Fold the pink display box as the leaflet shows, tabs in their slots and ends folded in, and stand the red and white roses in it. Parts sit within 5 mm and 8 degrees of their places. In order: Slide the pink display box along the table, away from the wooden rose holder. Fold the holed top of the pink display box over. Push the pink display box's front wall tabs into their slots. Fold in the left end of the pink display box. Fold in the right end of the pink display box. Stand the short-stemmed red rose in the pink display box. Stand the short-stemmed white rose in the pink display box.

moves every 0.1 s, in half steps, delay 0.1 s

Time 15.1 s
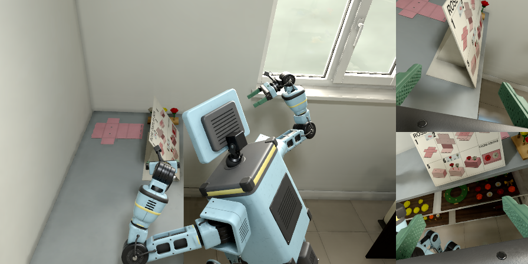C537 R585715612420557481488516598110e664749604 L477738509490551585599497514110e461769417

hold
E509501
E531504
E563508
E596511
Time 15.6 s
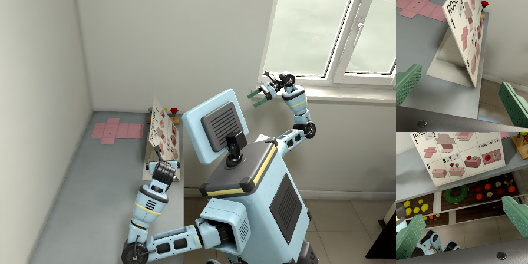C537 R585715612420557481488516598110e664749604 L477738509490551585599497514110e461769417

E622514
E636516
E638517
E625515
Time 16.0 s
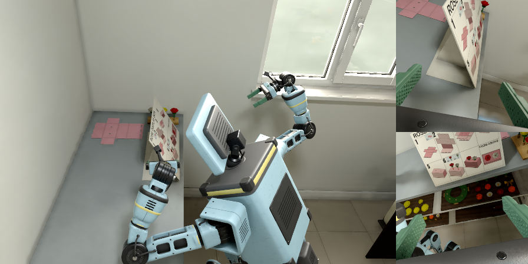C537 R585715612420557481488516598110e664749604 L477738509490551585599497514110e461769417

E601512
E566508
hold
hold
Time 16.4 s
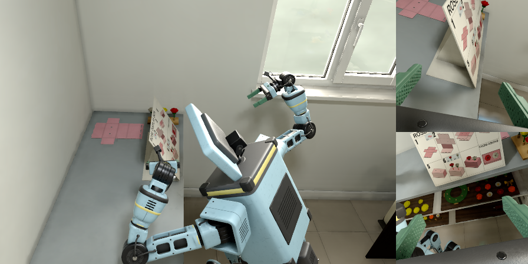C537 R585715612420557481488516598110e664749604 L477738509490551585599497514110e461769417

hold
hold
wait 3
R500496500 L500496500
R503488499e507482490 L500486500e503486499
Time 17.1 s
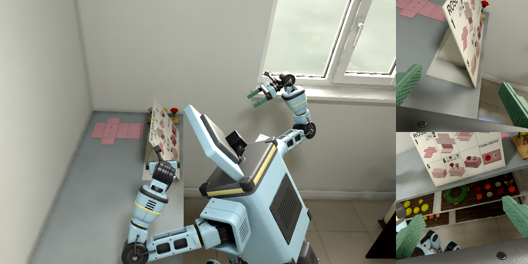C537 R585715612420557481488516598110e664749604 L477738509490551585599497514110e461769417

R503476499e514466483 L503474499e506474495
R503466499e513456485 L503464499e506464494
R500456500e509452490 L500458500e506456495
R500448500e505446497 L500448500e504450499
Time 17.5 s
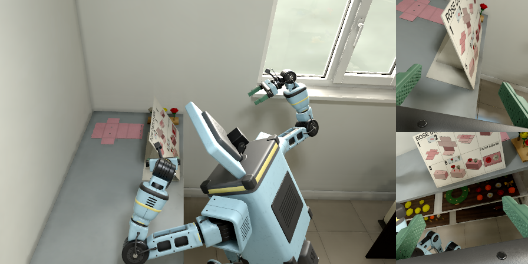C537 R586708612420557481488516598110e667740601 L478731509490551585599497514110e462761417

R500450500e505450497 L500448500e504452499
R500454500501500503500e505454497 L500454500501500503500e505454497
R500458500e505458497 L500460500e506460495
R500460500e505458497 L500462500500500500500e505460497
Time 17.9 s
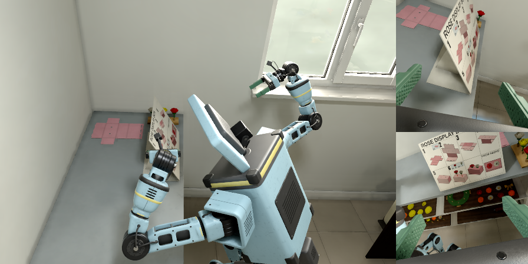C537 R586697612419556482488515598110e668729601 L478720509489551585599498514110e463751416

R500460500e503458499 L500458500e504458499
R500458500e502458501 L500456500e504458499
R500458500e503456499 L500458500e505458497
R500462500e505458497 L500462500e506462495
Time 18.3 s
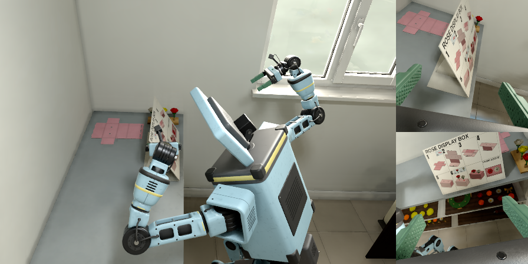C537 R586688612419556482488515598110e668719601 L478711509490551585599497514110e464741416

R501460498e504458499 L501460498e506460495
R500460500e504458499 L501460498e506458495
R500462500e504460499 L500464500e506462495
R500464500e504460499 L500464500e508462496
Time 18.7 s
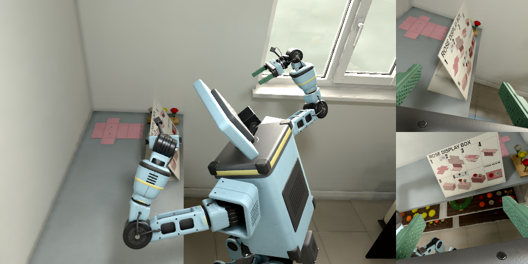C537 R586679612419556482488515598110e669710600 L478702509490551585599497514110e465733415

R500462500e507458498 L500460500e508460494
R499464502e507456498 L499462502e511460493
R497470501e512456495 L497472501e514464488
R496482501498500499500e511466493 L497486501e512476487
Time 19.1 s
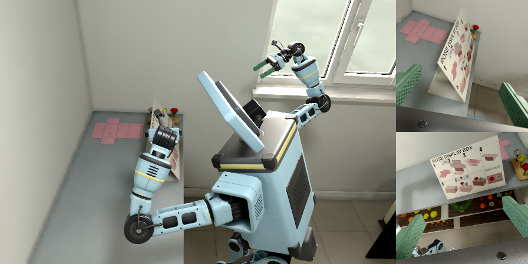C537 R586671612419556481488515598110e671701600 L478694509490551585599497514110e468724414

R497494501499500497500e506482494 L498498499499500497500
R497500501 L498504499
hold
hold
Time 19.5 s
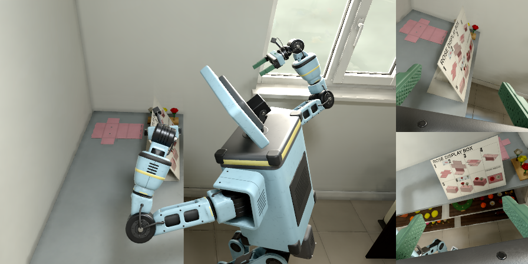C537 R585670612420557481488516598110e671698599 L477694509490552585599496514110e469723413

R502498501 L502496501
E499500
E485503
E456508
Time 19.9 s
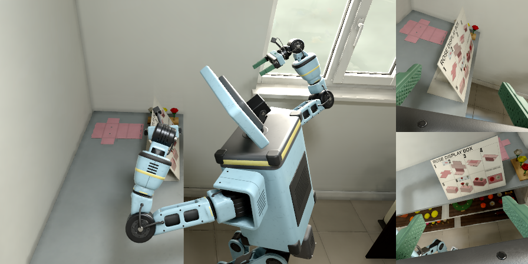C537 R585670612420557481488516598110e671698599 L477693509490552585599496514110e468723413

E422514
E396519
E385521
E392520
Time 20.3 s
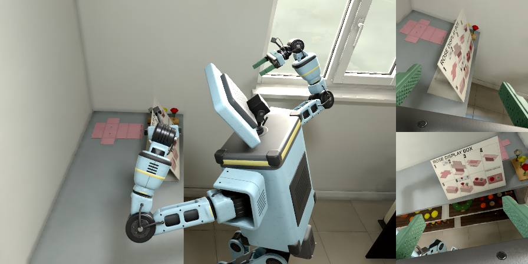C537 R585670612420557481488516598110e671698599 L477693509490552585599496514110e468723413

E417515
E451509
hold
hold
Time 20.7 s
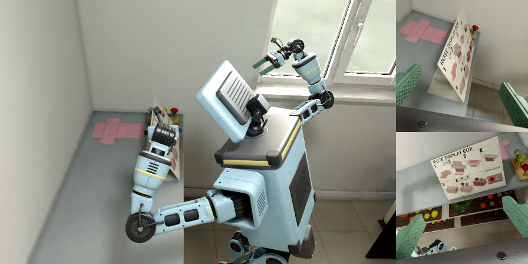C537 R585670612420557481488516598110e671698599 L477693509490552585599496514110e468723413

hold
hold
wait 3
L499502503501498497500
L494506507500496489500
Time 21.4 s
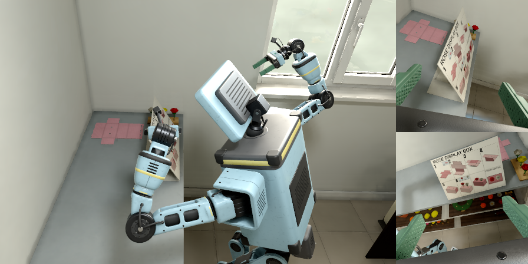C537 R585670612420557481488516598110e671698599 L477693509490551585599496514110e468723413

L488512514498494479500e501496502
L484518520496490469500e499494498
L480526524497486460500e499496503
L473534529495482450500e498500505
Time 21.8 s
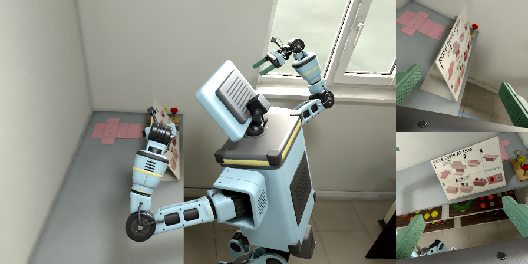C537 R585670612420557481488516598110e671698599 L475696513495554584595478520110e468723413

L466540533493476442500e498498505
L461550536493472436500e498498505
L452558535491466432500e498498505
L445568534487460427500e499498507
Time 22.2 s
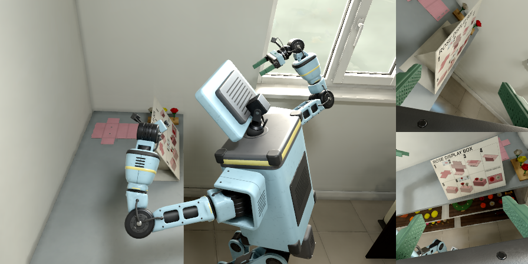C537 R585670612420557481488516598110e671698599 L467706520505559581570440538110e468722415

L440576532486454424500e499496507
L431586527486446424500e498498505
L423594519484442424500e498498505
L419602508482438425500e498498505
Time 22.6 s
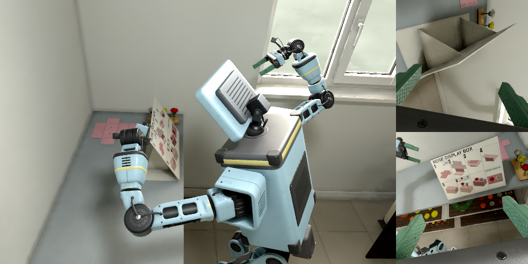C537 R585670612420557481488516598110e671698599 L452724527511562578509422561110e467722417

L414606497483432427500e498496505
L411610485482430432500e500498504
L409608473483428438500e500496504
L409606462483426444500e498498505
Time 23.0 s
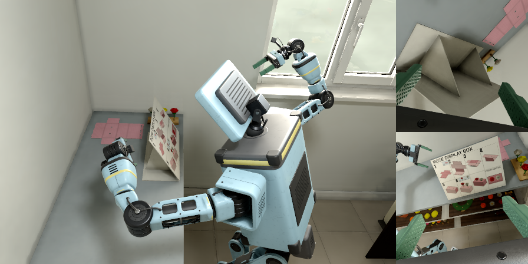C537 R585670612420557481488516598110e672698599 L433747526508566574438445556110e467721418

L408600451486428450500e499498503
L413590443489432457500e499496503
L417580435490434465500e500496500
L425568434492438471500e500496500
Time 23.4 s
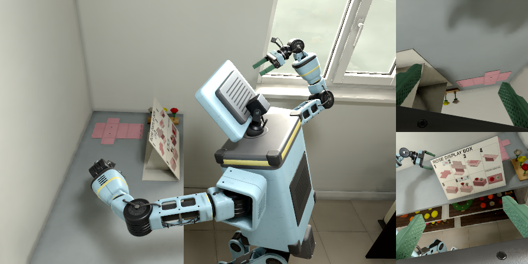C537 R585670612420557481488516598110e671698599 L413769514495573569403479515110e467721419

L434558434493446477500e500498500
L444546439495454483500e499498498
L454536446496460486500e499498498
L463524457496470491500e500498500
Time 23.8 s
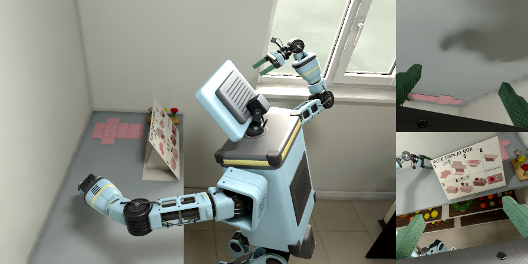C537 R585670612420557481488516598110e671698599 L399780500482577561403496476110e467721419

L474516470498478494500e500498500
L487508484498488496500
L495504493
hold
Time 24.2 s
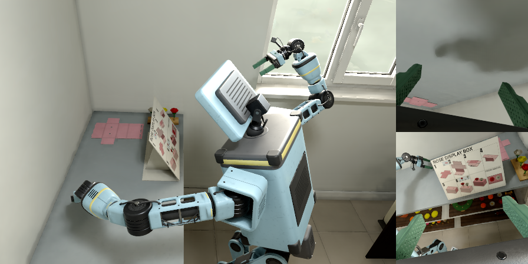C537 R585670612420557481488516598110e671698599 L394783495477579557407500463110e467720419

hold
L500498500
hold
hold
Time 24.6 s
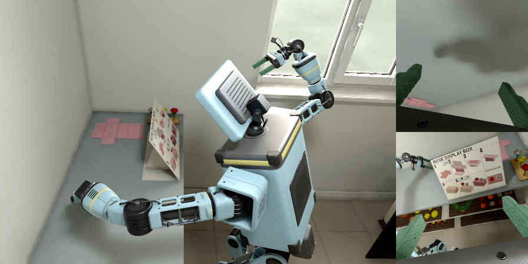C537 R585670612420557481488516598110e671698599 L394783495477579557407500463110e467720419

B502499498
B508494494
B516488487
B524481480
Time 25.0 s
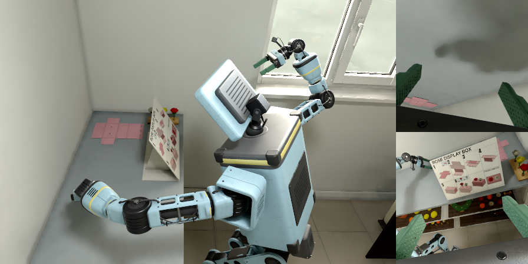C537 R587669615420557483490516598110e672698601 L392783502478579558406500465110e464720425

B531475474
B536471470
B540468466
B543465464
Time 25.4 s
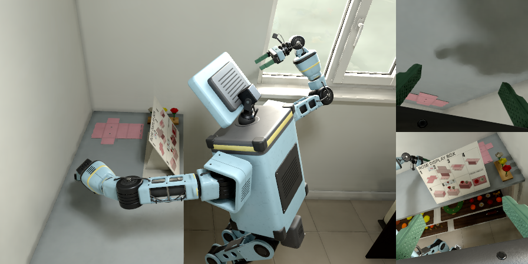C537 R591670634418557490499516599110e675698612 L387783538484579559404500474110e451720455

B544464463
B544464463
B542466464
B539469467
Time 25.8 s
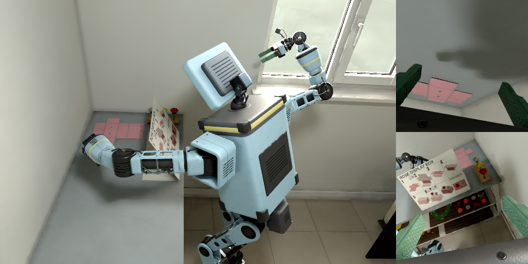C537 R598670657418557499510516598110e679698624 L385784585491579561401500485110e440720495

B533474471
B527478476
B521483482
B513490490
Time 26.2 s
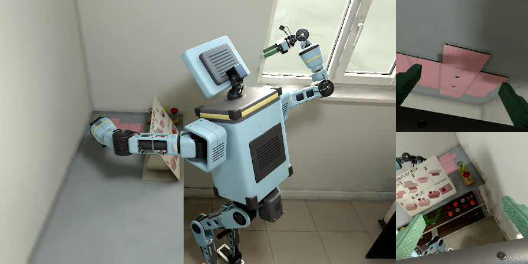C537 R605670671418557505518516597110e683698632 L387784615495579561400500492110e434720521

B505497496
hold
hold
hold
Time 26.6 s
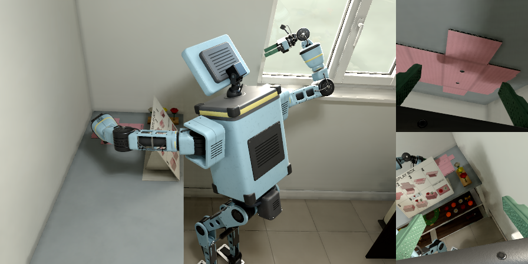C537 R605669671418557506518516597110e684698633 L387783617496579561400500493110e434720523

hold
hold
hold
hold
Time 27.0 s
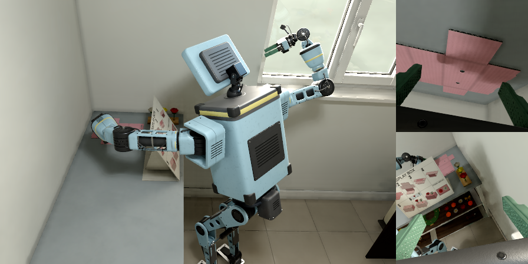C537 R606670671418557506518516597110e684698633 L387783617496579561400500493110e434720523

L494520508500500500485
L490540516
L493546514500498500500
L495538504501498502500
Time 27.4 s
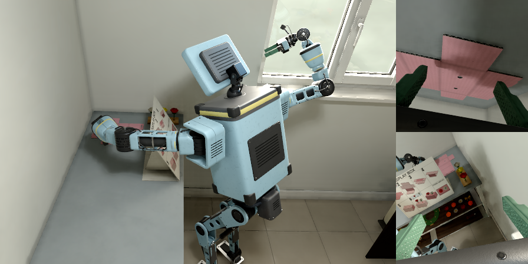C537 R605670672418557506518516597110e684698633 L386790620496579561400500493095e435725528

L499530498
L500522500
hold
L501506502
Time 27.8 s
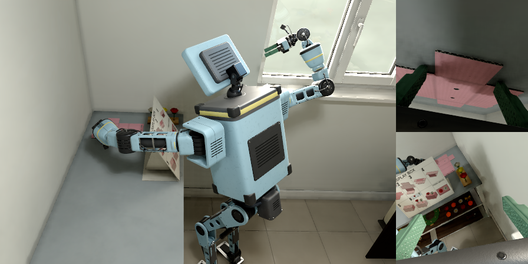C537 R606670671418557506518516597110e684698633 L386794619495579562400500492095e436728529

hold
L501506502500500500474
hold
L501506502
hold
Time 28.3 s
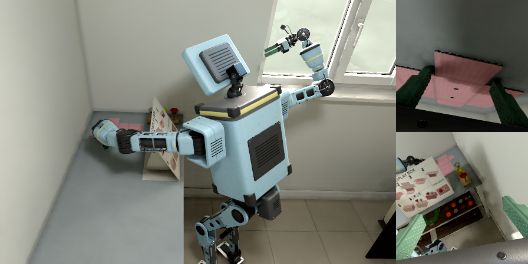C537 R606670671418557506518516597110e684698633 L386794619495578562400500492074e436728529

hold
L501500502
L501496502498500501493
L501494502498500501504
L500494500500500500500
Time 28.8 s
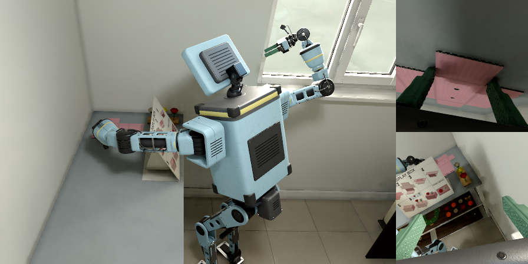C537 R606670671418557506518516597110e684698633 L386794620495579561400500492074e436727529

hold
hold
L498500501
hold
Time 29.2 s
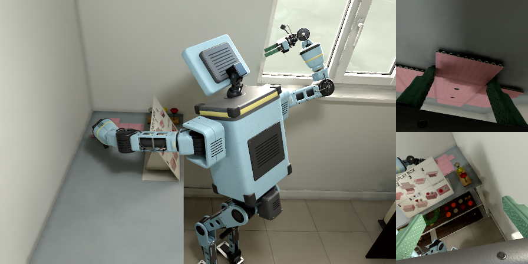C537 R606670671418557506518516597110e684698633 L386794619495579561400500492074e436727529

hold
hold
B499501500
B496503500
B492507500
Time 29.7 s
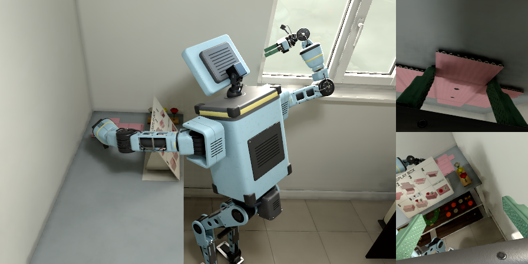C537 R606670671418557506518516597110e684698632 L386794619495579561400500492074e436727528

B488511500
B484514500
L500500497 B480517500
B477520500
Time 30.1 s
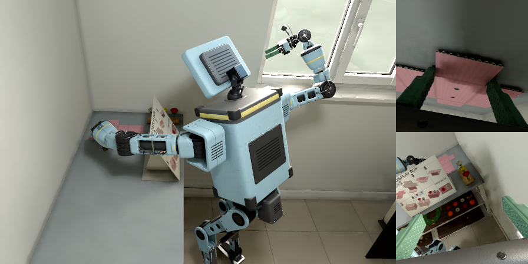C537 R606670663418557506518516597110e684698623 L386794612495579561400500492074e436727519

B474524500
B470527500
B467529500
B465531500
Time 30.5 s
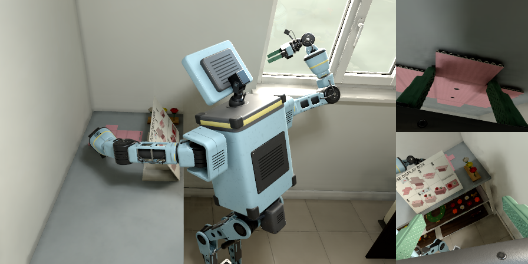C537 R607670647418557506518516597110e685698606 L387794595495579561400500492074e437727502

B463533500
B461535500
B459536500
B458537499
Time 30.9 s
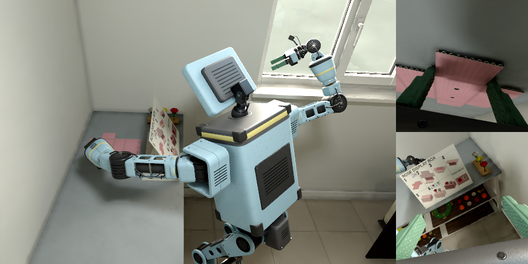C537 R608670625418557506518516597110e686698583 L388794573495579561400500492074e438727479

B458537499
B458538500
B457538500
B457538500
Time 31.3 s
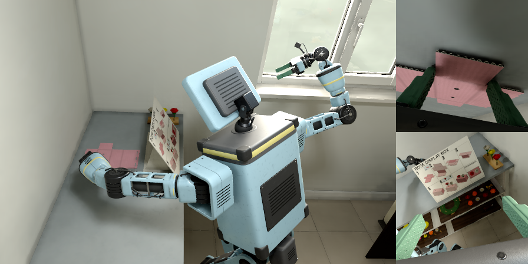C537 R609670599418557506519516597110e687698557 L389794548495579561400500492074e439727454

B458537500
B460536500
B461534500
B463533500
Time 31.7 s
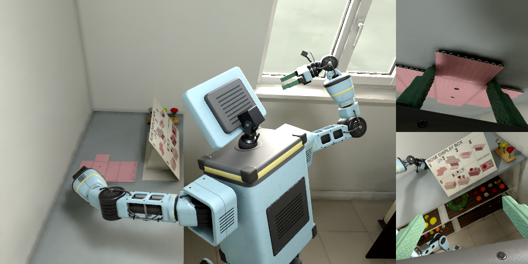C537 R610670574418557506519516597110e688698533 L391794523495579562400500492074e441727430

B465531500
B467529500
B470526500
B473524500
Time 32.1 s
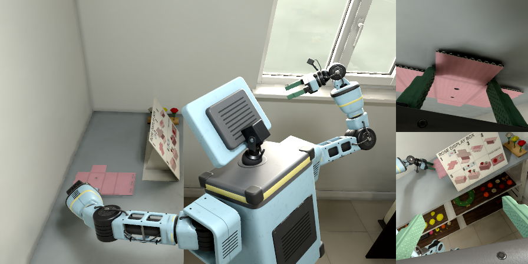C537 R611670554418557506519516597110e689698513 L392794502495579562400500492074e442727410

B476521500
B480518500
B484514499
B488511499
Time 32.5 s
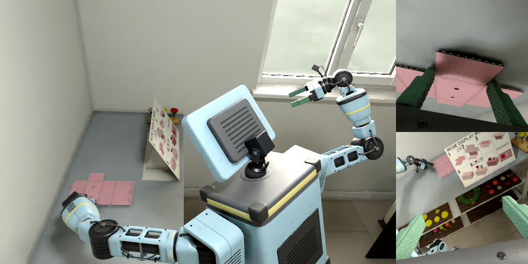C537 R612670540418557506519516597110e690698501 L392793489495579562400500492074e442727398

B492508500
B496504501
hold
hold
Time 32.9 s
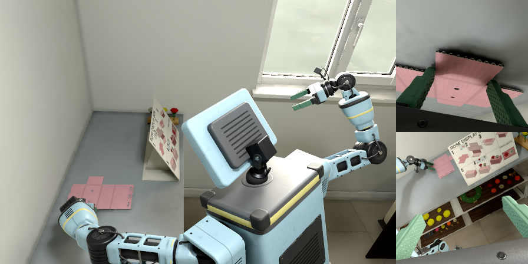C537 R612670536418557506519516597110e690698498 L392794485495579562400500493074e442727395

hold
hold
hold
R478518505500500497460 L504500499500502500500
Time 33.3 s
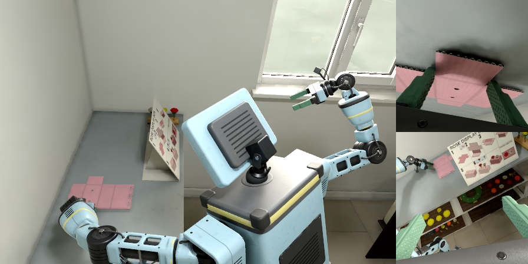C537 R612670537418557506519516597110e690698498 L392794485495579561400500492074e442727395

R453540513498500494460 L507500499500506500500
R432556516495500491460 L509500498500508500500
R421566515497500490460 L510500499500508500500
R415572511499498490460 L512500498500508500500
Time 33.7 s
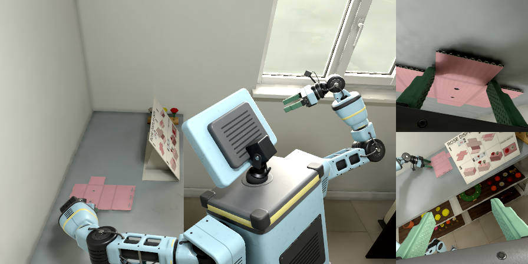C537 R601679540421561505520517597065e688697503 L394794485498579562400500497074e442727394

R414576510499498490460 L513500497500508500500
R413578508499498490460 L513500497500510500500
R412578504501498492470 L513500497502510499500
R411576500502496493500 L515500496502510499500
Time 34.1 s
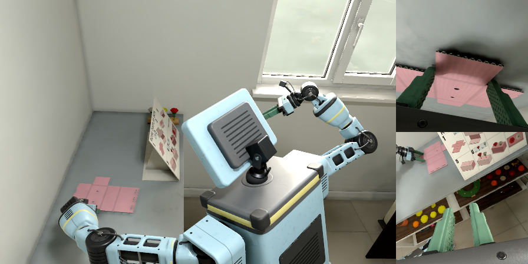C537 R582696542426568503519516597008e682697514 L397793485502579562400499504074e442728393

R412578496502494493500 L517500496500512500500
R414578491502494493500 L519500497499512498500
R413578490503494495500 L519500497499512498500
R413576487503494495500 L517500496500514500500
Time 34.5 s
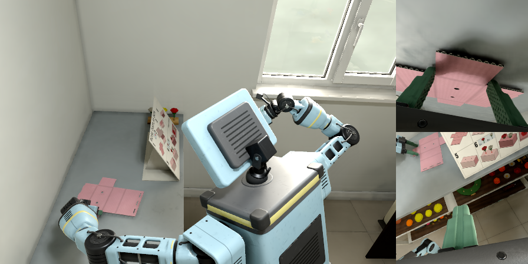C537 R562713541430572501516514598000e668707531 L401793484508579561401500512074e442728392

R414576481503494497500e411570562 L517500496500514500500
R415576477503492497500e419558547 L517500496500512500500
R417576473504490499500e419560537 L517500496500512500500
R417574470504490499500e415564530 L516500494500512500500
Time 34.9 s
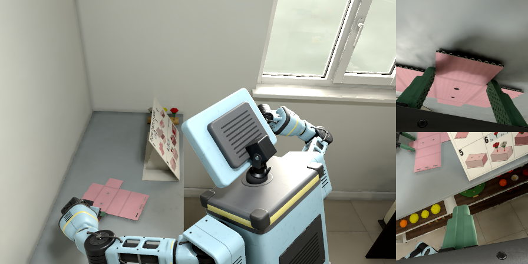C537 R543730536432574499510511599000e648722543 L404794483514579560403500522074e442728391

R418574468506490500500e416562521 L516500497502512499500
R417572463504490502500e419560513 L516500497502512499500
R417572460503490503500e420560505 L516500494500512500500
R417570458504490505500e424558496 L515498496500510500500
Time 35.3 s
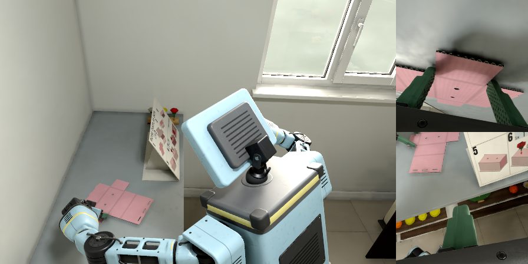C537 R524747529432573495502508600000e630736546 L408794482519578559405500531074e442729390

R417570452504488507500e426558490 L515500496499510498500
R418566449505488509500e429556484 L513500497500510500500
R418564446503488510500 L513500497500510500500
R418560443502488512500 L513500497500508500500
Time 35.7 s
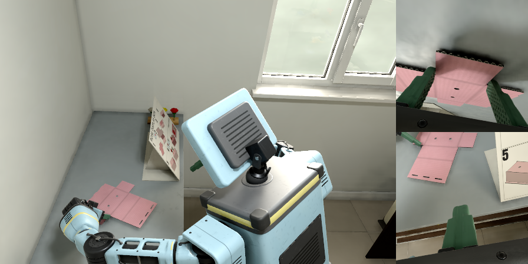C537 R506762518429570491492505600000e613749543 L411794481524579557408500539074e442729390

R421560441502488512500 L512500498500508500500
R421556438502488514500 L510500497500508500500
R423552437500488516500 L512500498500508500500
R430544439500488516500 L512500498500508500500
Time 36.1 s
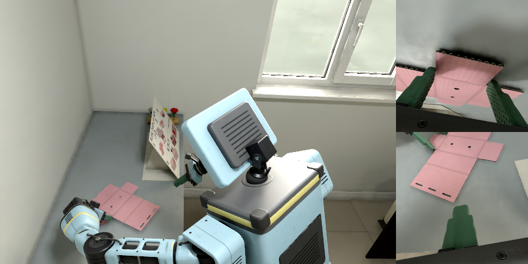C537 R488775504424563485482503598000e599760534 L414794481527579555410500544074e442729389

R438538445500490516500e457532465 L509500498500506500500
R450528456499494514500e467524470 L509500498500506500500
R461522463499494511500 L509500498500506500500
R479512481501496507500
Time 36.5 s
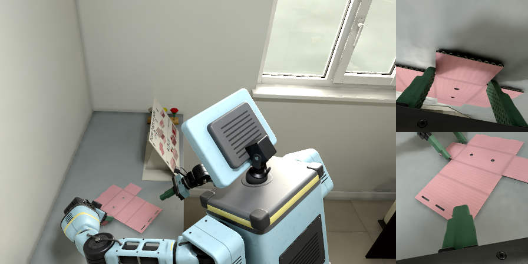C537 R475782492419555479475501597000e591766527 L416794480530579554413500549074e442729389

R495506497
hold
hold
R500500500
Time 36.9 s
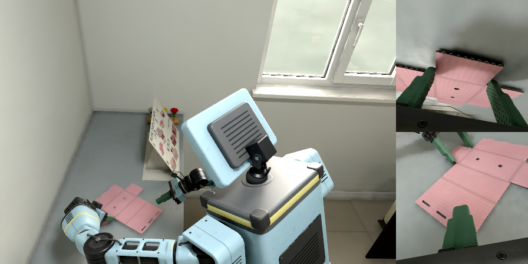C537 R473783491418553478474500597000e591766526 L416794480530579554413500549074e442729389

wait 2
Le503516497
Le506526495
L500500500e507526496
Le507526499
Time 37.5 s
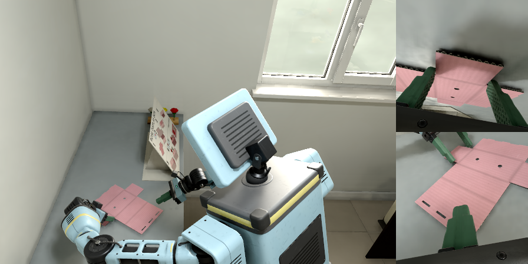C537 R473783491418553478474500597000e591766526 L416794480530579554413500549074e443733389

R500500500 Le507526499
L500500500e507528499
Le508526501
L498498501e510526502
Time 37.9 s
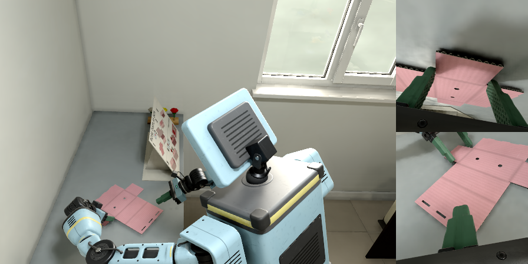C537 R473783491418553478474500597000e591766526 L416794480530579554413500549074e445739388

Le510526505
L500502500e511526504
Le507514502
hold
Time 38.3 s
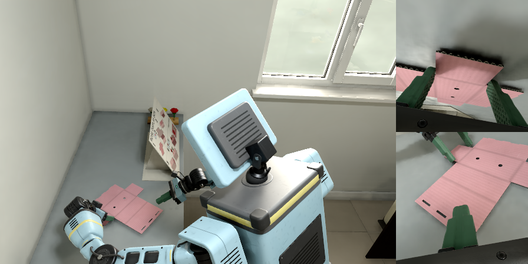C537 R473783491418553478474500597000e590766526 L416794480530579554413500549074e447744389

hold
R503526497500502500500 L500502500
R505550496 L500502500
R503554497500502500500 L500504500
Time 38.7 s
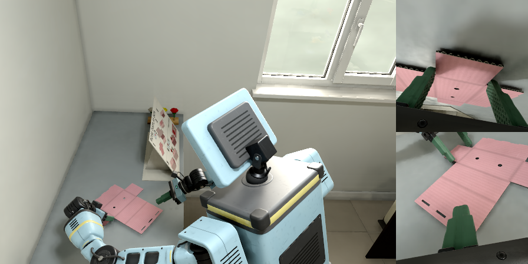C537 R474787490418553479475500597000e592769524 L416794480530579554413500549074e447744389

R502546499
R502536499 L500504500
R501526502 L500502500501500502500
R500514500 L502490499508500512500
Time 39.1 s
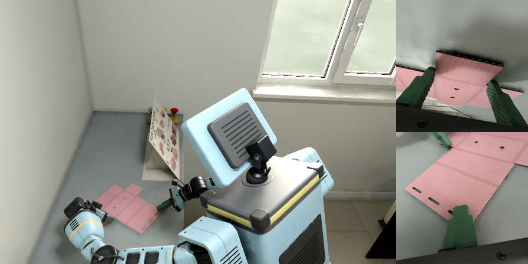C537 R474796490418553479475500597000e593772522 L416795480530579554413500549074e447744389

R501514502 L503476497515500524500
L507464496523500536500
L512454495527502545500
L521446490531504552500
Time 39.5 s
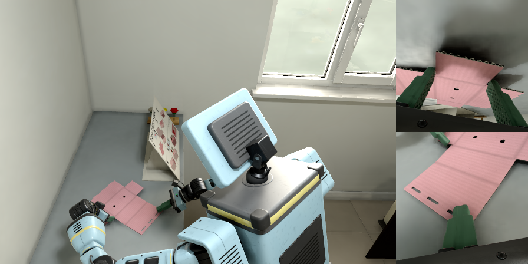C537 R474796490417551479475499597000e594772522 L417789479512576564416474547074e446744373

L528446487535504554500
L535450483540508553500
L541456484541512552500
R501514502 L545464483543516550500
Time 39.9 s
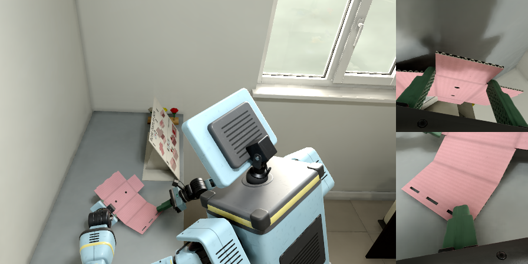C537 R474796490417551479475499597000e594772522 L423777475483551584441426533074e450742353

L549470480543520548500
L549478480540520547500
L547484478534518547500
L539492481529514541500
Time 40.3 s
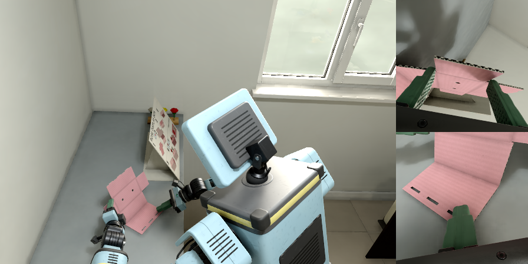C537 R474796490417551479475499597000e593772522 L432771470482521596473405515074e460750342

L528498487521508532500
L503502500504500505500
L476508515485494476500
L457516526470488455500e456466532
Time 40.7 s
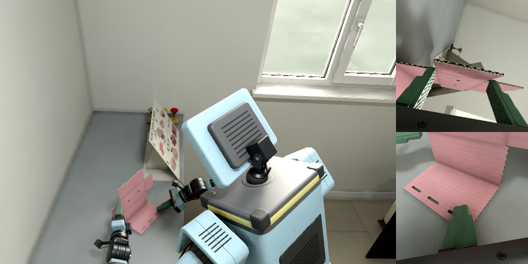C537 R474796490417551479475499597000e593772522 L435771468483510598486401508074e462752341

L448524528459482443500e456472547
L448532528452480441500e458480562
L449540527448480442500e461490578
L458542522453486448500e468496580
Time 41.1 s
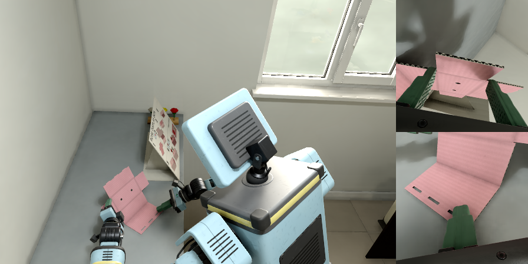C537 R474796490417551479475499597000e593772522 L425776475483546587445422531068e453748354

L467538517463492453524
L482524510477496470500
hold
L499502498
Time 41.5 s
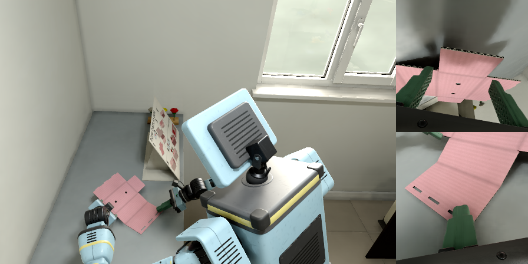C537 R474796490417551479475499597000e593772522 L420782478497568573425450543092e449748365

hold
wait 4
L498502501
hold
hold
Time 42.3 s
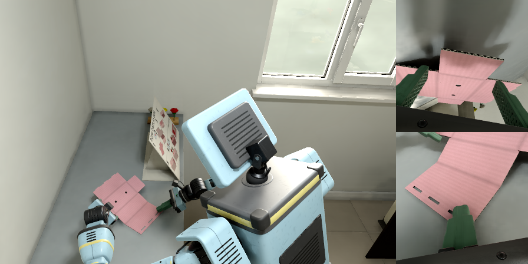C537 R474796490417551479475499597000e593772522 L420782478496568573425450542092e449748365

L498500501
hold
L498500501502502499496
R504512502499502496500 L497504503505506493500
R504512502499504496500 L495510504509508489500
L494512505514512486500
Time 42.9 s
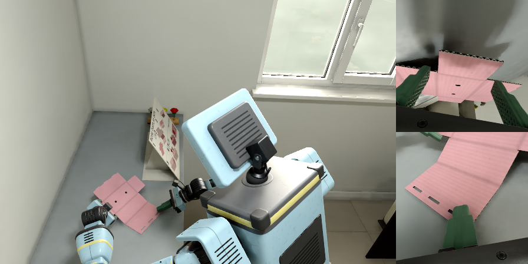C537 R474796490417551480477500597000e594772521 L419783478502565576424451543088e450749365

R501510502 L492514506517516483500
L491512505518514485500
L494512505517512486500
L493508504512510487500
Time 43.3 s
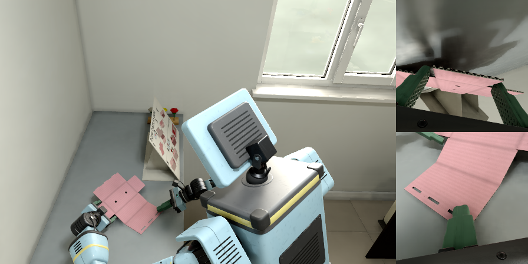C537 R474796490417552480477500597000e594773521 L418786479517553583423454545088e452754370

L494506502508508491479
L497504503505504496500
hold
hold
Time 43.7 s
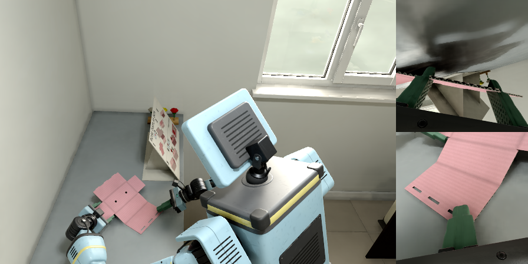C537 R474796490417552480477500597000e594773521 L417786480523549584423456547074e453755372

L500498500501500502500
L505488496510502512500
L512474492523504525490
L518468490533508530500
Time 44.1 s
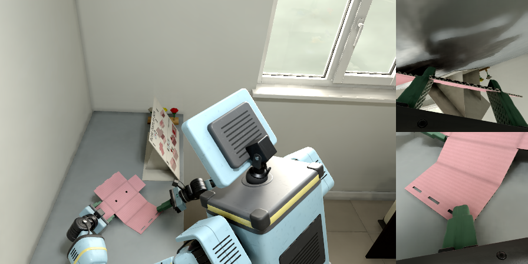C537 R474796490417552480477500597000e594773521 L418783479519544588429445543074e454757368

L521468490537514531500
L522472489539520530500
L525476489539522530500
L527478488537524529500
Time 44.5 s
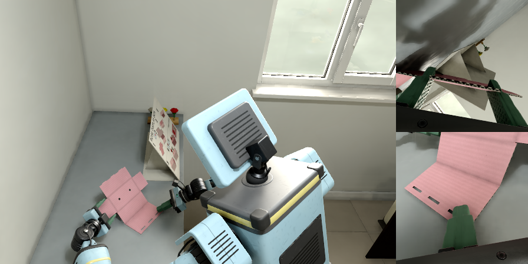C537 R474796490417552480477500597000e594773521 L423777476522521595450419530073e460764364

L528478487534526531500
L528482487533528533500
L529484488531530534500
L528488490530530535500
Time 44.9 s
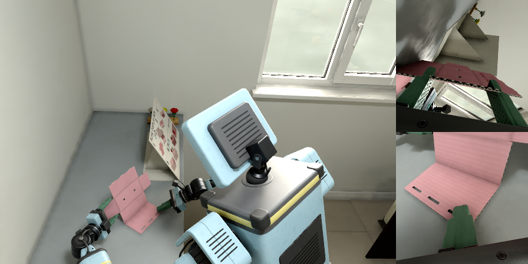C537 R474796490417552480477500597000e594773521 L429772473537504593476404514073e464769368

L525490489525528536500
L522492492524530537500
L518494493522530539500
L515496496519528541500
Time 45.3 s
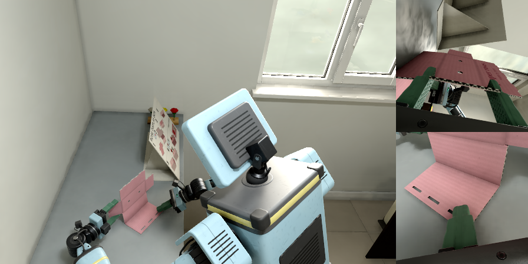C537 R474796490417552480477500597000e594773521 L434770471556499583505400496073e462768375

L513496497518528543500
L512498495515528542500
L512500495513526547500
L513500494512524548500
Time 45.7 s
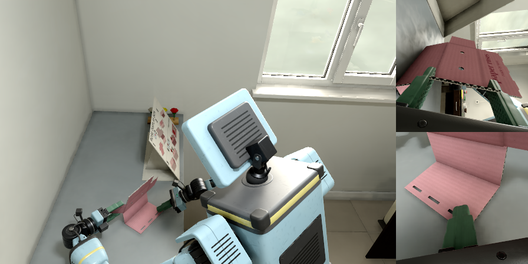C537 R474796490417552480477500597000e594773521 L437769470571509570534408478073e458763381

L516502491512522548500
L521504488513516549500
L528506484516512550500e507508465
L533510483520506549500
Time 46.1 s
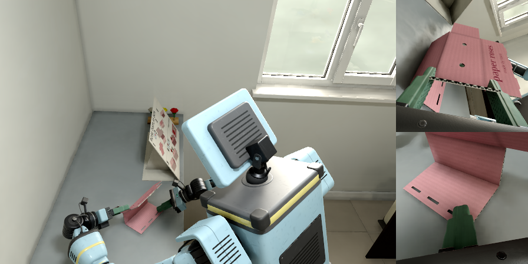C537 R474796490417552480477500597000e594772521 L442770468572529563560429463073e457762378

L531512481525502545500
L527512485522500539500
L516510491517500530500
L507506496510500518500
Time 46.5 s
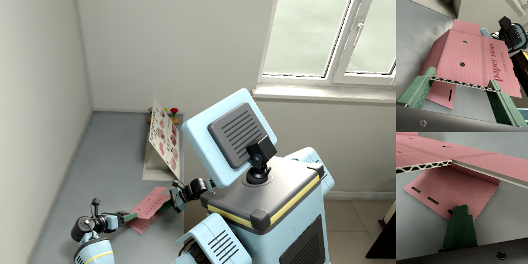C537 R474796490417552480477500597000e594772521 L448772464563538568577457453073e461766367

hold
hold
hold
hold
L498504501
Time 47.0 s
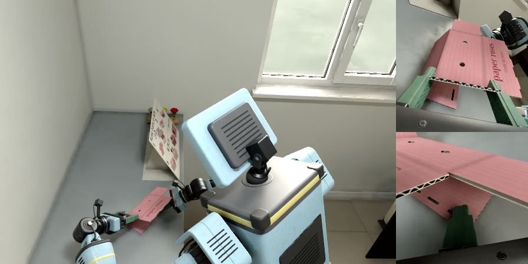C537 R474796490417552480477500597000e594772521 L448772464562539568578459452073e462766366

hold
L500506503
L500506503
R498500501500500500500 L498500501500500500500
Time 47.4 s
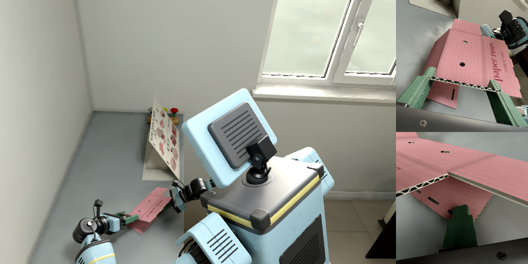C537 R474796490417552480477500597000e594772521 L448773464562538568578459452073e462766366

L500500503
hold
hold
hold
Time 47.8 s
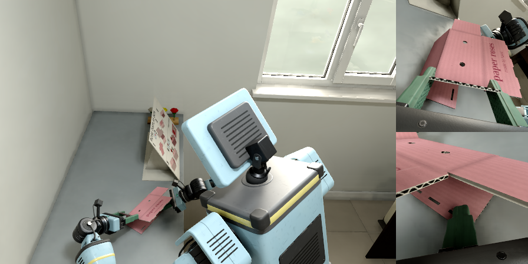C537 R474796490417552480477500597000e594773521 L448773464562538568577459452073e462766367

hold
R524488503502498499500 L500502503498498501500
R549472506506496498500 L500504503
R562458508513492497500 L502504499501500504500
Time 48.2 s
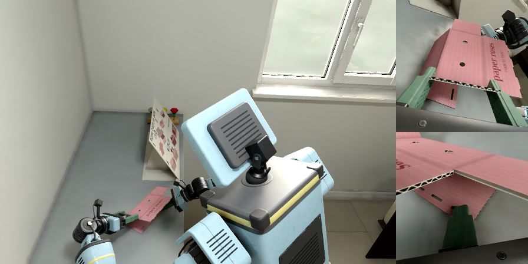C537 R479793491417553480476498597000e598771523 L448773465562538569578459453073e462766367

R562450505520486496500 L502504499502500506500
R555440503528480492500 L502504499505500509500
R546432498533476490500 L503506497508500512500
R529424494538474489500e473430549 L503506497509500516500
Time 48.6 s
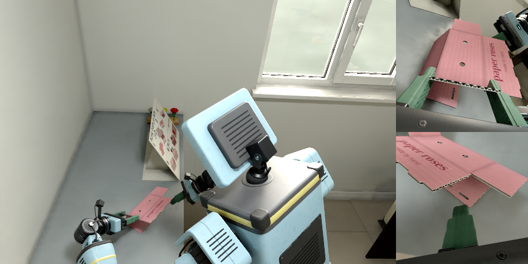C537 R491780492423561481462481591000e602762533 L449774464560539570580466451073e463767365

R512424490538474489540e450428540 L503506497509500516500
R493428482536474490540e431430527 L503506497509500516500
R477438475536476490540 L503508497511500517500
R455458465536476490540 L503506497510500515500
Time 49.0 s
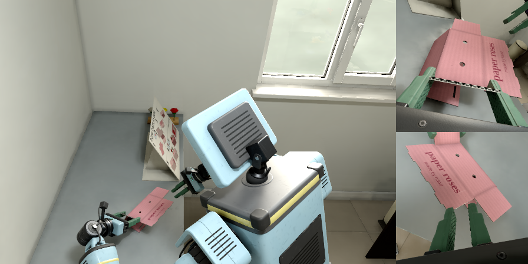C537 R491764488431571486444461573033e588747539 L450775464554541573584480449073e465768362

R440478457533478490540 L502506499508500512500
R436492455530480493540 L502504499506500510500
R438500458526482494540 L500502500504500507500
R448502463522486495533 L500502500
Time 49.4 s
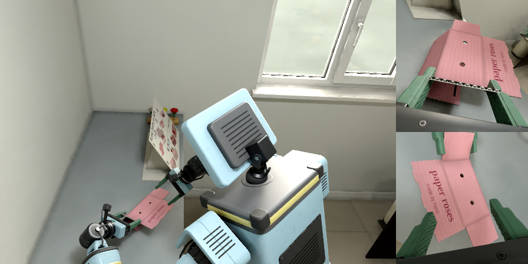C537 R477762479438578493431450553091e567738532 L450776463551541575585489448073e466769360

R457502471517488496500
R475502482
R492500494503498500500
R500500500
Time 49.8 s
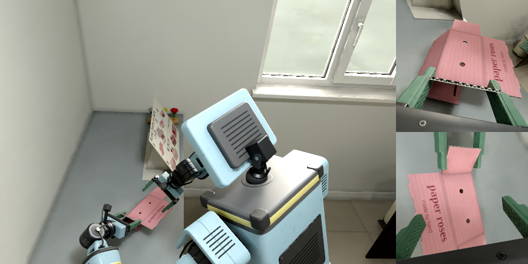C537 R471762475440580496428447545109e560735528 L450776463551541575585489448073e466769360

hold
hold
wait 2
L502502499
hold
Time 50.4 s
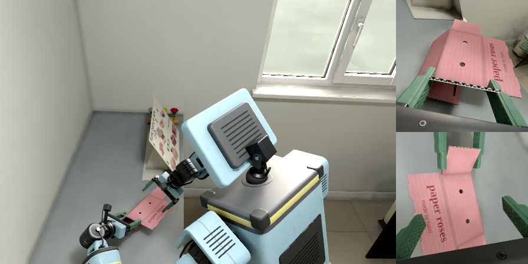C537 R471762475439579496428447545109e560735528 L450776463551541575585489448073e466769360

hold
hold
R500518506 L500498500
R498536510502500499500
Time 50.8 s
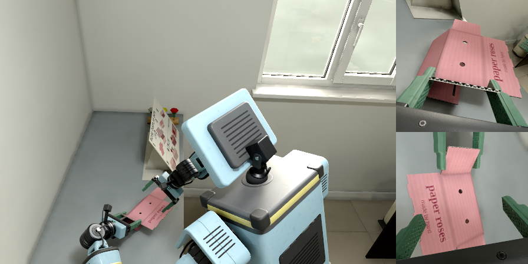C537 R471763475439579496428447545109e560736528 L450776463551541575585489448073e466769360

R498546513502502499500
R496546511 L498498501
R496546508
R494546505
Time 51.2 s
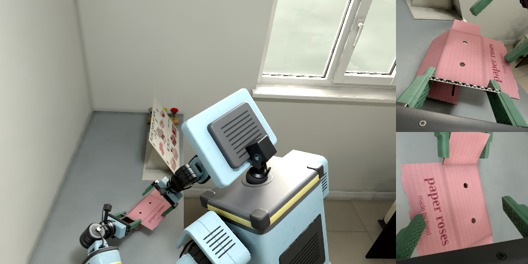C537 R470773477440580497428447545109e562740527 L450775463551541576585490449073e466769360

R488544508 L500500497500500500500
R480542514
R471536519500500497500 L503500497
R468528521498500494500
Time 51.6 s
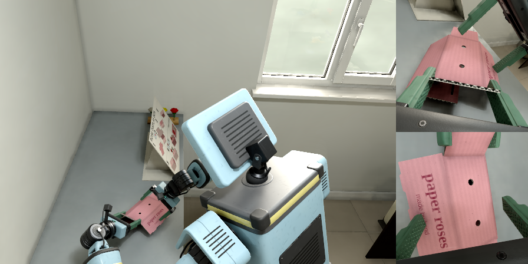C537 R467782479441581496427449545110e562744525 L450775463549541577586491450073e467769359

R471522519493500485500
R477518517487500475500
R482516513484500472500
R486514509483500470500
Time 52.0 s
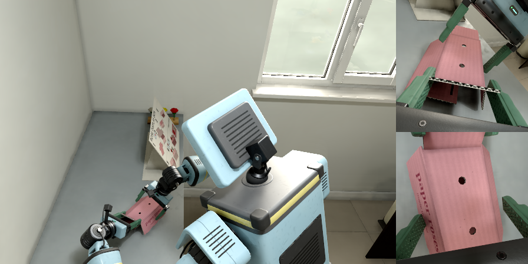C537 R462787482456589488420467550110e556741521 L450775463549541577586491450073e467769359

R490508506483500470500
R493502504481500471500
R494500502482500473500
R494500500486500478490
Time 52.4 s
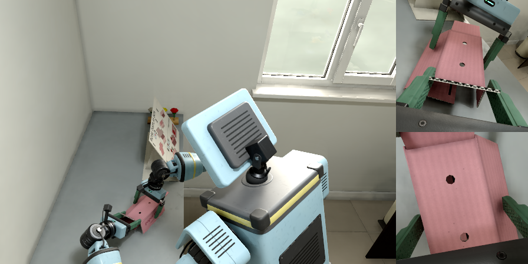C537 R461788484477594475415493553110e549738514 L450775463550541576586490450073e467769359

R500500497491500486500
R506498495496500495490
R508498494500500500490
R508498494500500500490
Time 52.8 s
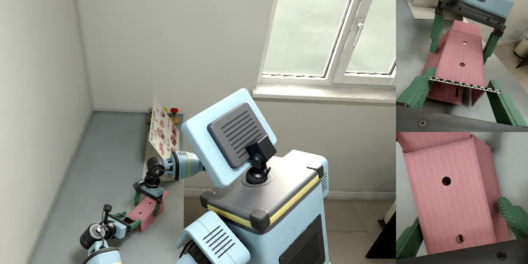C537 R462788483482594471415500553092e547737512 L450775463551541575585489448073e466769359

R505500496500500500492
hold
hold
R500500497498500501492
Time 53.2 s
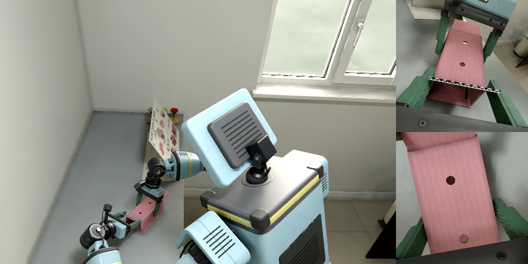C537 R462788482482594471415500553085e548737513 L450775463551541575585490448073e466769359

R503500497
R502500499500500500500
hold
hold
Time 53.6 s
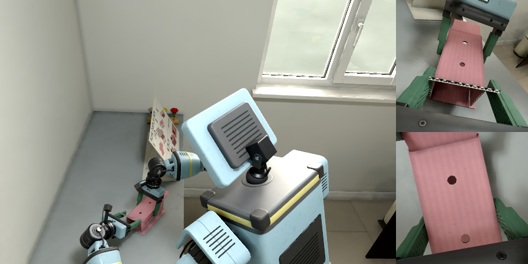C537 R463788482482594471415500553082e548738513 L450775463551541576585490448073e467769359

R499504498500500500507 L500504500501500504500
R499508498 L500506500503500510500
R502510499 L502508499505500512500
R502510499 L502510499506500510500
R500508500 L500510500506500510500
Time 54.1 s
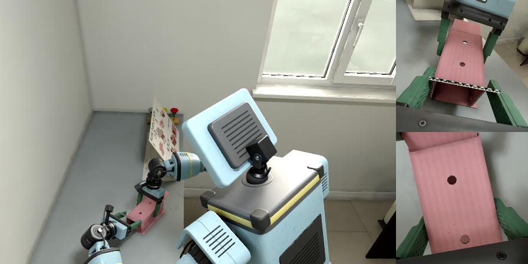C537 R462789482481594472415499553082e548738513 L450776463549542577585497448073e468769358

R500506500 L500508500502500509500
hold
R500504500 L498508501501500504500
hold
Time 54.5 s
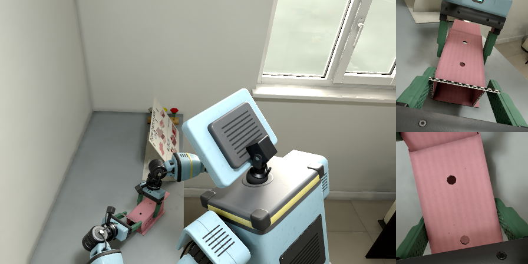C537 R463790482481594472415499553082e548739513 L451776463547541578585500448073e468770357

hold
L498500501500500500500
hold
hold
hold
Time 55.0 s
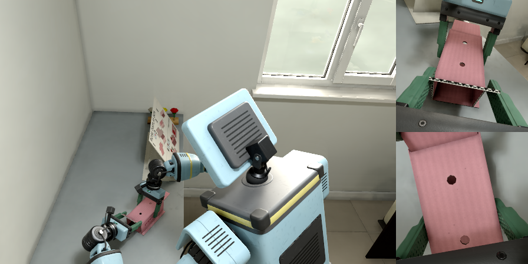C537 R463790482481594471415499553082e548739513 L451776463548541578585500448073e468770357

L500502500500500500519
hold
hold
hold
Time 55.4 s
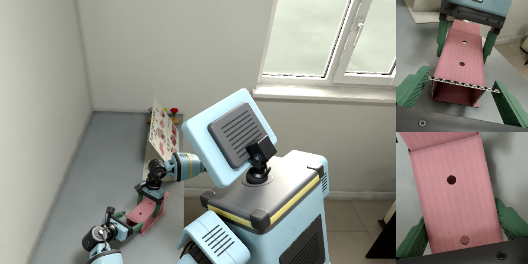C537 R463790482481594471415499553082e548739513 L451777463548541578585500448092e468770357

L498498501
L498476501501500504500
L498448501500498506500
L498444501
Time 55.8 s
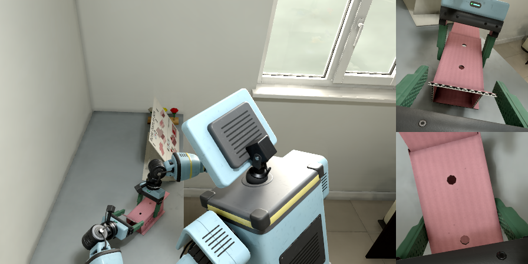C537 R463790482481594471415499553082e548739513 L451771463546542578586502448092e467768357

L500460500500500500460
L500480497490500506460
L501496492475500513460
L500506487467500517460
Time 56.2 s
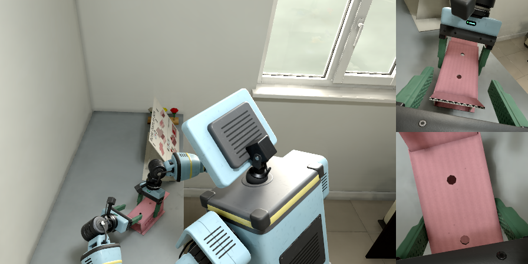C537 R463790482481594471415499553082e548739513 L451766462544552574586502448064e462763357

L500508487466498518460
L499522490476498512460
L500538494491500505465
L498538486
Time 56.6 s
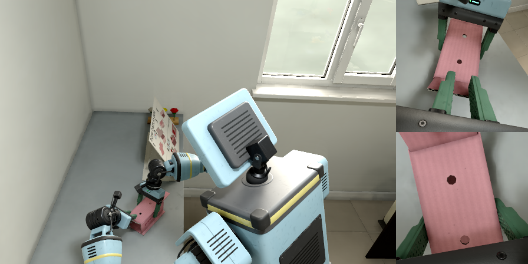C537 R463790482481594471415499553082e548739513 L451770460537567564586501449007e459759356

L492526472
L492524465
L494530468
L499534474
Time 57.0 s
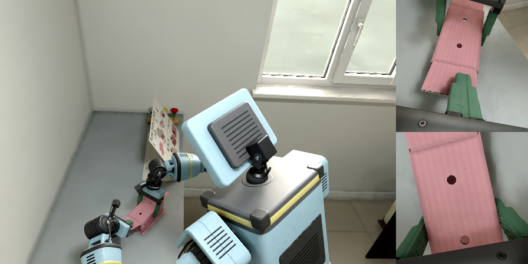C537 R463790482481594471415499553082e548739513 L450776454537567564586501449000e461758350

L506532482
L512510490
L517486496
L513480500e500500500
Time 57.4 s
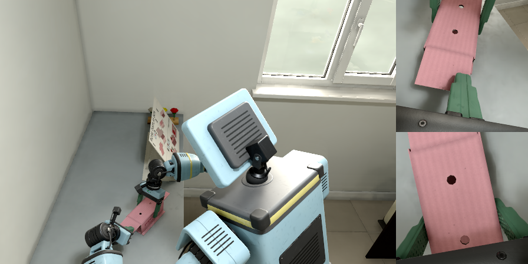C537 R463790482481594471415499553082e548739513 L452778451537567564586501449000e463758346

hold
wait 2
R500500500500500500500
hold
hold
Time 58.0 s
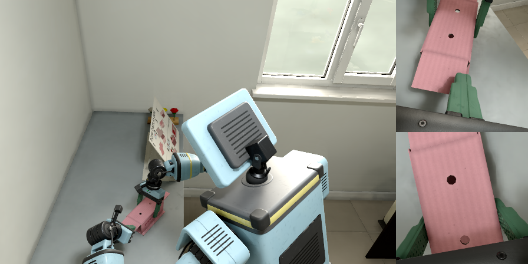C537 R463790482481594471415499553082e548739513 L452777451537567564586501449000e463759347

hold
R500500500500500500517
R500496500 L502500499
R504472507499500498500 L503502497
R510446515500500497500 L502504496
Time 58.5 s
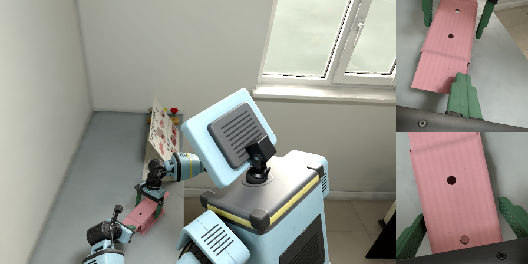C537 R463787482482594471415500553099e548738514 L453777451537567564586501449000e463759346

R525438526503500497500 L502504496
R541448536506500498460 L503504497
R554466546509500495460 L503502497
R563484549509500492460 L503502497
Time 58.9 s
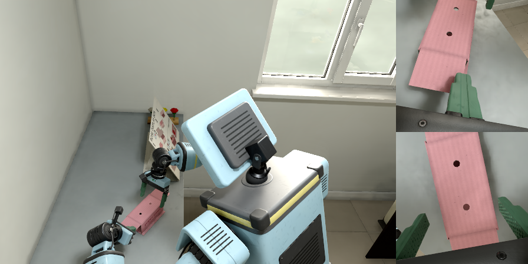C537 R471776490484595475415499553084e554733523 L453778450537567564586501449000e464759345

R565498552509500492460
R563506549509500492460 L500502497
R547522537508500494460 L500502497
R528536521505498496460 L503504497
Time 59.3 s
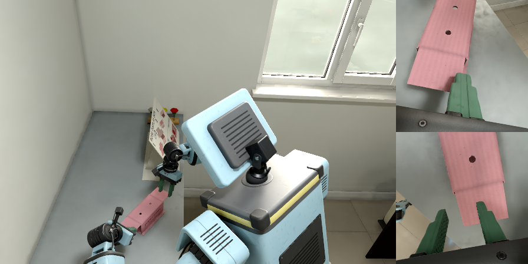C537 R484777500488598482415500553026e563733532 L453778449537567564586501449000e464758345

R515544511 L500518497
R505542506 L497532497500502500500
R497540497500498500500 L501542502500506500500
R494536492500494500500 L505546506498510501500
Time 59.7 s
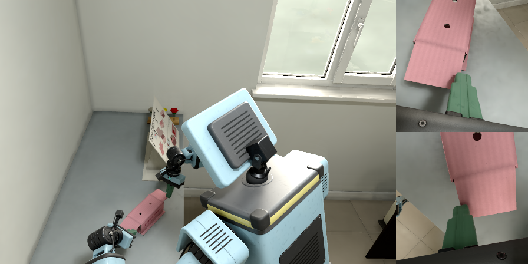C537 R486786501489598482414500552000e565737532 L454784449539567564585501447000e466760345

R490532485500492500500 L509540514498514501500
R489528481502492499500 L510532518499516498500
R488524479502492499500 L510524521499514498500
R488518479500494500500 L511518519498512501500
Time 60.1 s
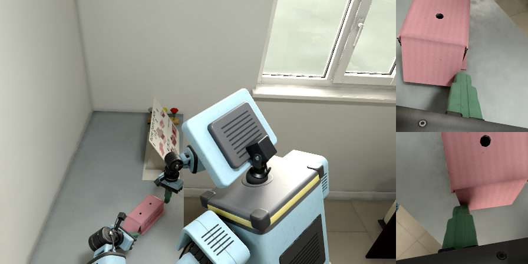C537 R483792498491598482411500546000e563739529 L456791453546567558578501438000e465764351

R488512479 L510512518498508501500
R489506481 L510508518500504500500
R489502481 L509506516500502500500
R487500482498498501500 L510504515
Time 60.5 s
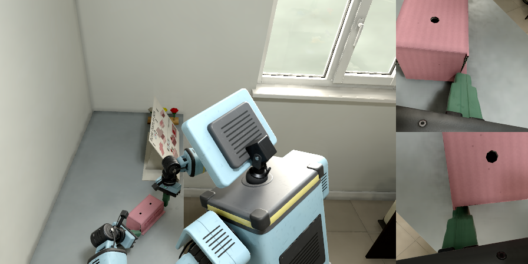C537 R482793495491598482411500546000e560740526 L458792456548567557576501435000e465765355

R491500486 L508502512
hold
hold
hold
R499492496 L500496497
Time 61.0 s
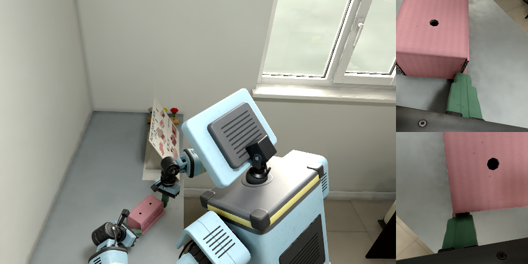C537 R481793494491598482411500545000e560739526 L458792457547568556576501435000e465765356

R504480502498500501540 L495492491502500499540
R511448509498504501540 L490484485500500500540
R521418516498508501540 L487480482500500500540
R551416523500522506540 L486476483502500499540
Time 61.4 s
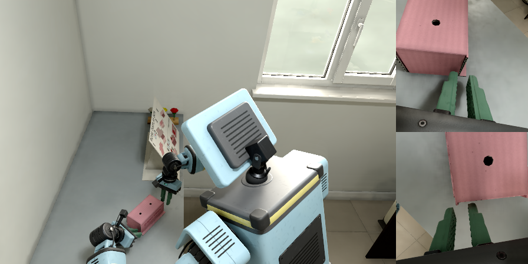C537 R484782496489598482412499548033e562735530 L456789454548567557576501435029e464763353

R580430529501538510540 L484474487502502499540
R596448539500548513527 L481470496502502499536
R599460549499552514500 L477468501503502497500
R595474563498552513500 L474468504505502496500
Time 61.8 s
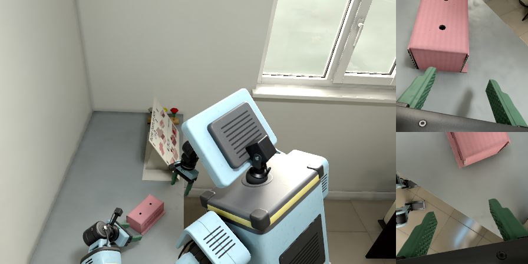C537 R503770504475596489433491574074e584733543 L452783452549566557575501434079e462761353

R590482578499552511500 L473466505505502496500
R585488588500550513500 L472468508505502496500
R583492592500550513500 L474470509503502495500
R582494593500548513500 L475470511503502495500
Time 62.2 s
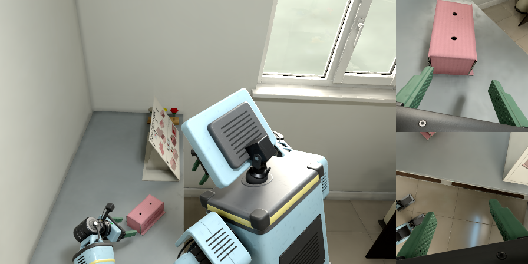C537 R522766523463593501467486593074e613732549 L446775453552562559574500433079e458759357

R579494596500548513500 L474468509505502496500
R577496597499548511500 L474468509505502496500
R577498597501546510500 L473470512505502496500
R577498600502546512500 L473472512505502496500
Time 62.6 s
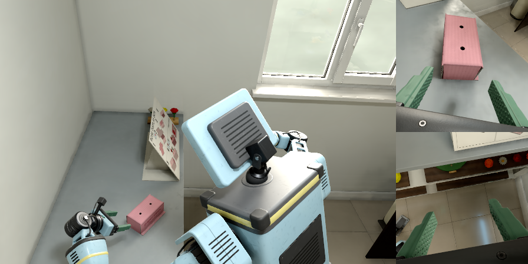C537 R540765544457589516505484599074e639728546 L440768456555558560573500432079e455757363

R575498599500546513500 L475472511505502496500
R578498602500548513500 L477472509505502496500
R578498602502546512500 L477474509505502496500
R577498600502546512500 L478476508503502495500
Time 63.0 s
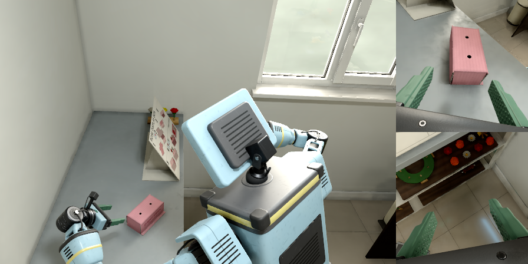C537 R557765566457584532540486591074e657720539 L435762458558554561572501431079e453754368

R577500600500546513500 L479476510
R577500600500546513500 L481478508503500497500
R580498600500546513500 L482478507503500497500
R578498599502546512500 L484480506503502497500
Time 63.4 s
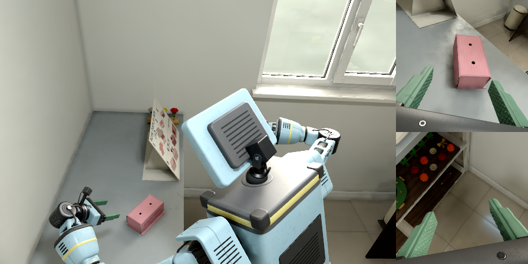C537 R574764589463580547570491571074e665714533 L431757459560551562571500430079e450752373

R576498596501544510500 L485482507503502497500
R569500588501540510500 L485484507503500497500
R562500576501536510500 L487484506503500497500
R553500563501530507500 L488486505
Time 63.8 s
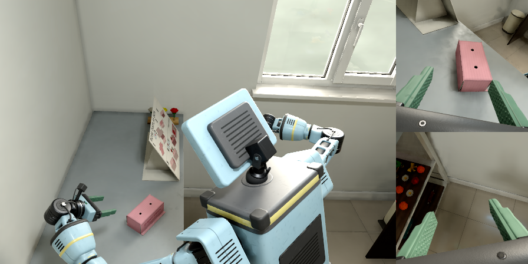C537 R590764608473578557589498546074e667713532 L427753461562548562571500429079e449749377

R539500549502524506500 L490488503502502499500
R520500527501514504500 L494494502
R508500509
hold
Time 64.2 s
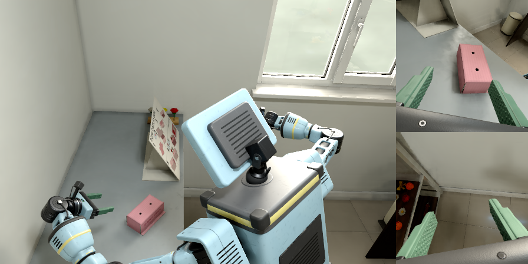C537 R595764615477577560594501535074e666713532 L426751461563547562570500429079e448748379

hold
hold
B500498502
B501496504
B502493508
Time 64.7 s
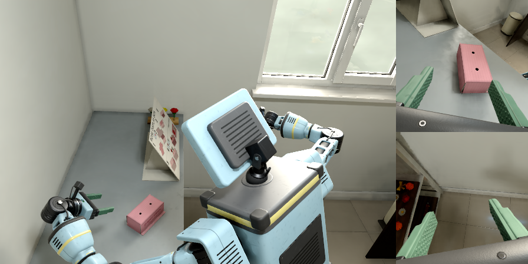C537 R595764615476576560593500536074e666713534 L426751461562547562571501429079e449748378

B502489511
B502486514
L501498502 B503483516
B504480519
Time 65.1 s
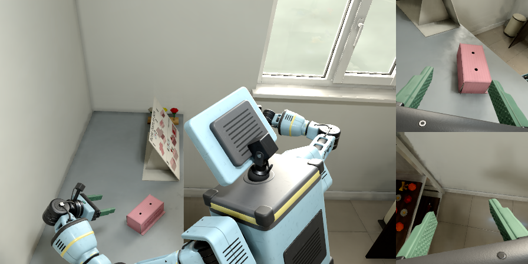C537 R590764620474576559592500540074e665713542 L428751459560547565573501432079e454748378

B505478522
B505476525
B506473528
B506471530
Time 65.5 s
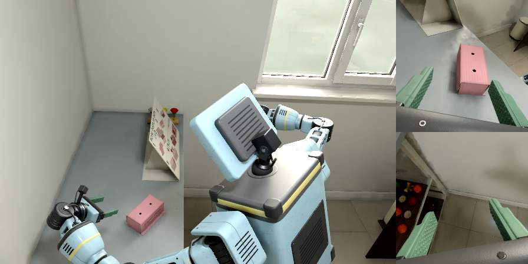C537 R580764630470576557588500547074e661713557 L431751457554547569578501438079e463748378

B506469531
B507467533
B508466534
B508465536
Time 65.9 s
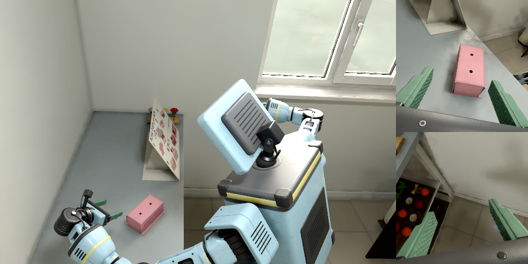C537 R566764642464577553583500555074e654713577 L435751455547547574584501446079e475748379

B508463537
B508463538
B508462539
B509461539
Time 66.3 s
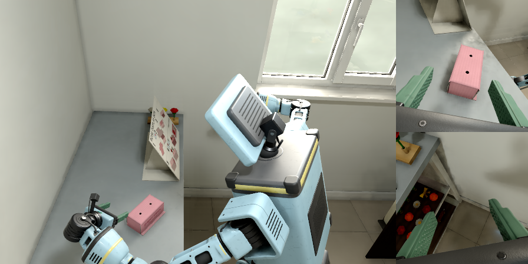C537 R549764653458577549576500565074e643713599 L440751452538547579590501456079e489748381

B509461539
B509462539
B508463538
B508463538
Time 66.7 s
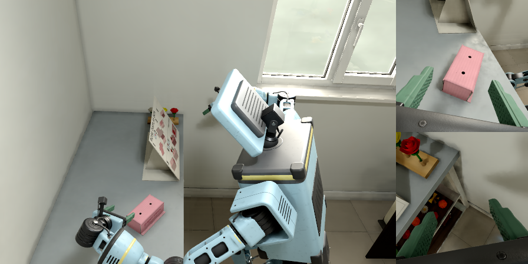C537 R529764663453577543568500573074e629713621 L446751450528547583595501467079e502748386

B508464537
B508464536
B507466534
B507468532
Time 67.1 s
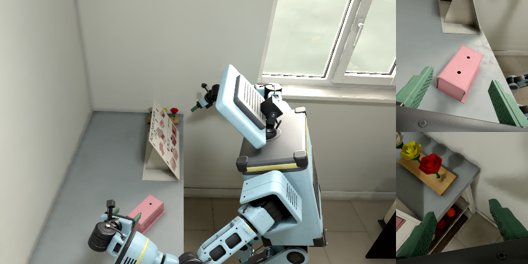C537 R511764670448577538559501580074e615713639 L451751449519547586598501478079e515748391

B506470531
B506472529
B505474526
B505476524
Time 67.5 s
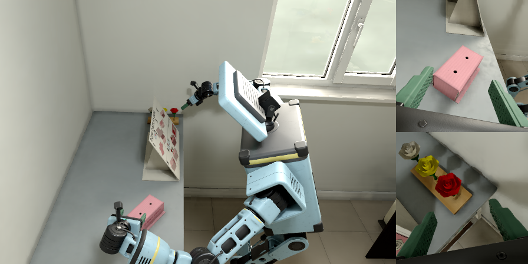C537 R495764674445577533552501585074e602713652 L456751449511547587599501487079e524748397

B504479522
B504482518
B503485515
B503487513
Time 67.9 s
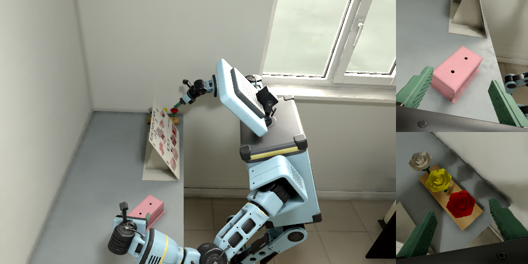C537 R485764675443577530547501588074e592713660 L459751448506547588600501493079e530748401

B502490510
B501494507
B500497503
hold
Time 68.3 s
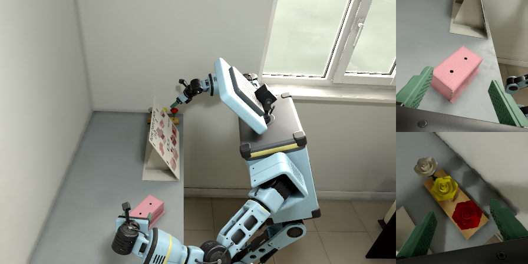C537 R481764676442577529545501589074e589713663 L460751448504547588600501495079e532748402

hold
hold
hold
R490526510500502500500
R481552515
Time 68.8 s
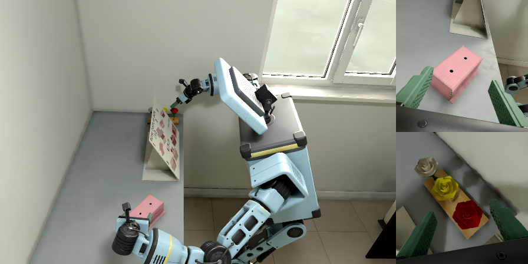C537 R481764676442576529545501589074e588714663 L460751448504547588600501495079e532748402

R486560511500502500500
R494554506
R500540502
R500526500
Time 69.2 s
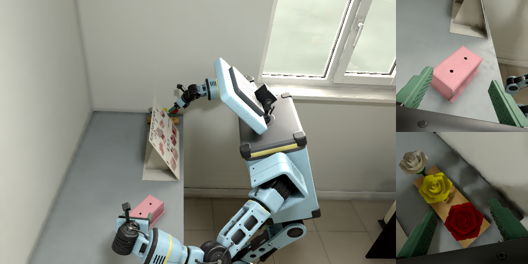C537 R478777678443577530546500589074e585719663 L460751448504547588600500495079e532748402

R500512500
hold
hold
R500500500500500498478
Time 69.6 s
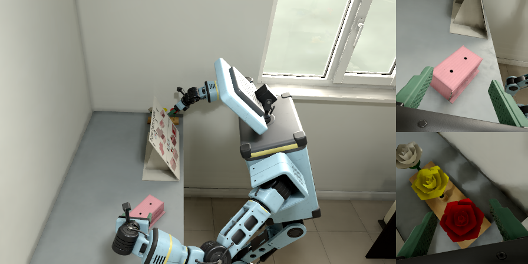C537 R478779678443576530546500589074e584719662 L460751448504547588600501495079e532748402

hold
hold
hold
hold
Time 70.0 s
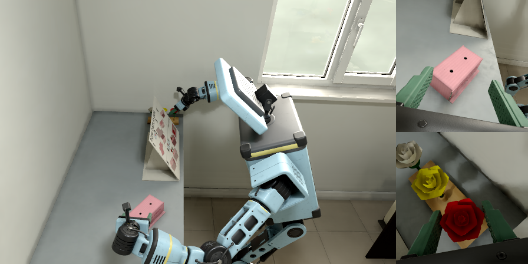C537 R478779678443577530546500589055e584720662 L460751448504547588600501495079e532748402

hold
R500474500500500500497
R500444500
R502414498
R504402488500498500500
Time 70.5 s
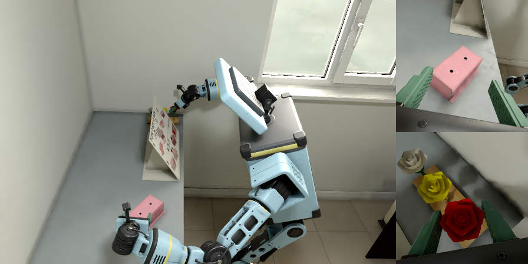C537 R478771678443577530546500589055e586716663 L460751448504547588600501495079e532748402

R510398462500494500500
R517406435500490500500
R524424411500488500500
R528446393500486500500
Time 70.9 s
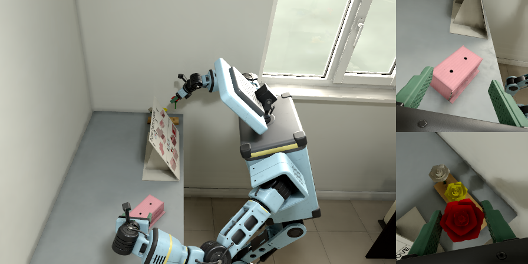C537 R481749668441577527542500591055e590711663 L460751448504547588600501495079e532748402

R525464385500484500500
R521476379500484500500
R515484375500484500500
R511488372498482500500
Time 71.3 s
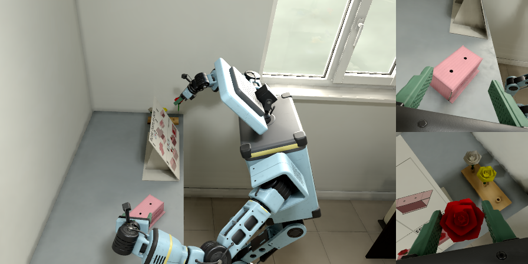C537 R486742642439576520531499595055e588712663 L460751448504547588600501495079e532748402

R509490374498482500500e440532492
R509492372500482498500e426536489
R507494372500482500500
R505496372498482500500
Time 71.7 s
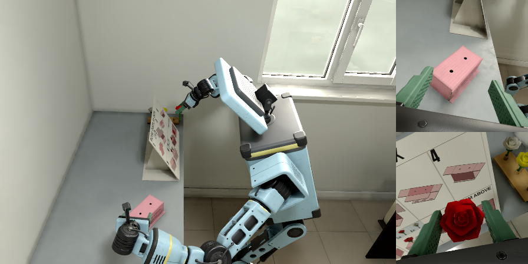C537 R488740614437576512518500598055e572720660 L460751448504548588600500495079e532748402

R505498374498482500500
R505498372500482500500
R503498374500484500500
R501500374500482498500
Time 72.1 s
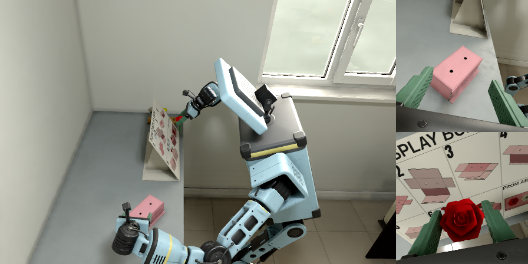C537 R490739586435576503504500600055e548728648 L460751448504548588600501495079e532748402

R499502374500482498500e403492424
R499502372500482500500e413460426
R495500374500482500500e419464419
R491502376498484500500e427466413
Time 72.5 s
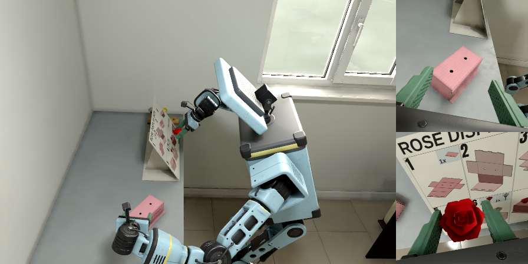C537 R489739558436577495491499600055e527724630 L460751448504547588600501495079e532748402

R487504375498484500500e437472411
R483502375500482500500e446486402
R479504377498482500500e456498400
R473508377498482500500e464500402
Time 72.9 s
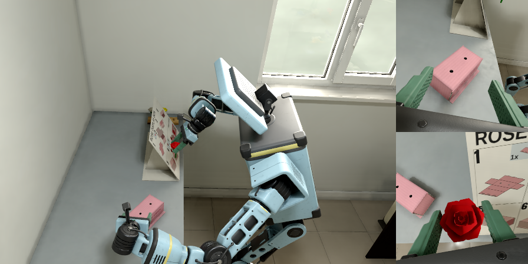C537 R486740530437577487479499598055e515720608 L460751448504548588600501495079e532748402

R463506380498484500500
R453506384498484500500
R442510390500484500500
R434514395498486502500
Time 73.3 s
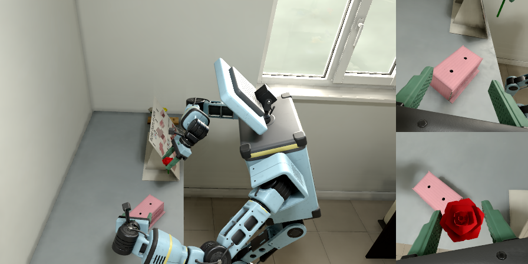C537 R477742504440577479467500594055e510719587 L460751448504547588600501495079e532748402

R428518399498486502500
R428524405498486500500
R435534415498488500500
R445548430498490502500
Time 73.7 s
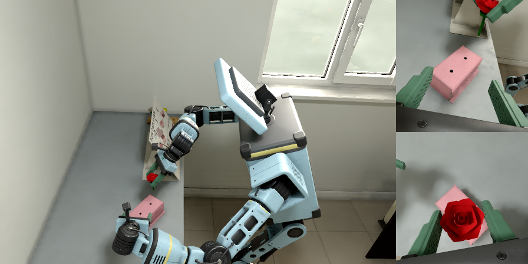C537 R462747482442577473458500591055e511720568 L460751448504548588600501495079e532748402

R464558457498494502500
R481564481
R492556496
R498542500
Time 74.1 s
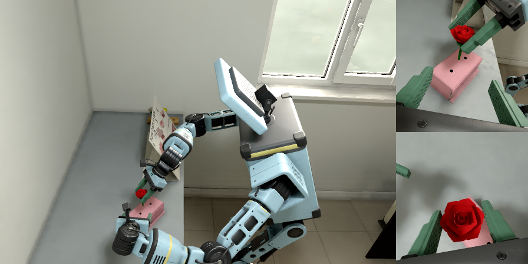C537 R455759474443577471455500589055e513725561 L460751448504548588600500495079e532748402

R500522502
R498508502
R498502500500498500500
R500500500
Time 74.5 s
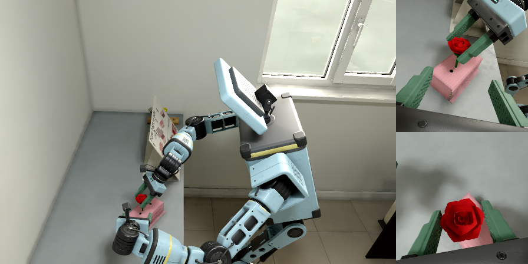C537 R455763473443577471454500589055e513727561 L460751448504547588600501495079e532748402

hold
R500500500
R496504498
R494506496
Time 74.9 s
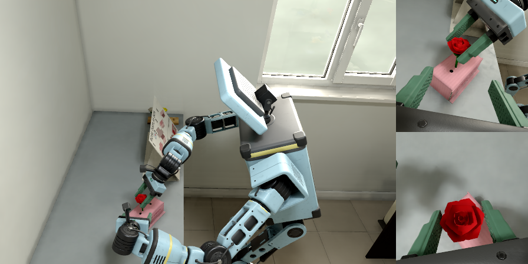C537 R455764473443577470454500589055e513727561 L460751448504547588600501495079e532748402

R494506494
R494506494
R492508496
R492508496
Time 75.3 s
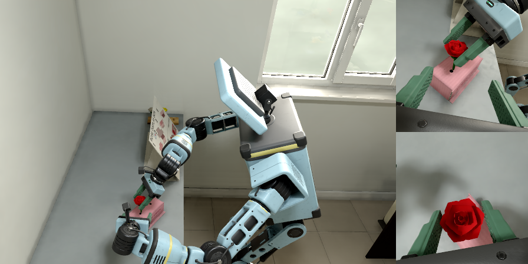C537 R453765472443577470454500589055e514727559 L460751448504547588600501495079e532748402

R496508498
R500508504
R500508506
R500508504
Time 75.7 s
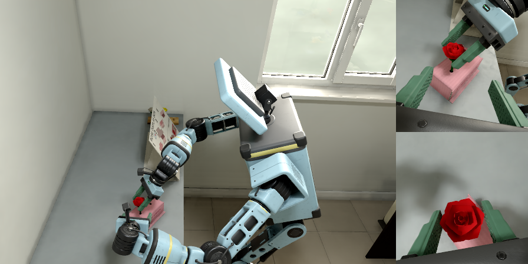C537 R453767472443577470454500589055e514728560 L460751448504547588600501495079e532748402

R500508502
hold
R498502500
hold
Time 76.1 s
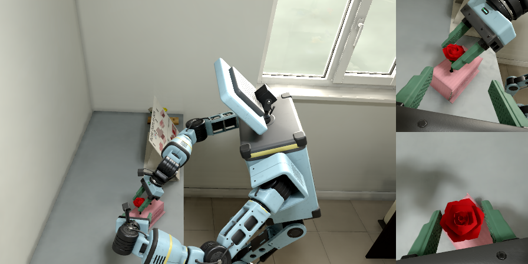C537 R453768473443577470454500589055e514729560 L460751448504547588600501495079e532748402

hold
R502518500
R502536500
R500542500
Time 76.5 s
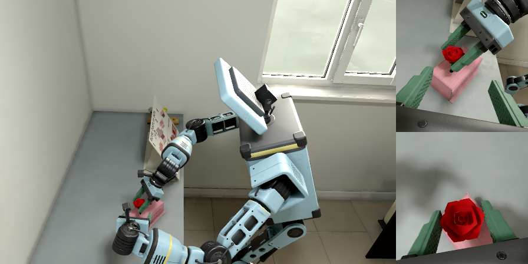C537 R453772473443577470454500589055e514731560 L460751448504547588600501495079e532748402

R500538498
R502528498
R502520500
R500512500
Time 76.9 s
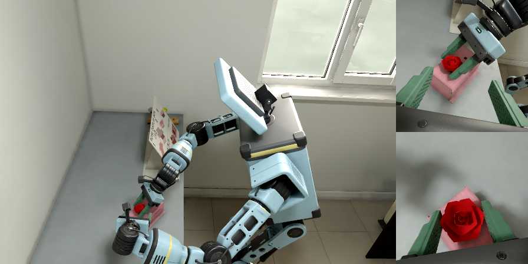C537 R453779472443577470454500589055e515734559 L460751448504547588600501495079e532748402

R500506500500502500520
hold
hold
R500500500
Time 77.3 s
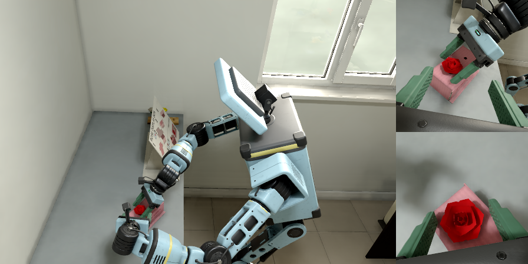C537 R453779473443577471455500589075e516735559 L460751448504547588600501495079e532748402

hold
hold
R500470500
R500436500
R502406504
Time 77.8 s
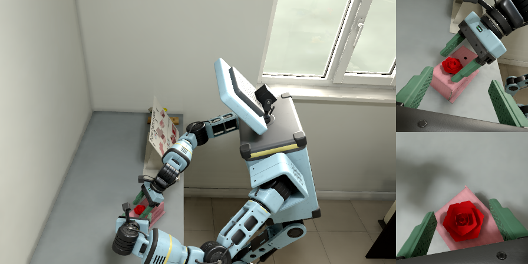C537 R453773472443577471454500589075e515731559 L460751448504547588600501495079e532748402

R508392512500500500493
R521392535500502500500
R538404558
R553424580500504498500e485464583
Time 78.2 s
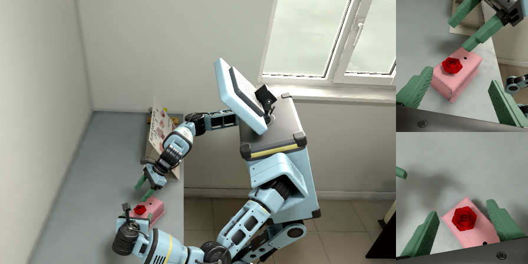C537 R458750479442576471455500589068e511721568 L460751448504547588600501495079e532748402

R562444595502506498500
R566460605502506498500
R564472609500508498500
R555480614500508498500
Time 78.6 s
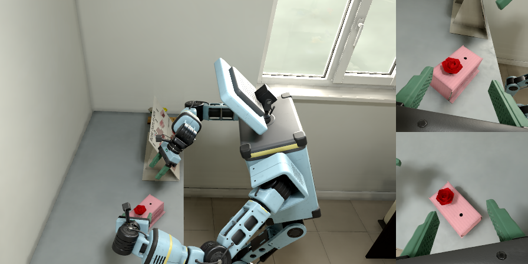C537 R472739501441577474459500591068e510718590 L460751448504547588600501495079e532748402

R547484618502508498500
R537488624502508498500
R529492625500508498500
R523494629500508498500
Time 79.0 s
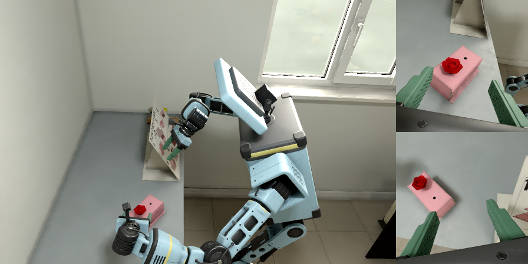C537 R481736528440577477465500594068e517719613 L460751448504547588600501495079e532748402

R519496631502508498500e564498613
R515496631502508498500e576494611
R511498629500508498500e588496606
R507498630500510498500
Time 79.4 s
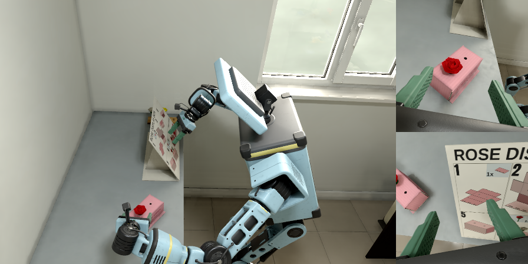C537 R484735560439577481471500596068e533718638 L460751448504547588600501495079e532748402

R505498630500510498500
R505500630502508498500
R503500628502508498500
R499498630500508500500
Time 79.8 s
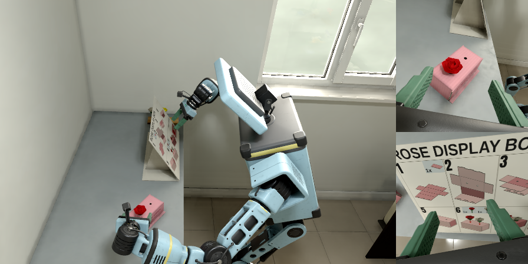C537 R485734585439578485477500597068e557717655 L460751448504547588600501495079e532748402

R497500628500508500500
R497502630500510498500
R495502628500510498500
R491502630502508500500
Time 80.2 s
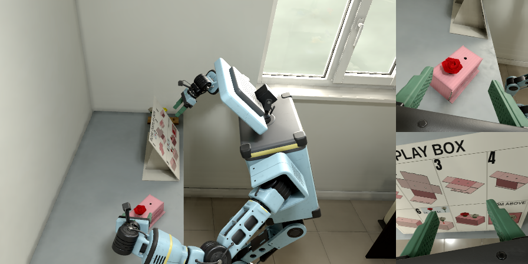C537 R485735614439579489483501599068e579713662 L460751448504547588600501495079e532748402

R489504630502508500500
R487506628500508500500
R483506627500508500500
R477510627502510500500
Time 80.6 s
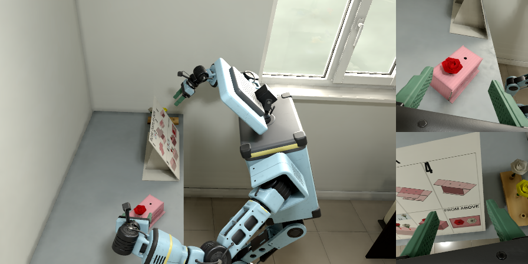C537 R482736642439579492488501599068e589710663 L460751448504547588600501495079e532748402

R467512625502510500500
R453518618500508498500
R438526606500506498500e434518493
R415536573502506500500e413522484
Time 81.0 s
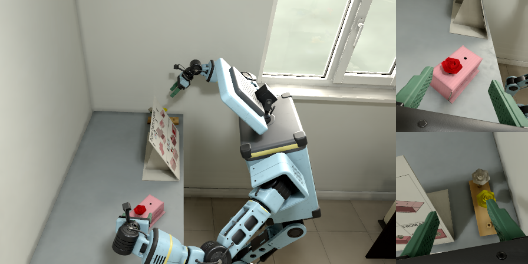C537 R472740668439579496494501600068e580713662 L460751448504548588600501495079e532748402

R394542538
R389554514
R398556502
R422560497
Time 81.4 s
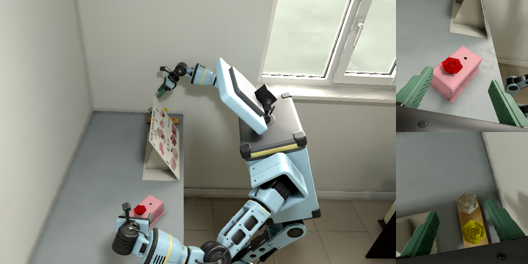C537 R450751674439579497495501600068e557719655 L460751448504548588600500495079e532748402

R448562496
R472558497
R490550496
R498528498
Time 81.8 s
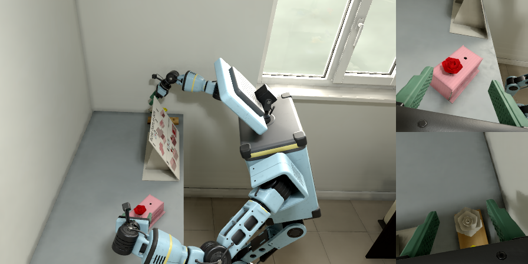C537 R443763674439579497496500600068e549724650 L460751448504548588600501495079e532748402

hold
R498500498
hold
hold
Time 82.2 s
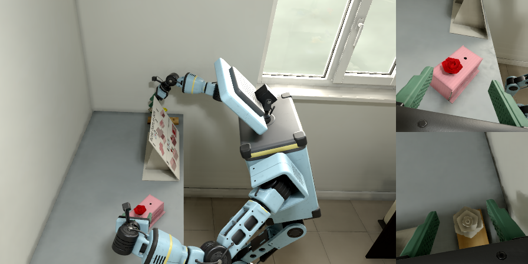C537 R443764674439579498496500600068e549724650 L460751448504547588600501495079e532748402

hold
R502526502
R502552504
R500558504
R498546502
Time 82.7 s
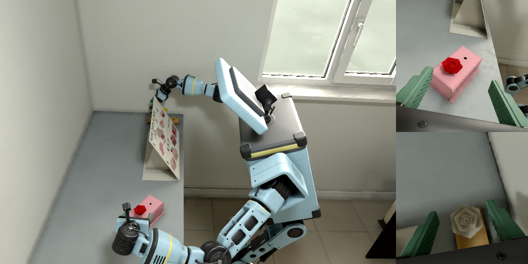C537 R443772675439579498496500600068e549728649 L460751448504547588600500495079e532748402

R500536500
R500524500
R500514500
R500504500
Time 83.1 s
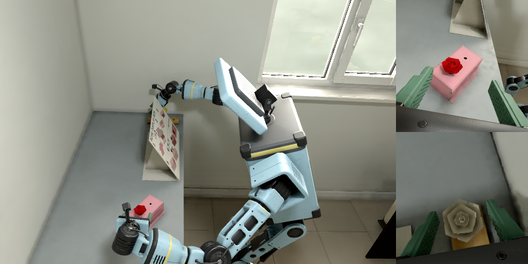C537 R443778675439579498496500600068e548730648 L460751448504547588600501495079e532748402

hold
R500500500500500500477
R500500500
hold
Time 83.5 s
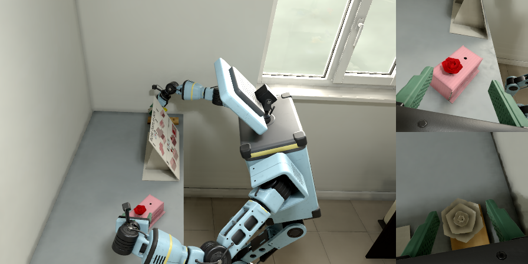C537 R443779675439579498496500600049e548730648 L460751448504547588600501495079e532748402

hold
hold
R500500500500500500495
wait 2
R500472500
R500442500
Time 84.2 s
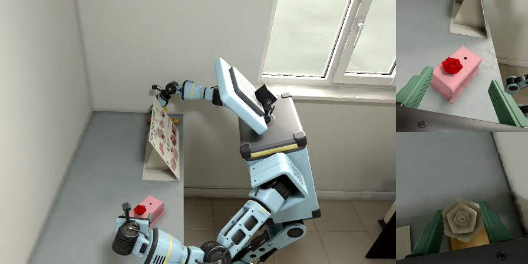C537 R443778675439579498496500600048e549729648 L460751448504547588600500495079e532748402

R502412500
R506396498
R518384501
R538388502
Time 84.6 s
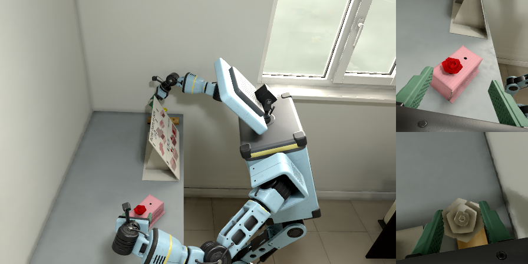C537 R444758674438579498496500600048e551721651 L460751448504547588600501495079e532748402

R570408501
R598436498
R613462489498498500500
R613482471498494500500
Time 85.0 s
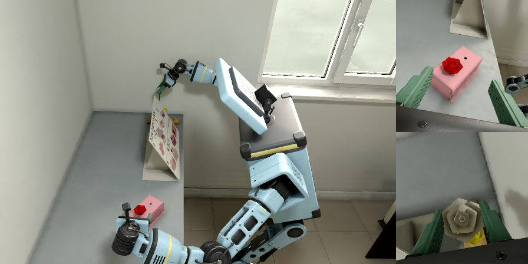C537 R461739674438579498496499600048e571715660 L460751448504547588600501495079e532748402

R597490436498490498500
R574494403498484498500
R553498382498482498500
R537500375498480500500
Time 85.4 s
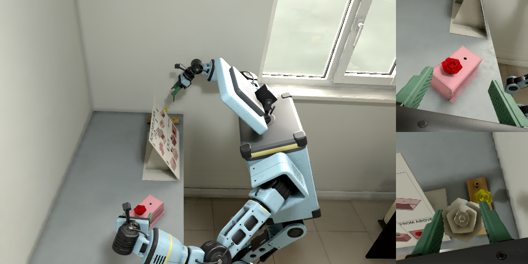C537 R481737658439579493488499599048e590710663 L460751448504547588600501495079e532748402

R527500371498480500500
R521500369498480500500
R515500371498480500500
R511500368498480498500
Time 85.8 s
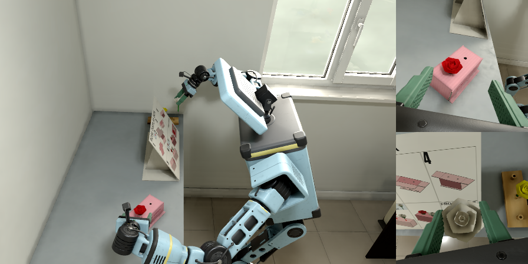C537 R486737630440579484474500597048e589710663 L460751448504547588600500495079e532748402

R509500368500480498500e444518498
R507500370500480500500e436514493
R505500370500480500500
R503500368498480500500
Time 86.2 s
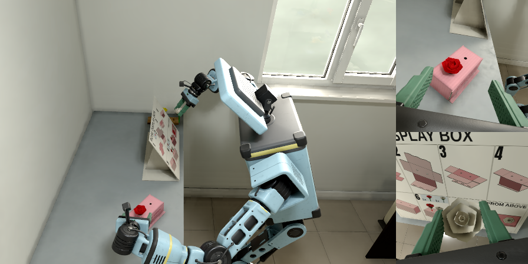C537 R488737602444579476460500592048e574714661 L460751448504548588600500495079e532748402

R501500370498480500500
R501500370500480500500
R499500372500482500500
R499502372498482500500e396512436
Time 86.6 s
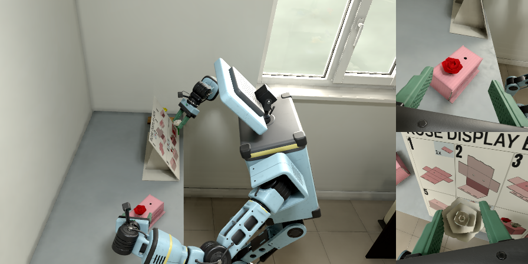C537 R488737573448579468447500585048e551719652 L460751448504548588600500495079e532748402

R497504372498480500500e401508426
R495502374500480502500e405508418
R491504370500480500500e410508408
R487504373500482500500e420504403
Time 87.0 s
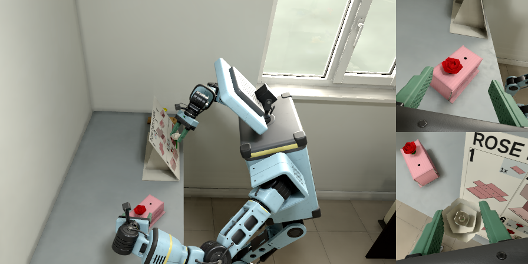C537 R487738545453579460435500576048e529720633 L460751448504548588600500495079e532748402

R483506373498482500500e432502403
R479510375498482500500
R469510379500482502500
R459514384500482502500
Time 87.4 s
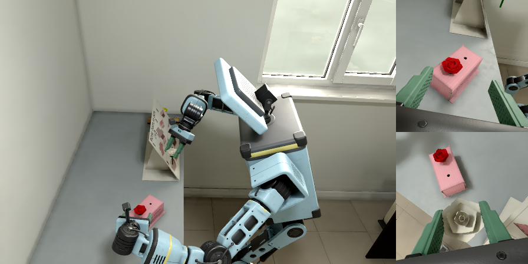C537 R483739516460579454425500566048e516721610 L460751448504548588600501495079e532748402

R442522392498484502500
R432532401498486500500
R435544417498490500500
R445556432498492502500
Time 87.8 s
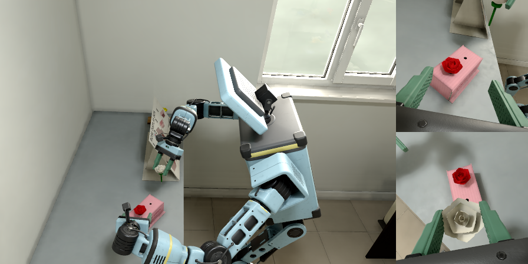C537 R470745493466580450418501557048e511723589 L460751448504548588600500495079e532748402

R464566459498494502500
R483568483
R492558500
R496542502
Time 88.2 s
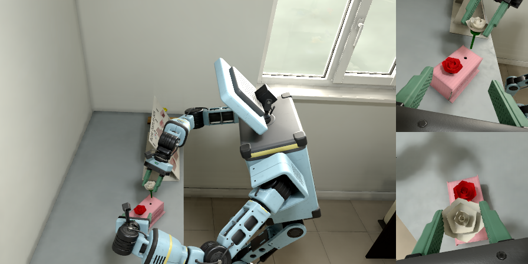C537 R464759485467579448416500554048e512730583 L460751448504548588600500495079e532748402

R498524502
hold
hold
hold
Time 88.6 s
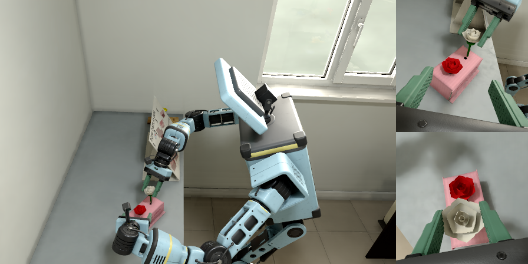C537 R464763485467579448416500554048e512731583 L460751448504547588600501495079e532748402

R500504502
R498508500
R496510498
R494510498
R498510502
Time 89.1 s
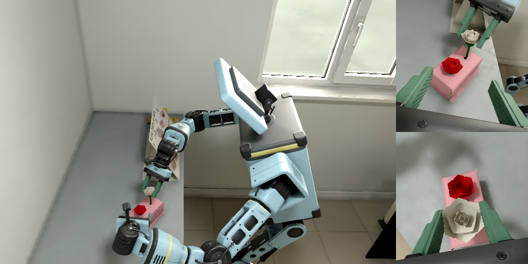C537 R463765485467579448416500554048e512732583 L460751448504547588600501495079e532748402

R500508506
R500508508
R500508506
R502508502
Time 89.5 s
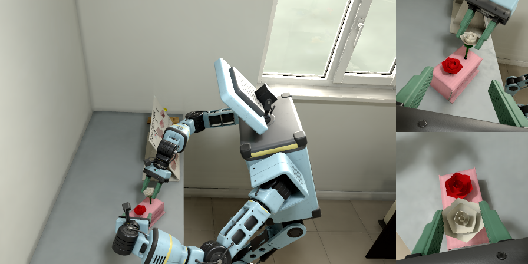C537 R463767486467579448416500554048e513733584 L460751448504547588600501495079e532748402

R502506500
R500504500
hold
hold
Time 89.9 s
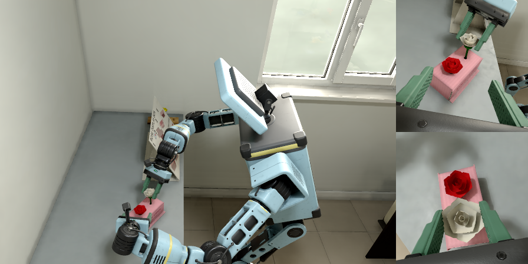C537 R463768486467579448416500554048e513734584 L460751448504547588600501495079e532748402

hold
R500518500
R500536498
R502542498
R502538498
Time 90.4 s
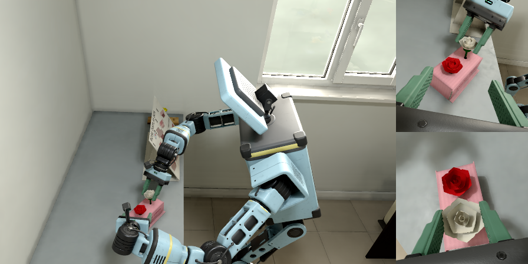C537 R463773486467579448416500554048e514737584 L460751448504547588600501495079e532748402

R500530500
R500520500
R500510500
R500506500500500500519
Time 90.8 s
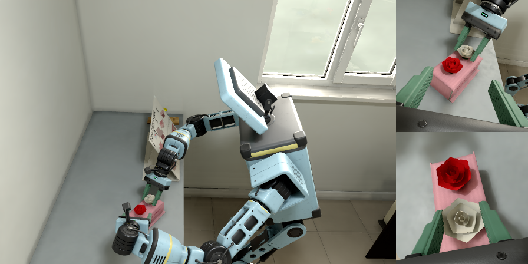C537 R463779486467579448416500554048e515739584 L460751448504547588600501495079e532748402

hold
hold
hold
hold
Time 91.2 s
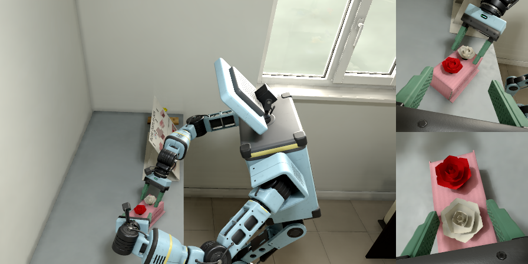C537 R463780486467579448416500554067e515740584 L460751448504547588600501495079e532748402

hold
R500476500
R502450500
R506432502
R514424507
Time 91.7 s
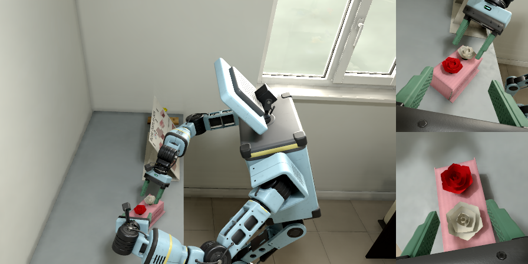C537 R464770486467579448416500554067e513735585 L460751448504547588600501495079e532748402

R526424511
R535432515e493462524
R537442518
R533450515
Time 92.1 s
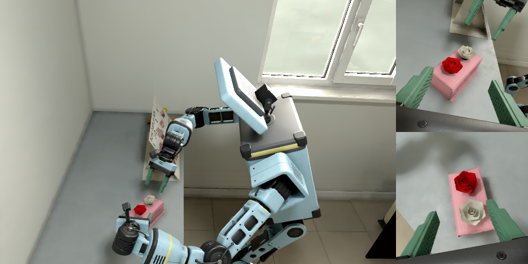C537 R471755489467579448416500554067e512728589 L460751448504547588600501495079e532748402

R527462513
R524470511
R514484507
hold
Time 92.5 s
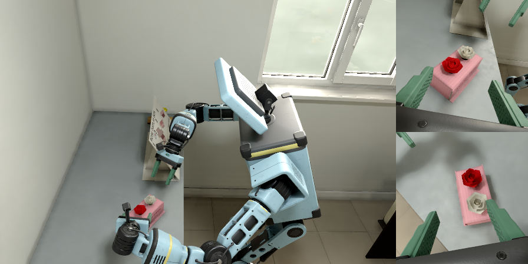C537 R476748492467579448416500554067e512725592 L460751448504547588600501495079e532748402

hold
hold
hold
hold
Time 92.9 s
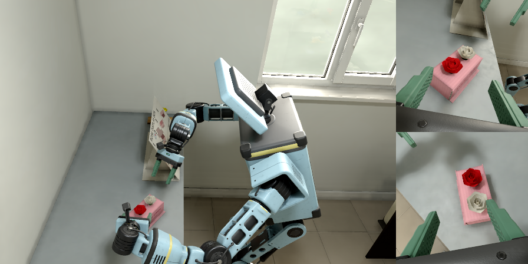C537 R476748492467579448416500554067e512725592 L460751448504547588600501495079e532748402

hold
hold
hold
hold
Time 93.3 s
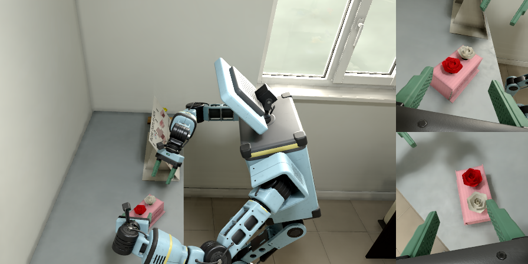C537 R476748492467579448416500554067e512725592 L460751448504547588600501495079e532748402

done
